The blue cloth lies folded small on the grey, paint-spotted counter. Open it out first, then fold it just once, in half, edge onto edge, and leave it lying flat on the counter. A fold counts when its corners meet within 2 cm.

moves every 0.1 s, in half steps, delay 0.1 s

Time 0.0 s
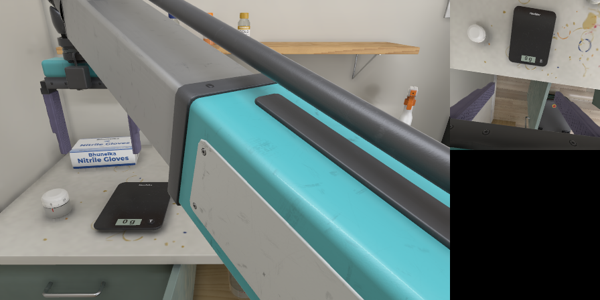C524 R440561389500600500600500500128e454499369

hold
R514506503505494502500
R537514507512486508493
R569526512512476508500
R593534517508466503488
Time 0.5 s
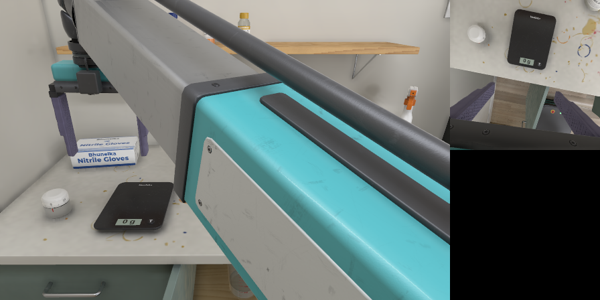C524 R447564390496600506599504510121e464502366

R602542520503460497500
R605542521500460494496
R607542520497460493500
R607540520498460494496
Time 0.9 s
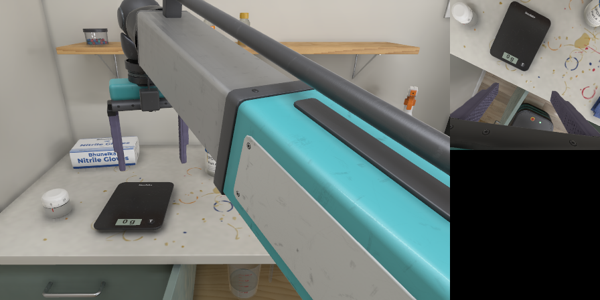C524 R466572394496600506594502534112e478508368

R607542520498460494500
R607542520498460494495
R607540520496460495500
R607542520497460497495
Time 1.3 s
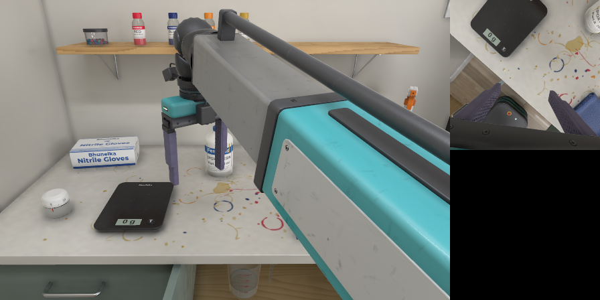C524 R491582399498600502578500563103e502517375

R607542520499460496500
R606540519499460496496
R606540519499460498500
R607542520499460498495
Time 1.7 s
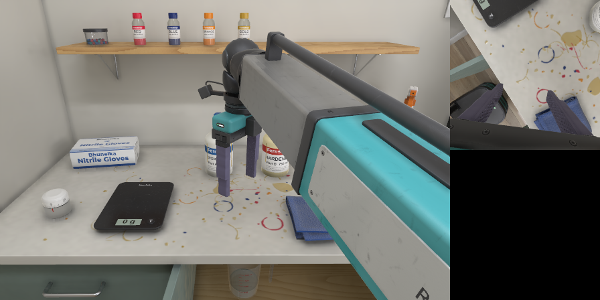C524 R511590403499600501559500581094e516523378

R607542520499460498500
R607542520499460498496
R607540520499460498500
R607540520499460498497
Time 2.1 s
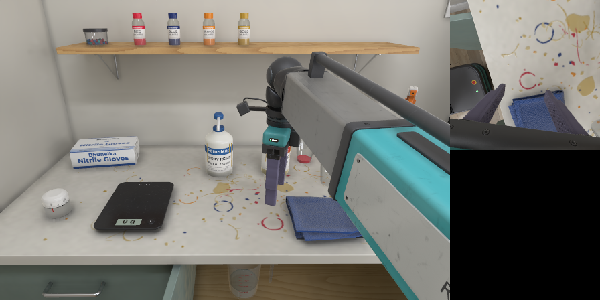C524 R536600408500600500530501596085e540532383

R600538519502462499500
R588534517502466499500
R570528514500472500500
R551520510499480498500
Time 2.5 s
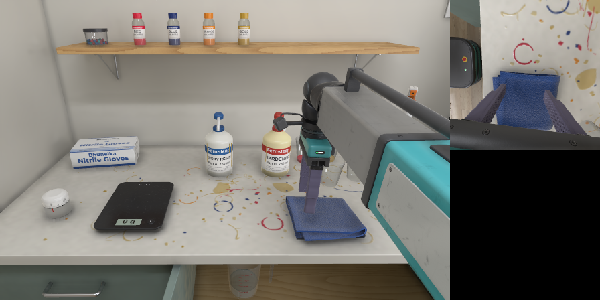C524 R553606411499600500507500600082e553538386

R530512505501488497500
R513504501502496499497
R503500501500500500497
R498500501500500500497
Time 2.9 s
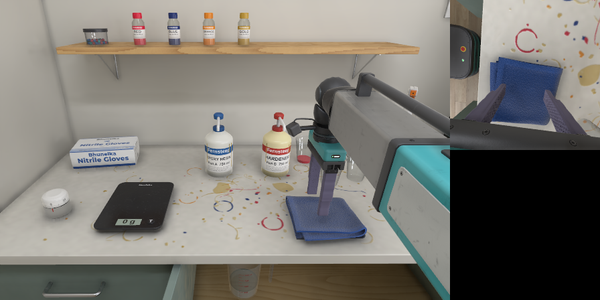C524 R559608412500600500500500600082e559540387

R498500501
hold
R500500500500500500497
R500500500500500500497
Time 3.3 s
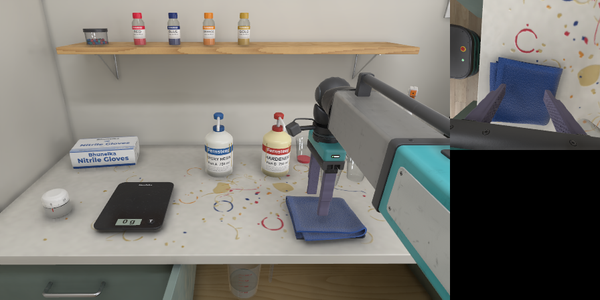C524 R559608412500600500500500600079e559540387

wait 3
R500504500
R500510500
R500512500
R498512501
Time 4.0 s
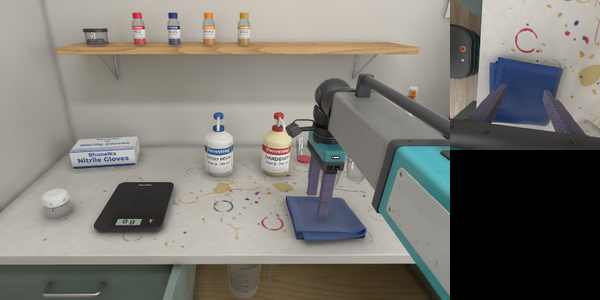C524 R559610412500600500500500600079e559541387

R498510501
R498510501
R500512500
R500512500
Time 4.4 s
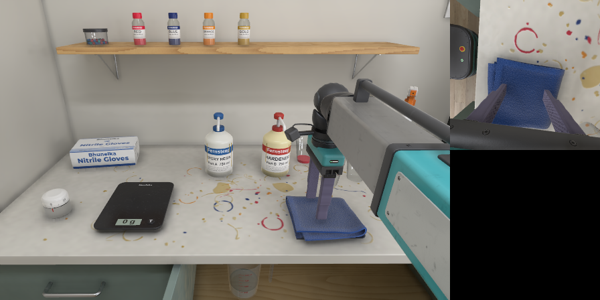C524 R558612412500600500500500600079e558544387

R500512500
R500512500
R500512500
R500510500
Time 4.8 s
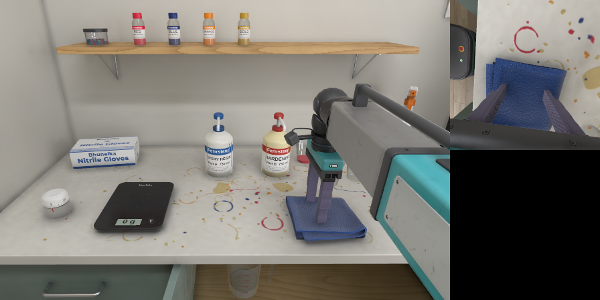C524 R558614412500600500500500600079e558545387

R500510500
R500512500
R500512500
R500512500
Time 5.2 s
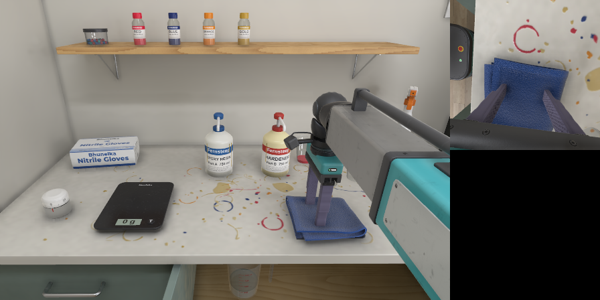C524 R558617412500600500500500600079e558548387

R500500500
hold
hold
hold
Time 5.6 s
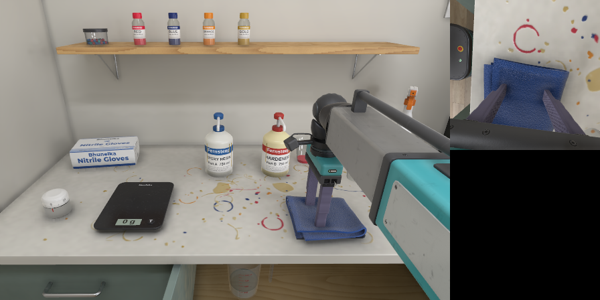C524 R558617412500600500500500600079e558548387

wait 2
R496500500
R477500496
R451502491
R424502487
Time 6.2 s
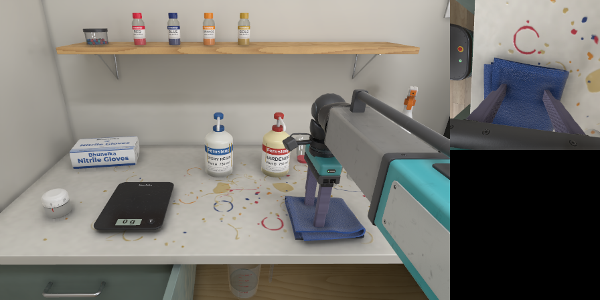C524 R555617411500600500500500600079e554548386

R405500483
R397500483
R395502483
R395502483
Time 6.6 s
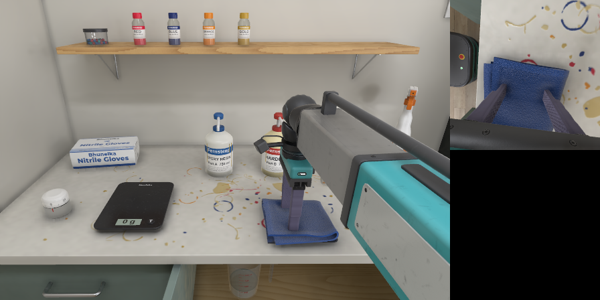C524 R536617408500600500500500600079e536548383

R397500483
R401500483
R410502484
R428502487
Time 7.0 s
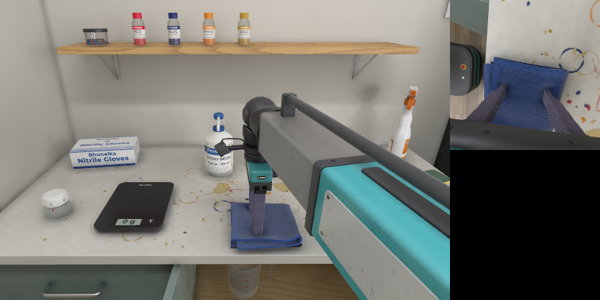C524 R515617404500600500500500600079e519548379

R447498491
R471480496
R492462490498500501490
R505462447500500500490
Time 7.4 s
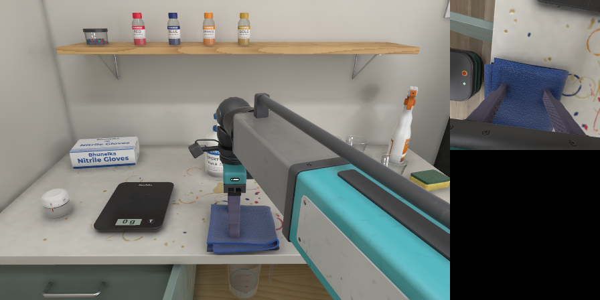C524 R505615402500600500500500600079e513544378

R510474404500500500460
R509486419500500500460
R505494468498500501461
R502502499498500501500
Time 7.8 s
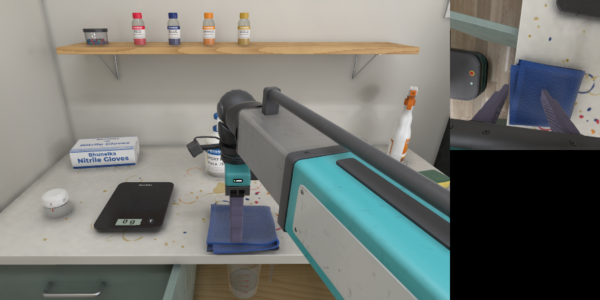C524 R507610388500600501500499600069e515541364

hold
R500500500
hold
hold
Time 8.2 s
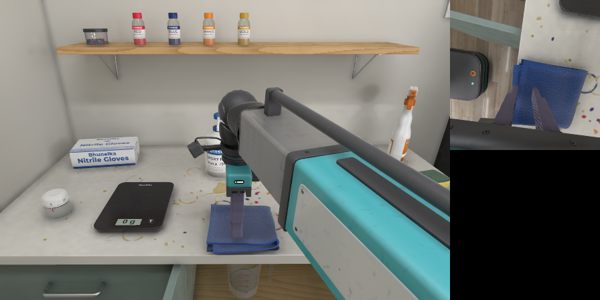C524 R507610388500600500500500600030e515541365

R500516500
R500532500
R501536502
R501530502
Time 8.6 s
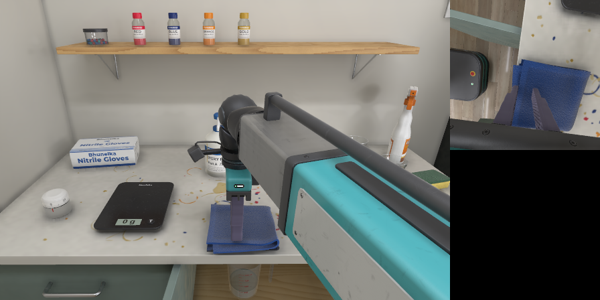C524 R507613388500600500500500600030e515544365

R502520499
R500512500
R500506500
hold
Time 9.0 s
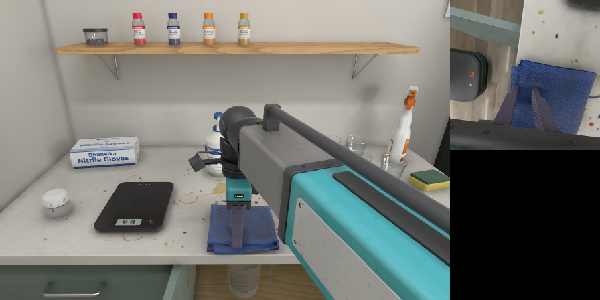C524 R507618388500600500500500600030e515548365

hold
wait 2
R500502506500500500490
R501502513500500500490
R500502517500500500490
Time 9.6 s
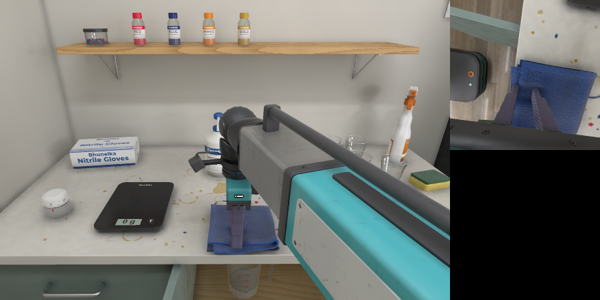C524 R507618389500600500500500600030e515548365

R500502517
R500502511
R500500504
R500484506
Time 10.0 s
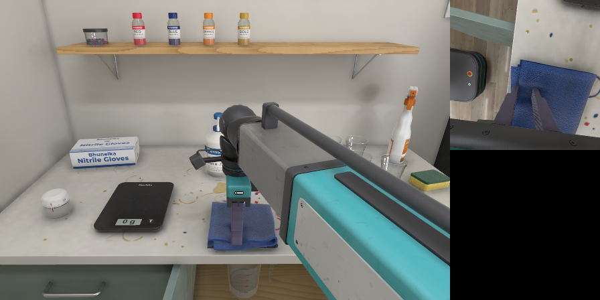C524 R507618391500600500500500600030e515548368

R501464513
R500444522500500500490
R500432528500500500480
R500428539
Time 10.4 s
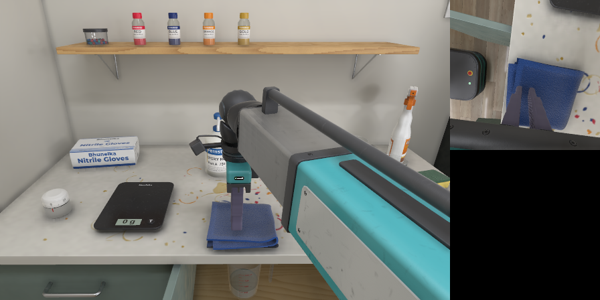C524 R507607395500600500500500600000e515539372

R500434545
R500448545
R500462539
R501480523
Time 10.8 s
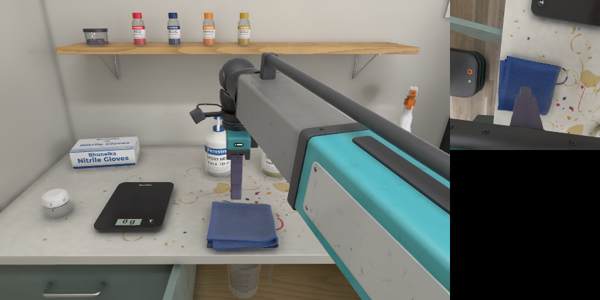C524 R507596404500600500500500600000e514529381

hold
R500500500
hold
hold
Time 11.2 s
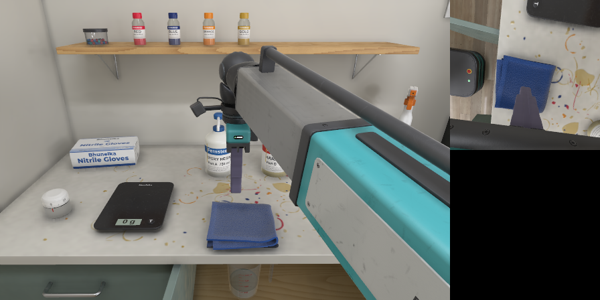C524 R507595405500600500500500600000e514528382

R500512485500500500530
R500526468
R500538451
R500546444
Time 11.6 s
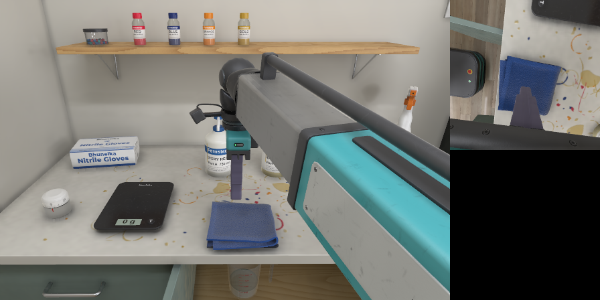C524 R507600399500600500500500600000e514533376

R499554449
R498558462
R499552477
R499542492
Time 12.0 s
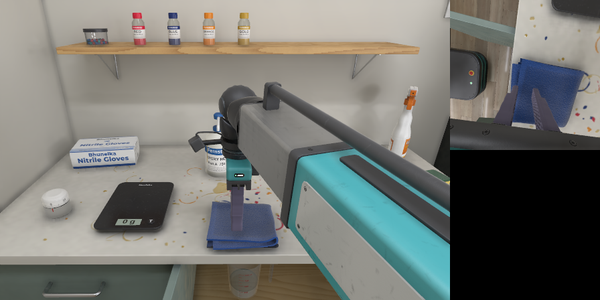C524 R507610391500600500500500600030e515540368

R499534498
R500530500
R500522500
R500512500
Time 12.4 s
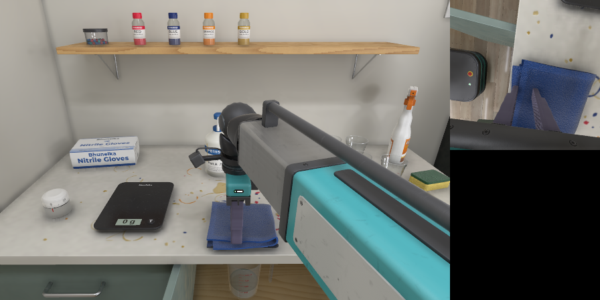C524 R507617391500600500500500600030e515548367

hold
hold
R500502496
R500502489
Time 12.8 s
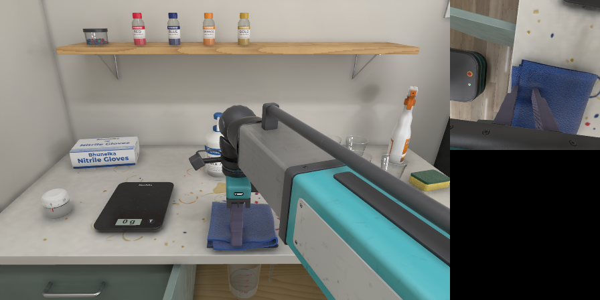C524 R507618390500600500500500600030e515548367

R500502485
R500502485
hold
hold
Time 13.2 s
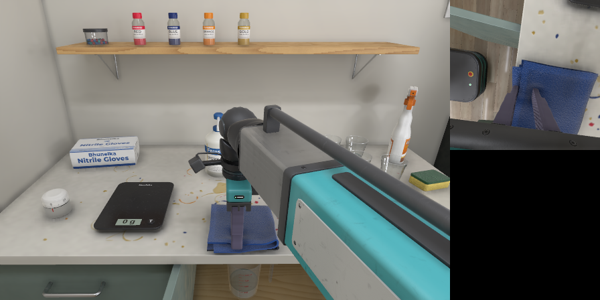C524 R507618388500600500500500600030e515548364

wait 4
R500502500500500500490
R500502504500500500490
R500502511500500500490
R500502517
R500502517498500501490
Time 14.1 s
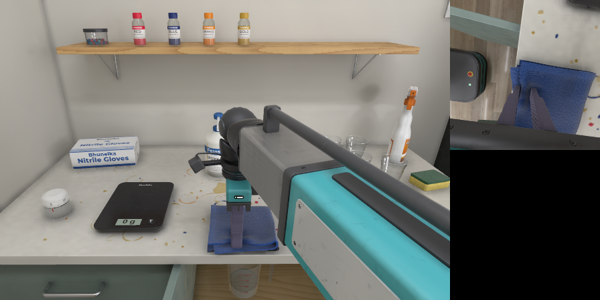C524 R507618389500600500500500600020e515548366

R501502513500500500490
R500502504500500500494
R501502502500500500494
hold
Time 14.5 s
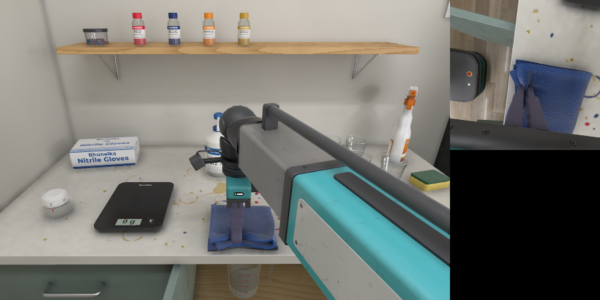C524 R507618391500600500500500600007e515548367

hold
R500484504
R500464511
R500442522
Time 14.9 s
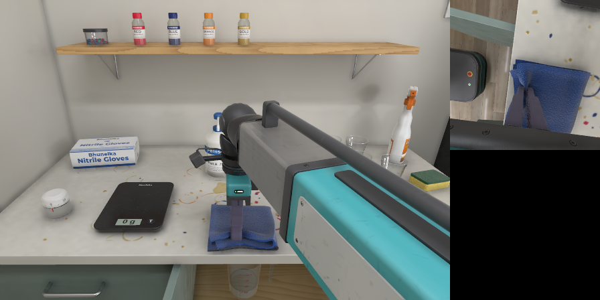C524 R507616391500600500500500600007e515547367

R501430530
R500428539
R500434545
R500446545
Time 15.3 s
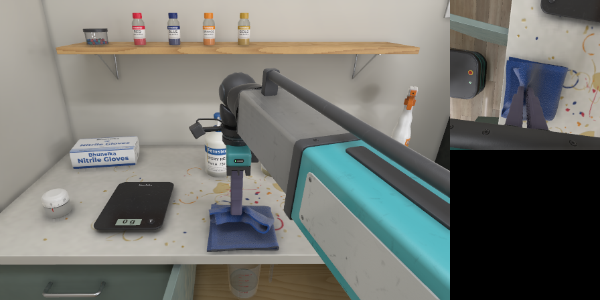C524 R507600399500600500500500600007e514533376

R500462539
R501480523
hold
hold
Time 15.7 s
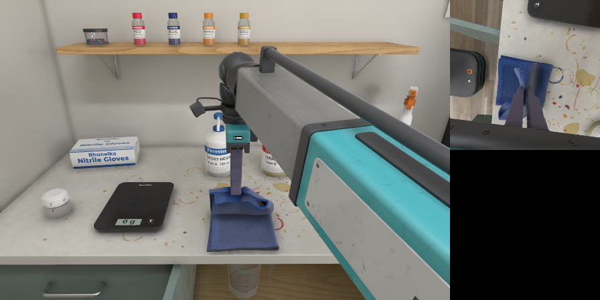C524 R507595405500600500500500600007e514528381

hold
hold
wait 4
R503494529504500500500
R504490561511500500500
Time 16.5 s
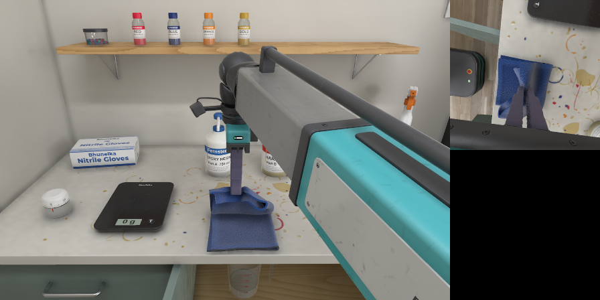C524 R507595405500600500500500600007e514528381

R506488586513500499500
R506492597514500499500
R505506601517500500500
R506524598517500500500
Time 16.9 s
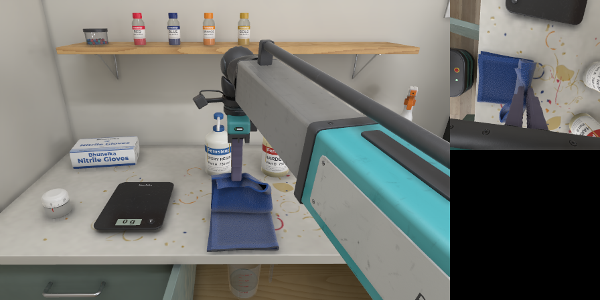C524 R508593423500600509500491600007e514527394

R507544590513500501500
R505558580511500500500
R504564565508500499500
R503562551506500500500
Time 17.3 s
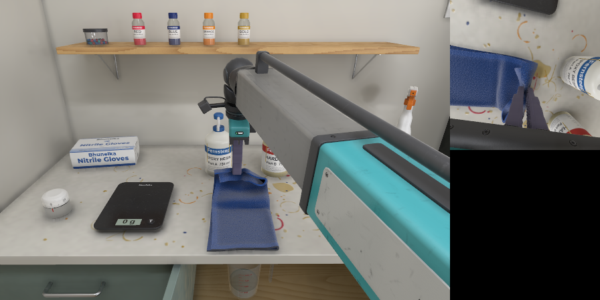C524 R509603441500598517500483598007e515538406

R504550537
R501536525504500500519
R501518513
hold
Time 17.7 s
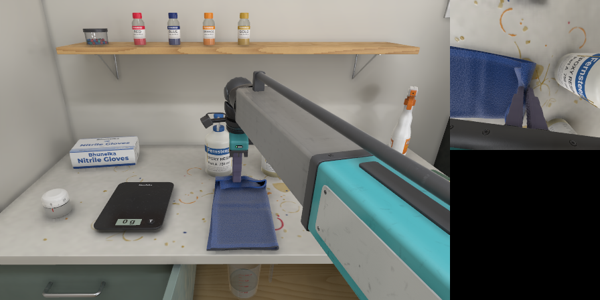C524 R509613448500598520500480598007e515545410

hold
hold
hold
R500496500
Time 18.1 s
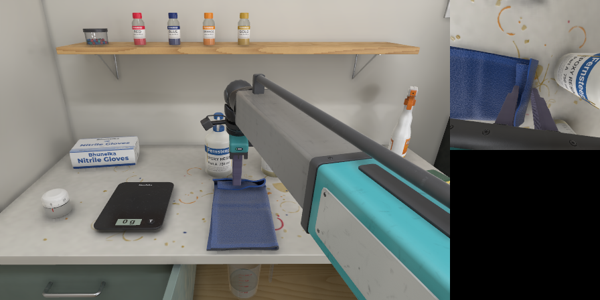C524 R509613449500598520500480598026e515545410

R500476494
R497456482500504500500
R493456460497526503500
R487468440496550506500
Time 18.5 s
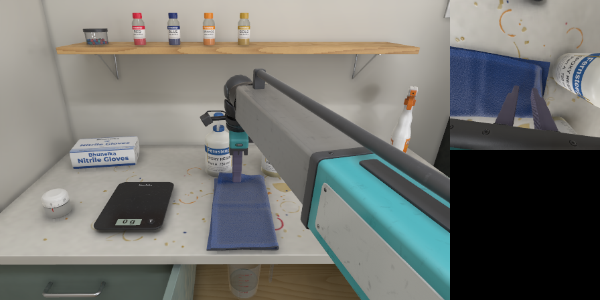C524 R509607446500598520503480598026e515539406

R482484427494566507500
R480494422492570507500
R481500419490572508500
R481500419490572508500
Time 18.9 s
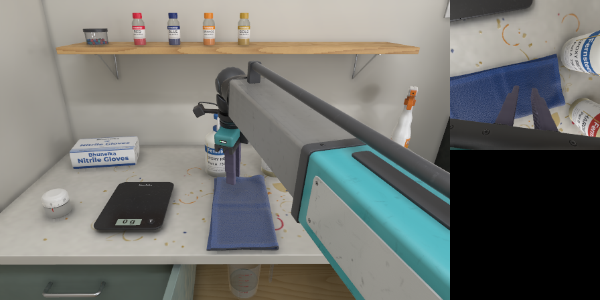C524 R506604433503599516542484589026e511537398

R481500419492574507500
R481500419492574507500
R481504417490572508500
R481510419490570508500
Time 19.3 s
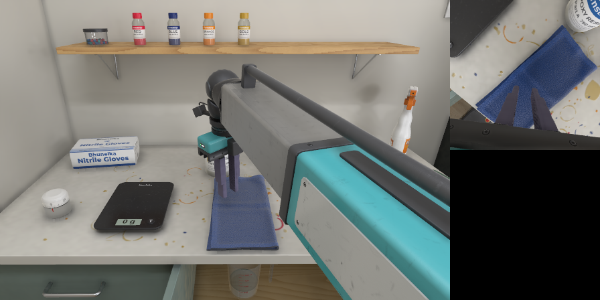C524 R502604413504600508586493551026e507536383

R481522419492564507500
R481532424493554505500
R485530439493542505500
R490522459495528504500
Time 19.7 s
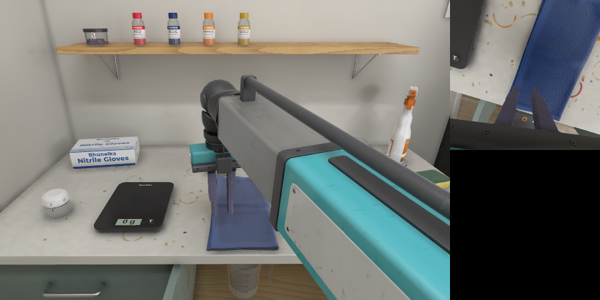C524 R498609397501600501599499510026e506541372

R496512480499514503500
hold
hold
R500500500498500501500
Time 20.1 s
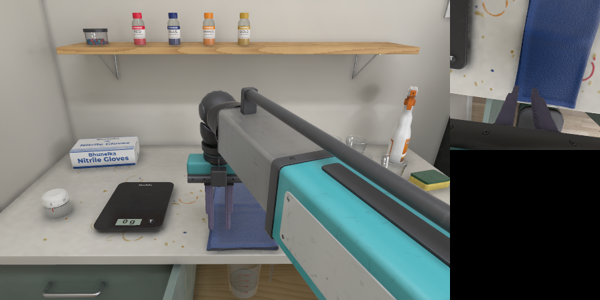C524 R497611393500600501600500500026e506542369

R500500500
hold
hold
R501514487
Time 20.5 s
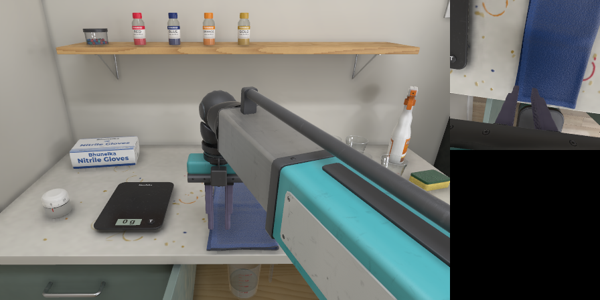C524 R497611393499600500600501500026e506542370

R501528476
R501534480
R500530494
R500522500
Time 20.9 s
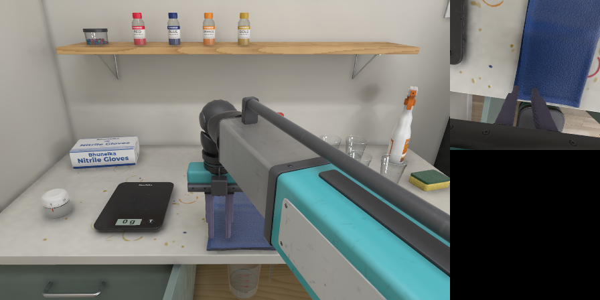C524 R497617390500600500600500500026e507548367

R500512500
hold
R500502500
hold
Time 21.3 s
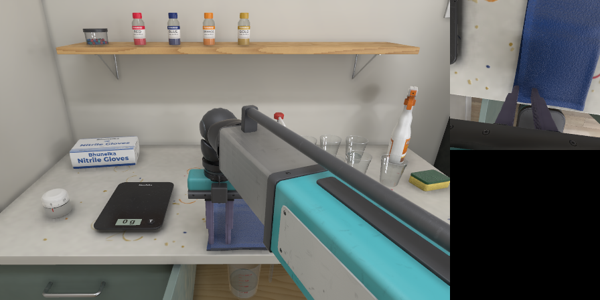C524 R497619390500600500600500500026e507549367

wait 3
R500502500500500500490
R500502500500500500490
R500500500500500500490
R500500500500500500491
R500500500500500500492
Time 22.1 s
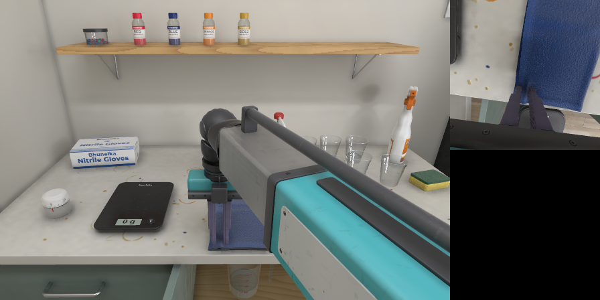C524 R497619390500600500600500500009e507549367

R500502500500500500495
hold
R500500500
hold
hold
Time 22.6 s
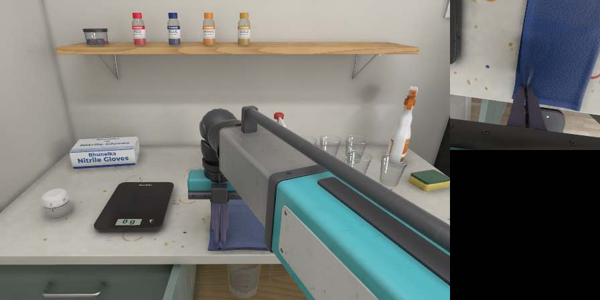C524 R497619390500600500600500500004e507549366

R500500500500500500490
hold
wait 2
R513476499
R528450500
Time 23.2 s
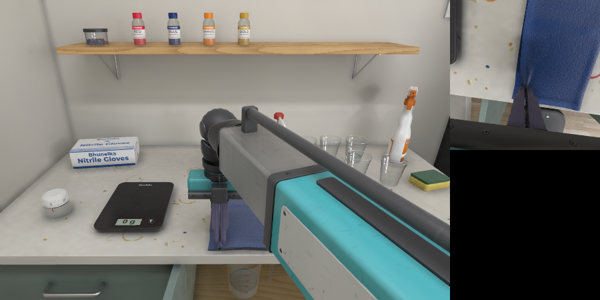C524 R498619390500600500600500500004e507548366

R552428501
R571422500
R587428498
R598442498
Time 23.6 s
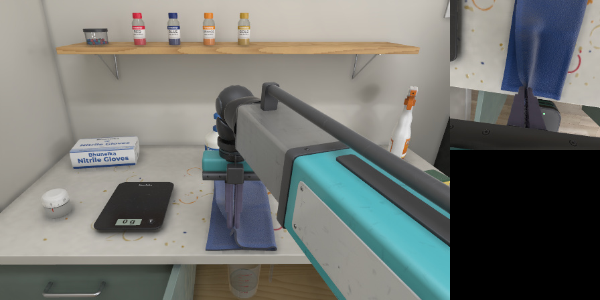C524 R509604390499600500600501500004e520535366

R607460499
R611476499
R614496500
R611514499
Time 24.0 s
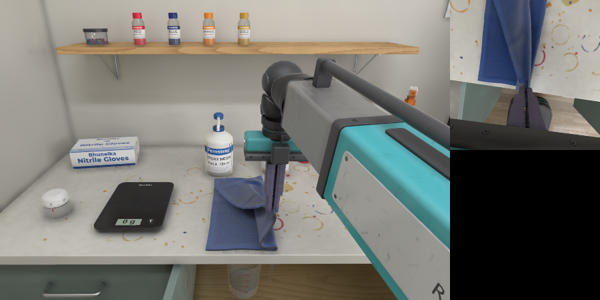C524 R532597390499600500600501500004e539530365

R607534499
R599550500
R584560499
R566564500
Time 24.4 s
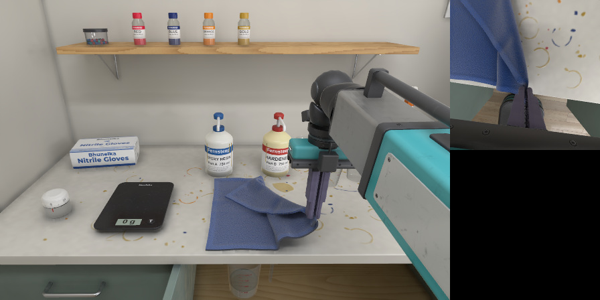C524 R554605390499600500600501500004e557538365

R545558500
R526544501501500497522
R513524499
hold
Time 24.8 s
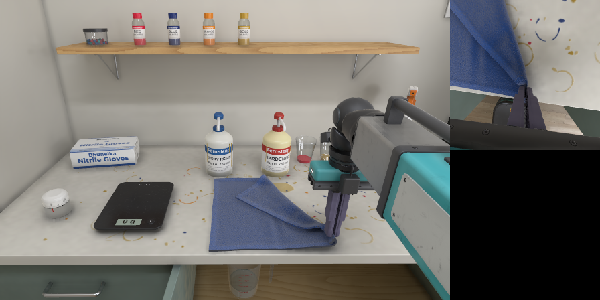C524 R562615390500600500600500500004e562546365

hold
hold
hold
R498496501
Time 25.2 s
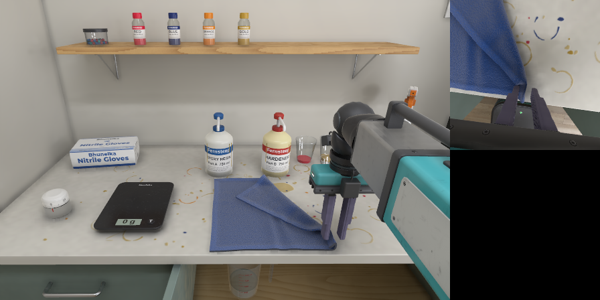C524 R562616390500600500600500500026e562546364

R497474503
R489456511500498500500
R461458532500486500500
R431474553498474501500
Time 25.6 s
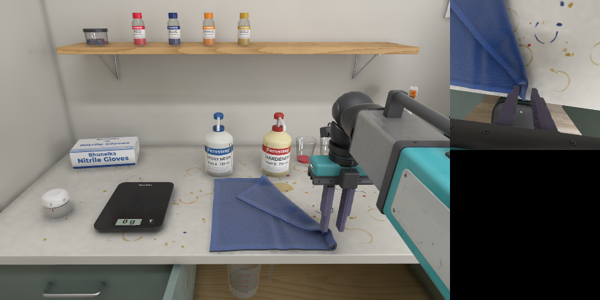C524 R559609392500600500600500504026e559541367

R414488566498466501500
R412496571500466500500
R412500571501466502500
R411502569501468502500
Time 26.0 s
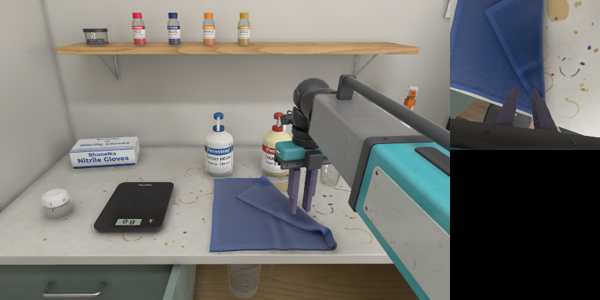C524 R541607407500600499596500528026e543539382

R411500569501468502500
R411500569502468499500
R411502569502468499500
R413506568501470502500
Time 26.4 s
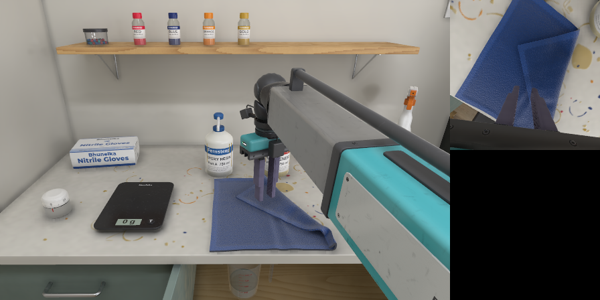C524 R522608421501600500587499550026e526539397

R422510563501474502500
R433510554501480502500
R449508539501486502500
R465504526501490502500
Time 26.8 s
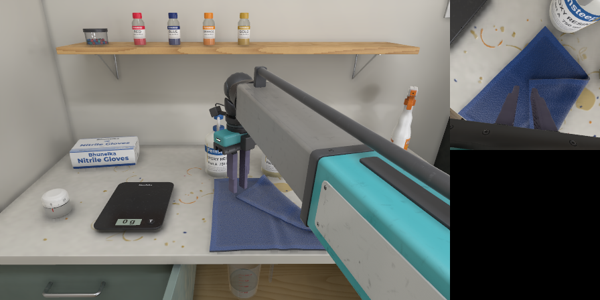C524 R507610432500600499578500563026e513541409

R482502514
hold
R500500500
hold
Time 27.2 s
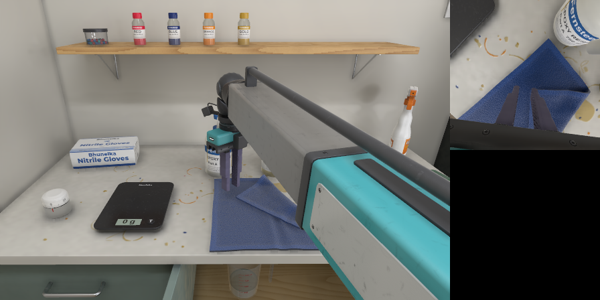C524 R505610434500600500576501564026e511541410

hold
R522510502500494500500
R543520505500488500500
R553524505500484500500
R547524505500484500500
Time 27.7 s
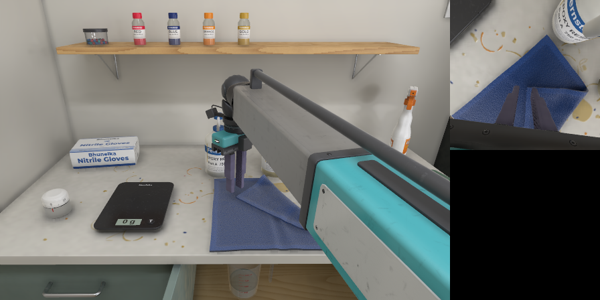C524 R510613435500600500573501569026e518544411

R531526503
R511526502
R500520500
R500514500
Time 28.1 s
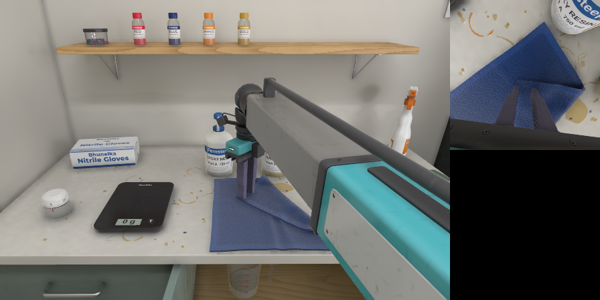C524 R516617435499600500569501573026e521548411

hold
hold
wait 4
R500502500500498500490
R500502500500498500490
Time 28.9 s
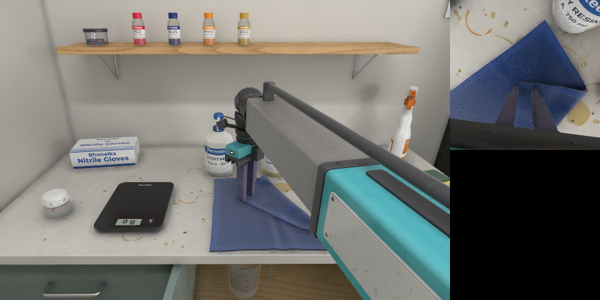C524 R516619435500600500569501573026e521549411

R500500500500500500490
hold
R500500500500500500490
R500502500500500500492
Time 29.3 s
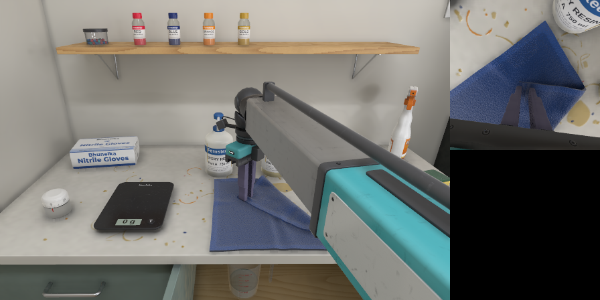C524 R516619435500600500569500573015e521549411

R500502500500500500494
hold
hold
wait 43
R506476504505508507500
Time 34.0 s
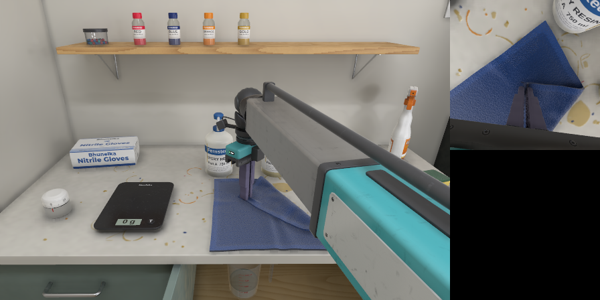C524 R516619435500600500568500573005e521549411

R516448509510518515500
R533424513515528522500
R543412517517534528500
R557414525518536529500
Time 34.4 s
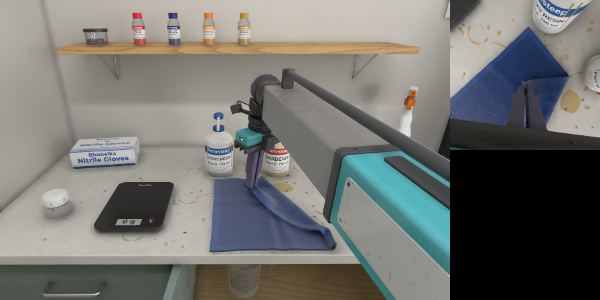C524 R520608437489599509578504562005e530542407

R567424529519538531500
R580442535520540535500
R588464539523542536500
R593492541523542536500
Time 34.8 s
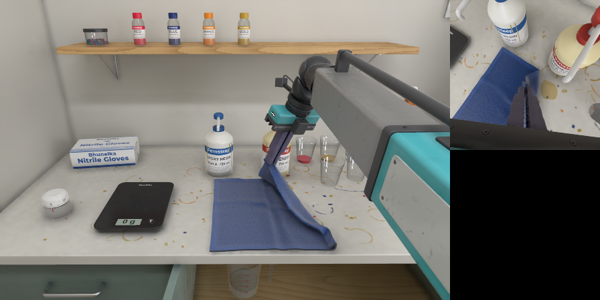C524 R538593445468590531591520536005e560532398

R591518540523542536500
R583546536522542534500
R572564530521542532500
R556572523520536529500
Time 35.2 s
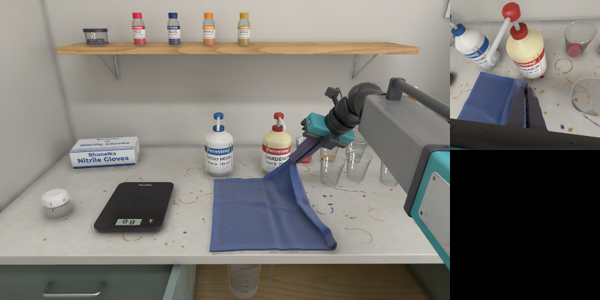C524 R555601453460574555591540513005e579549390

R541572516517532526500
R526560511512524519500
R516544507509518512521
R508524503505510507500
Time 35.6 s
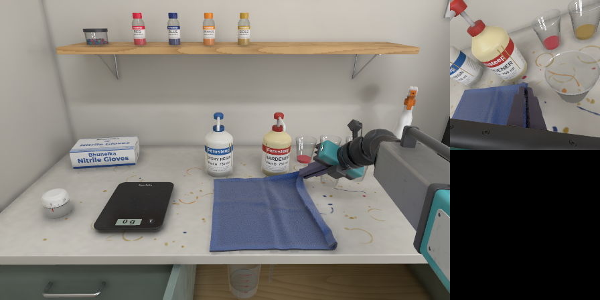C524 R562613455461562568585552501005e584567383

hold
R500500500500500500500
hold
hold
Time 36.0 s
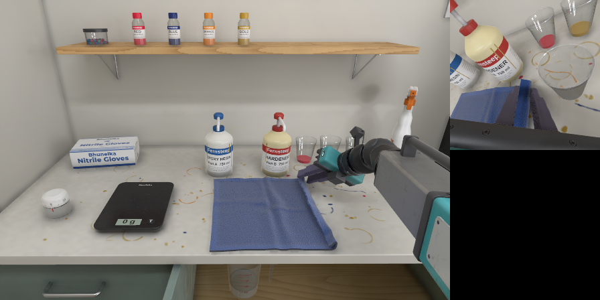C524 R562614456462561569585553500026e584568382

R501498497
R507488484
R515476466497500499500
R516468438488496492500
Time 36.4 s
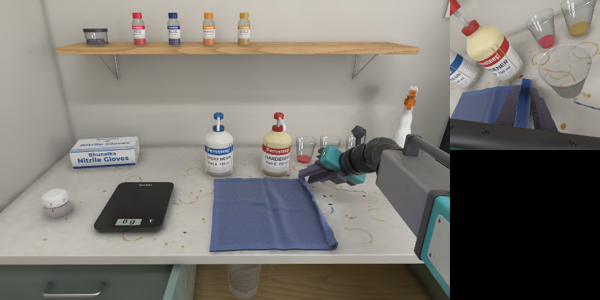C524 R563613453462561569585553500026e585568381

R510470415478492483500
R497484400466490474500
R488496393456488470500
R485500390451486468500
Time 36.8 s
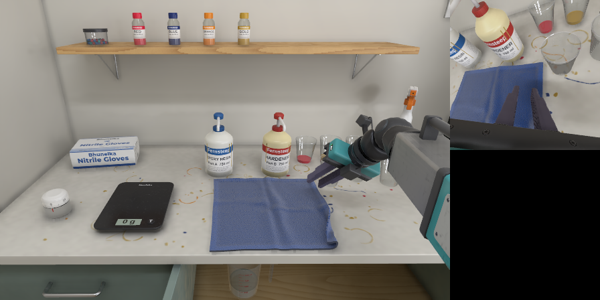C524 R564608432470580551592538496026e581551372

R487500389451486468500
R487500389453486467500
R485502390453486467500
R487504400459488473500
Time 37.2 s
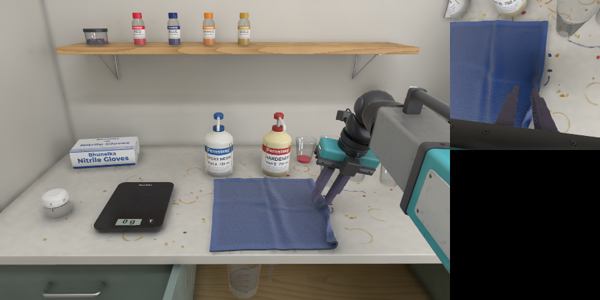C524 R561608409487597519599513496026e568541371

R488504414468492478500
R492504435477494485500
R493502455483496489500
R496502478
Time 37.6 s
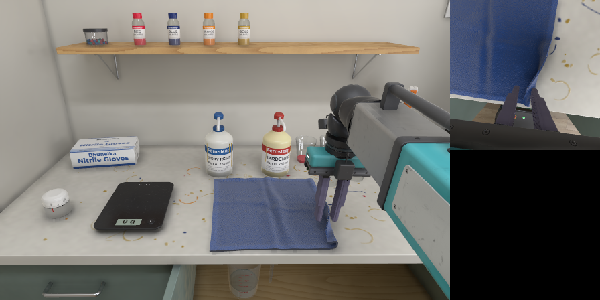C524 R559609395499600502600501500026e560540369

R497502493
hold
R500500500
hold
R492504497499500496482
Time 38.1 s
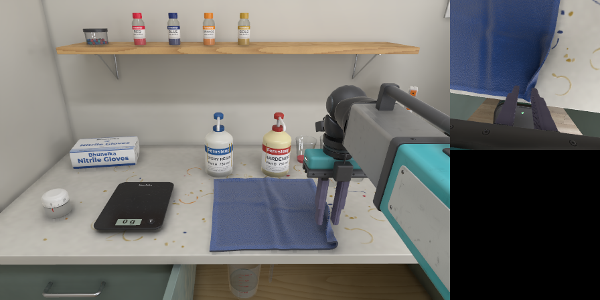C524 R559609394500600500600500500026e559541369

R480512488500500489500
R472524483500498483500
R471536481500500483500
R477540485499500487500
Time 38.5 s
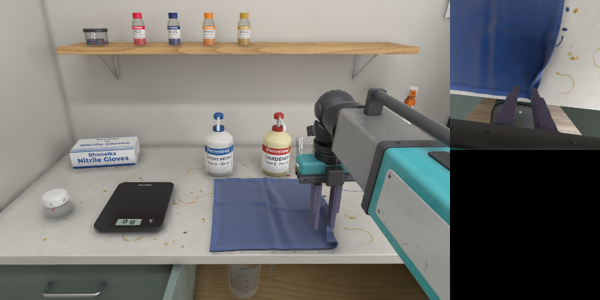C524 R556612392507600500600493500026e552543367

R489538494
R497528499
R500518500
R504510500500500500518
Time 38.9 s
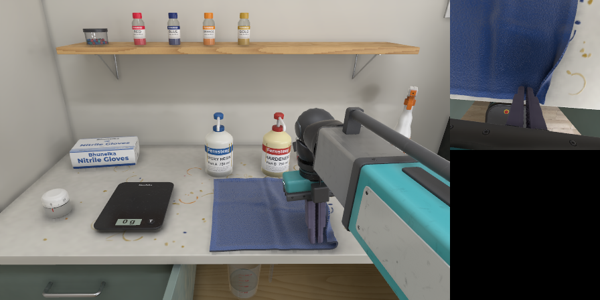C524 R553620390512599500599488500005e546550365

R513502501
R522498500500500500538
R526498501
R525498499500500500540
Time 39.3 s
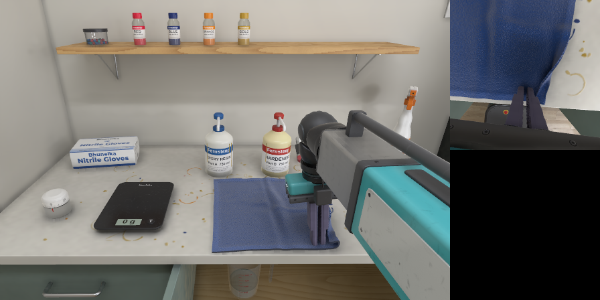C524 R556620390512599500599488500028e550550365

R523500499500500500526
R518500502
R511502502
R506492500
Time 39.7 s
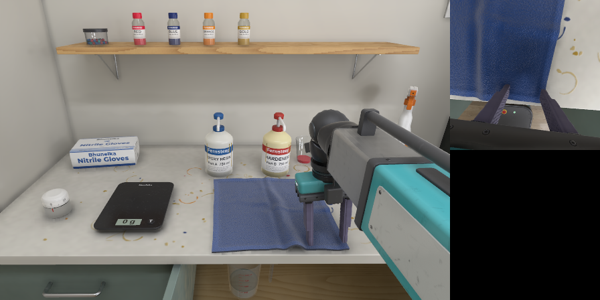C524 R560619390512599500599488500065e553550365

R504474500
R511464506500500504474
R525468514501500513500
R533478517500500517461
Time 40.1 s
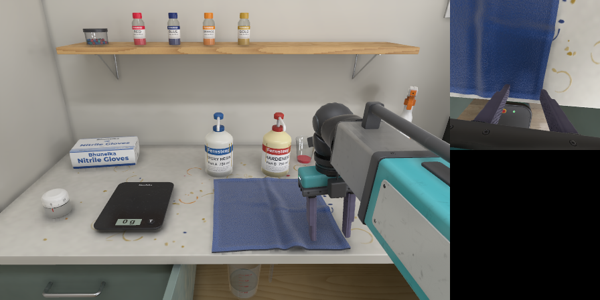C524 R562614391510600500600490500065e557545366

R529490514500500515500
R519498510500500511500
hold
R503500501
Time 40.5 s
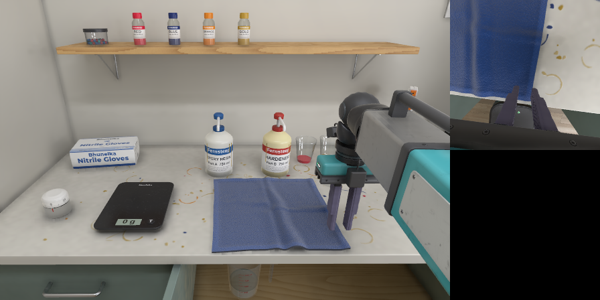C524 R567612393500600500600500500026e566543369

hold
hold
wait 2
R497516488500498500500
R495532481500496500500
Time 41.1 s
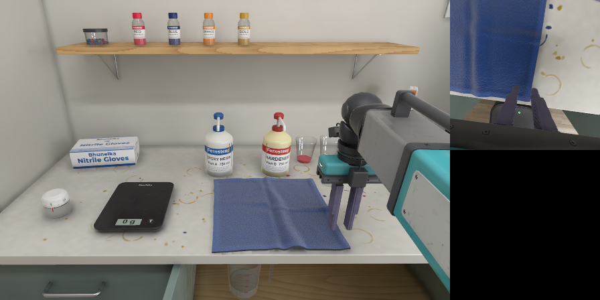C524 R567613393500600500600500501026e566544368

R496536484500496500500
R500530494
R500520500
R498514501500500500487
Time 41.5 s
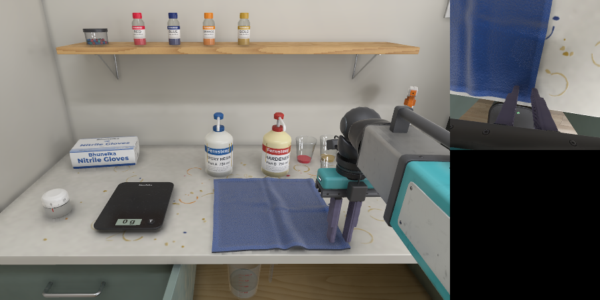C524 R567620391500600500600500502026e565550366

R494506500
R491502499500500500490
R487500499
R487502499500500500490
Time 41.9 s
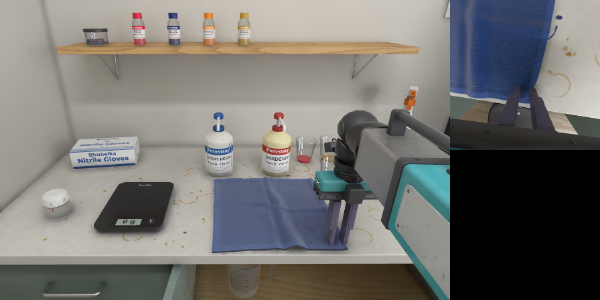C524 R565620391500600500600500502016e564550366

R492502501500500500492
R496502501500500500492
R498500501500500500492
R500500500500500500495
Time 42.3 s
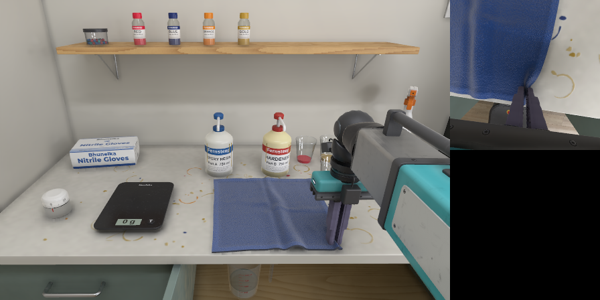C524 R564620391500600500600500502007e563550366

hold
hold
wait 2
R487476501
R472450500
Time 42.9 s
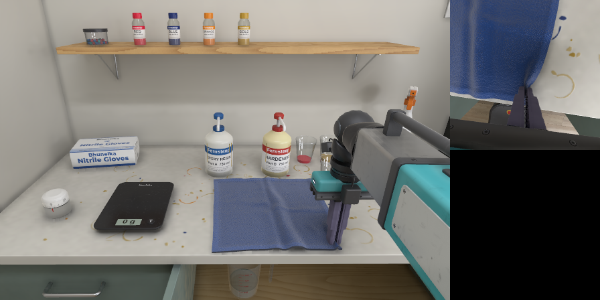C524 R564620391500600500600500502004e563550366

R452430497
R435422498
R416428499
R406440500
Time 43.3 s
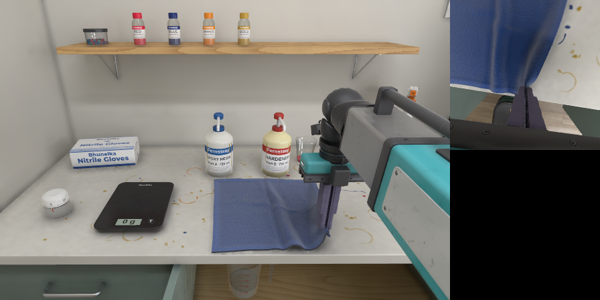C524 R552605390501600500600499502004e551536365

R399458499
R394472498
R390492498
R390510498
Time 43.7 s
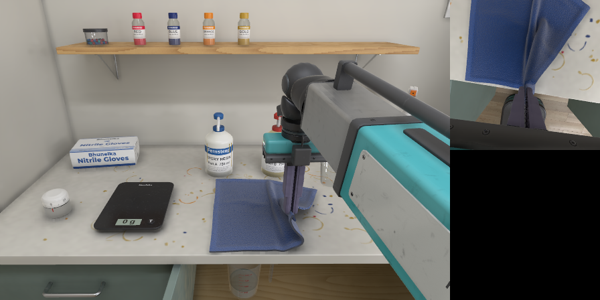C524 R531597390501600500600499502004e532531365

R394532498
R402548497
R418560498
R435564500
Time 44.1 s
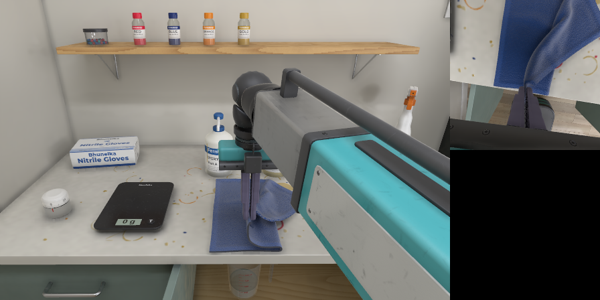C524 R509605389501600500600499502004e515538365

R457558500
R474544499501500502522
R489522500
R497508499
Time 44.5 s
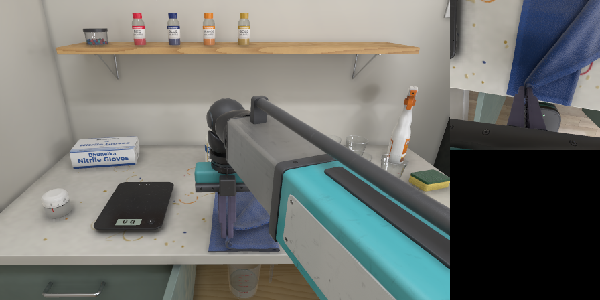C524 R501616389500600500600500502004e509546365

R500500500
hold
hold
R503496501
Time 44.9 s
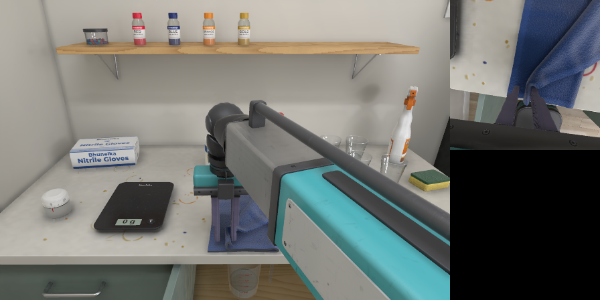C524 R501616389500600500600500502026e509546365

R505474502
R513454510500504500500
R541458533500520500500
R569474557500538500500
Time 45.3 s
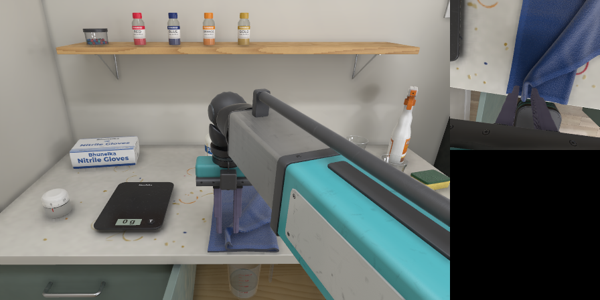C524 R503610390500600500600500500026e511542366

R587490569498546501500
R590498572500548500500
R590500572499548498500
R590500572499546498500
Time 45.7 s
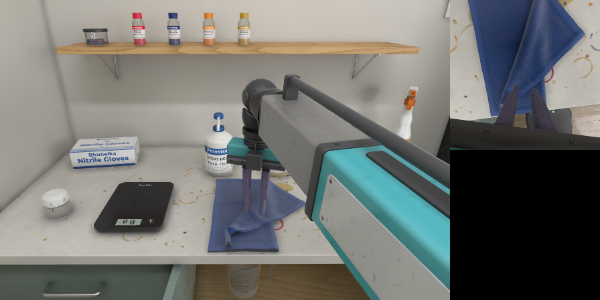C524 R523608407500600499593500463026e528539383

R590504572502546499500
R590508570502544499500
R581512563502536499500
R569516555500528500500
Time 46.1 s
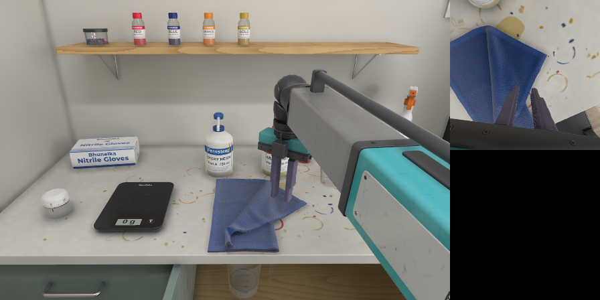C524 R539609420500600500579500438026e540540393

R550514540500520500500
R537510528501514497500
R518504514
hold
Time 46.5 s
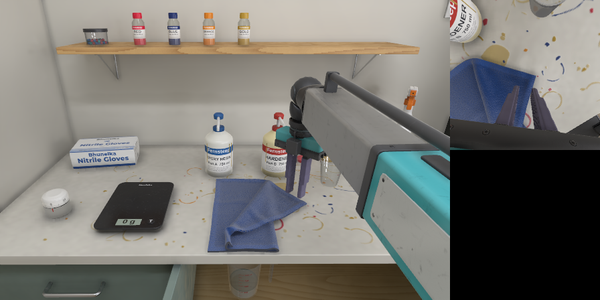C524 R549611428500600500570500428026e550542403

R500500500500500500500
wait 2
R501520504500510500500
R503538507500518500500
R503540507500516500500
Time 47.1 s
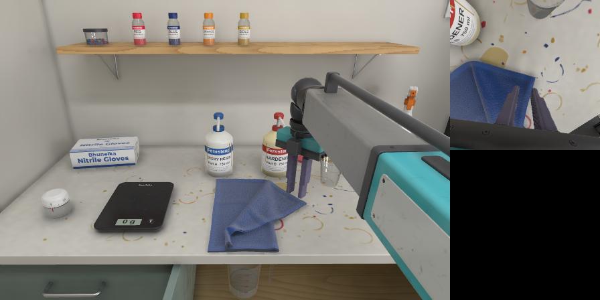C524 R550614428500600500566500425026e551546404

R501530504
R500520500
R500514500500500500487
R497506503
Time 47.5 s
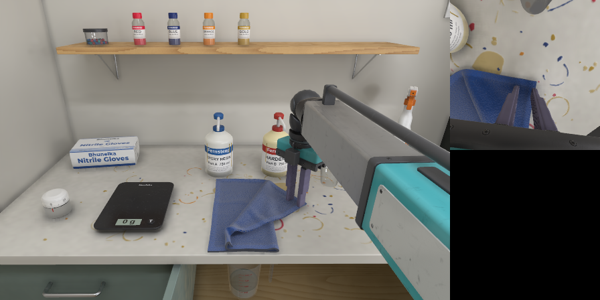C524 R550620429500600500562500422026e551550404

R492502507500498500490
R491502510500498500491
R492502512500500500494
R495500509500500500494
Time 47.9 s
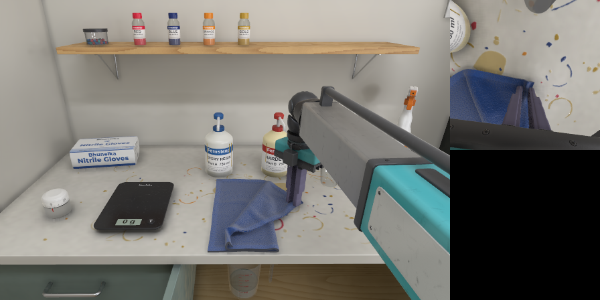C524 R549620430500600500563500422013e550550406

R497500503500500500492
R500502500500500500495
hold
hold
hold
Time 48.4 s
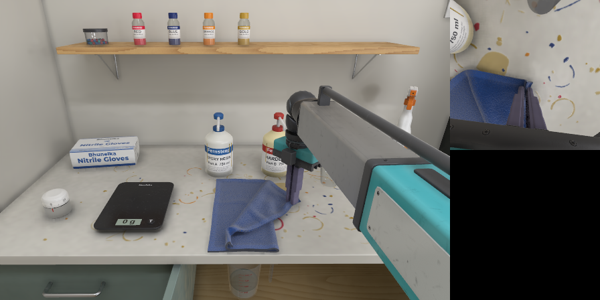C524 R548620431500600500563500422005e549550407

hold
hold
hold
R493476503504492494500
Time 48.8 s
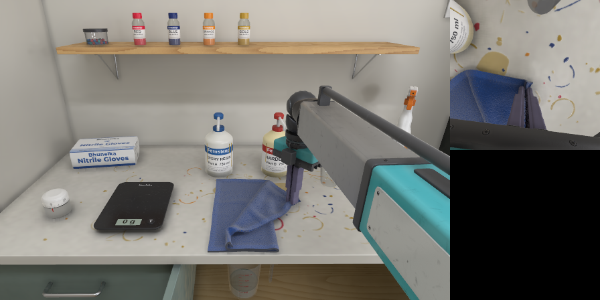C524 R548620431500600500563500422004e549550407

R482448509506482487500
R468424517508472477500
R457412523509466473500
R445414530511464472500
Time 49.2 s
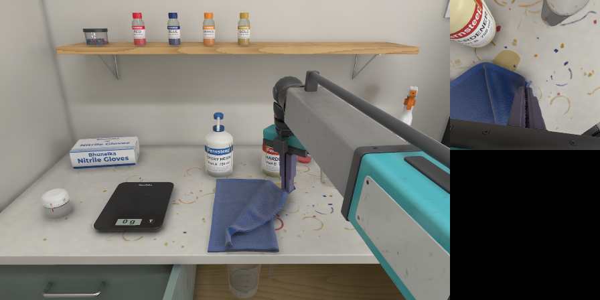C524 R543609434511599505573495432004e541542405

R435422536512462471500
R424440543512460470500
R415460546513458467500
R409488548512456465500
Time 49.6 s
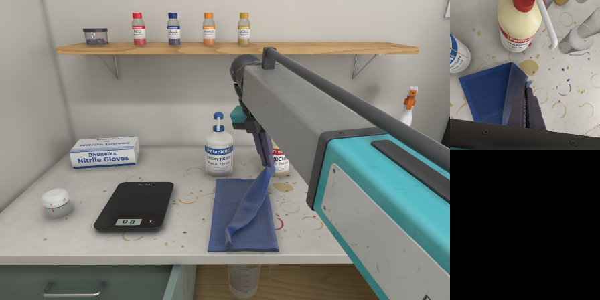C524 R527593442531593521588481457004e512531404

R409514548512456465500
R417542545513456467500
R427562539514458469500
R443572531512462471500
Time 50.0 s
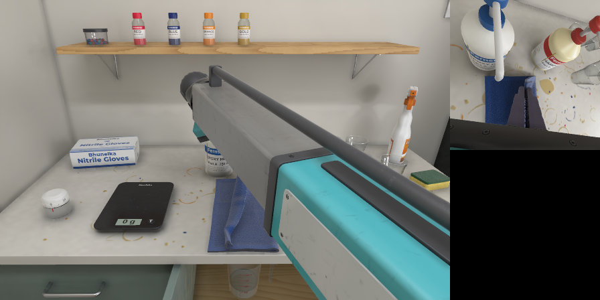C524 R511599451542583538591463480004e493539402

R459572522510466477500
R474562515506474483500
R484544508506482487522
R491522504503490492500
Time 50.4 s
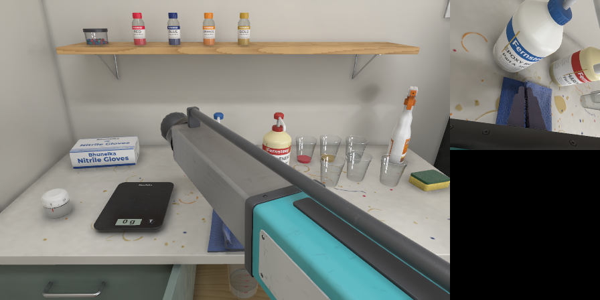C524 R502613455545572553586449497004e482561395

R498508501
hold
R502500499
hold
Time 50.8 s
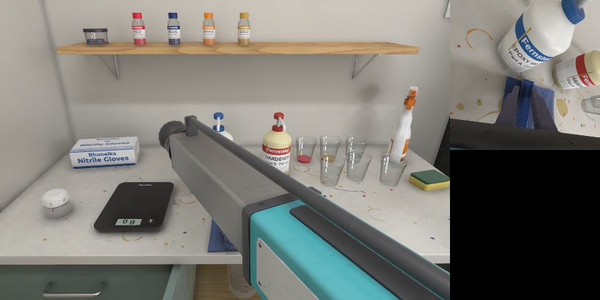C524 R502614455545571555585448498026e482563395

R499498496
R490484487
R482468471499500503500
R484462442491502510500
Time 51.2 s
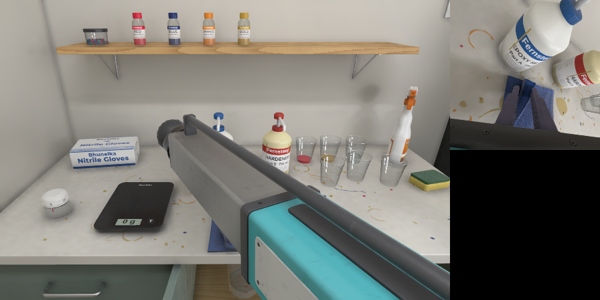C524 R500611452544571554586449498026e480560392

R493468417481506518500
R506480401472508526500
R516494393467510530500
R522498391464510534500
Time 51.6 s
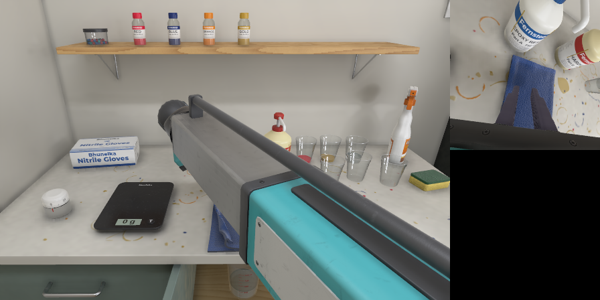C524 R501607433533586539593463502026e488547383

R522500391464510535500
R522500391464510535500
R520500393466510533500
R520498402470508527500
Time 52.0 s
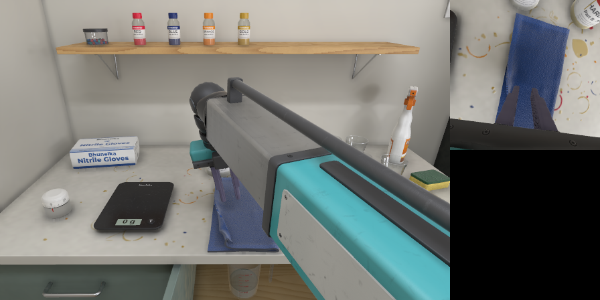C524 R505606410512598514599488501026e505539377

R518500414476506520500
R513500435482504515500
R508500456489504511500
R504500477493502505500
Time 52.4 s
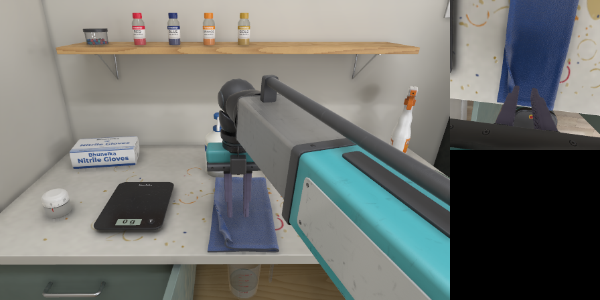C524 R508606396500600501600500499026e515538371

hold
hold
hold
hold
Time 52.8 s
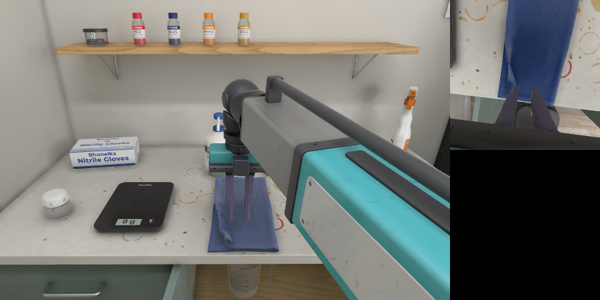C524 R509606395500600500600500498026e516538371

R504514488500500506482
R507528474500498511500
R509540468501498513500
R506546472500498511500
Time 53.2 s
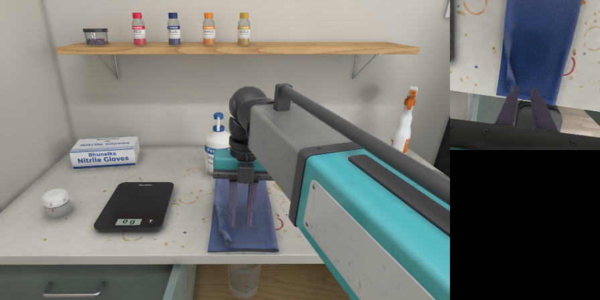C524 R510610392495600500600505499026e519541368

R504544483500498506500
R502536495
R500524500
R498514501500500500521
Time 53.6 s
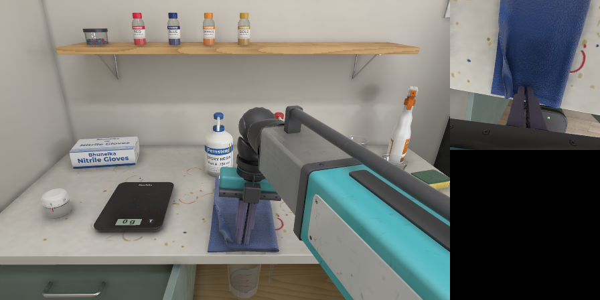C524 R510619389491600500600509500005e523549364

R489506500
R481502501500500500540
R473500502500500500540
R470500501500500500540
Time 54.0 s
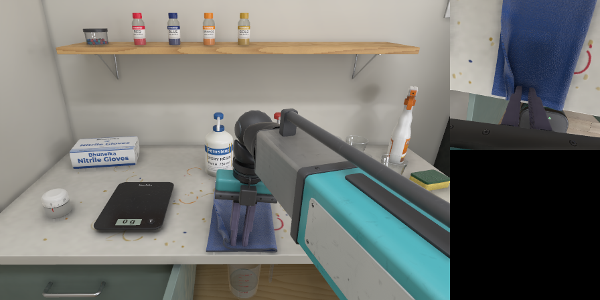C524 R507619389491600500600509500036e520549365

R470500501500500500539
R474500499
R483502500
R491498499498500501497
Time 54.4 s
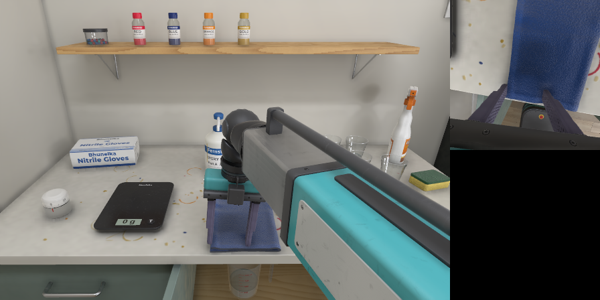C524 R502619389492600500600508500076e516549365

R498478501
R500454504501500502515
R508428516507500497500
R515410528515500494536
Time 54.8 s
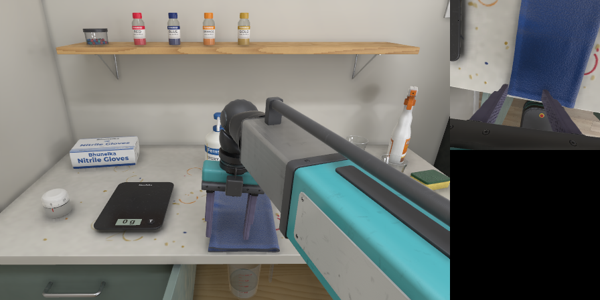C524 R502610390492600502600508500073e516542365

R519402538517500493500
R522404541519500493540
R522414539517502493533
R519426531515502494517
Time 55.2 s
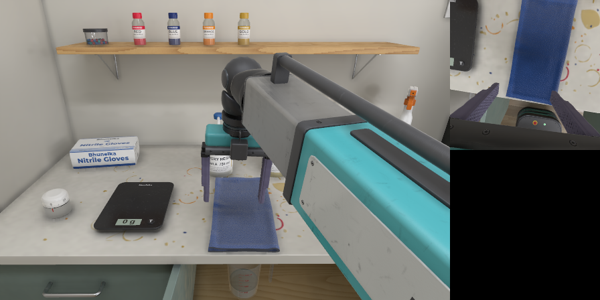C524 R507590398497599514600503500122e516525364

R514444525512500493500
R509462518509500494500
R504480511
R501494504
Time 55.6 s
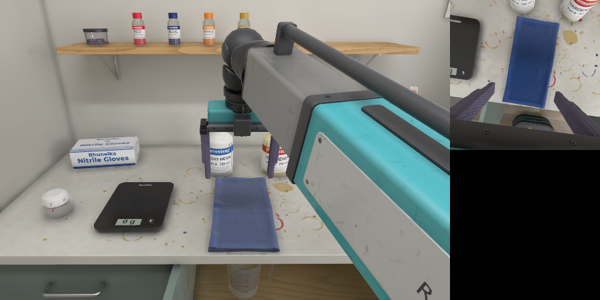C524 R509581402500598520600500500128e516518364

hold
hold
hold
hold
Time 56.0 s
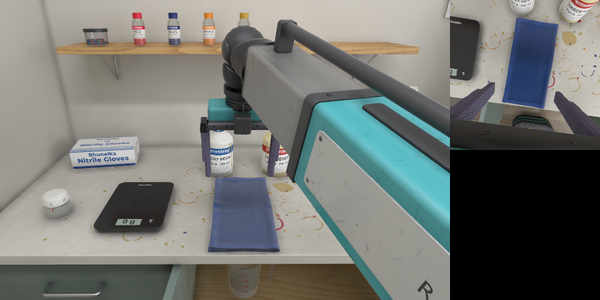C524 R509581402500598520600500500128e516518364

hold
hold
hold
hold
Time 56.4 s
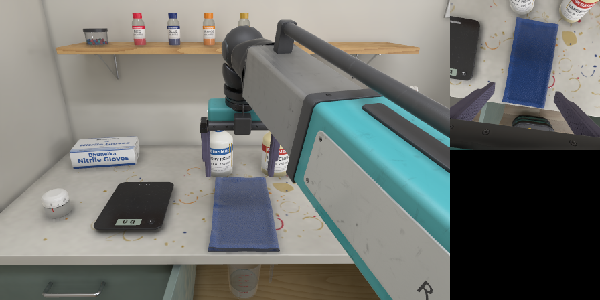C524 R509581402500598520600500500128e516518364

done
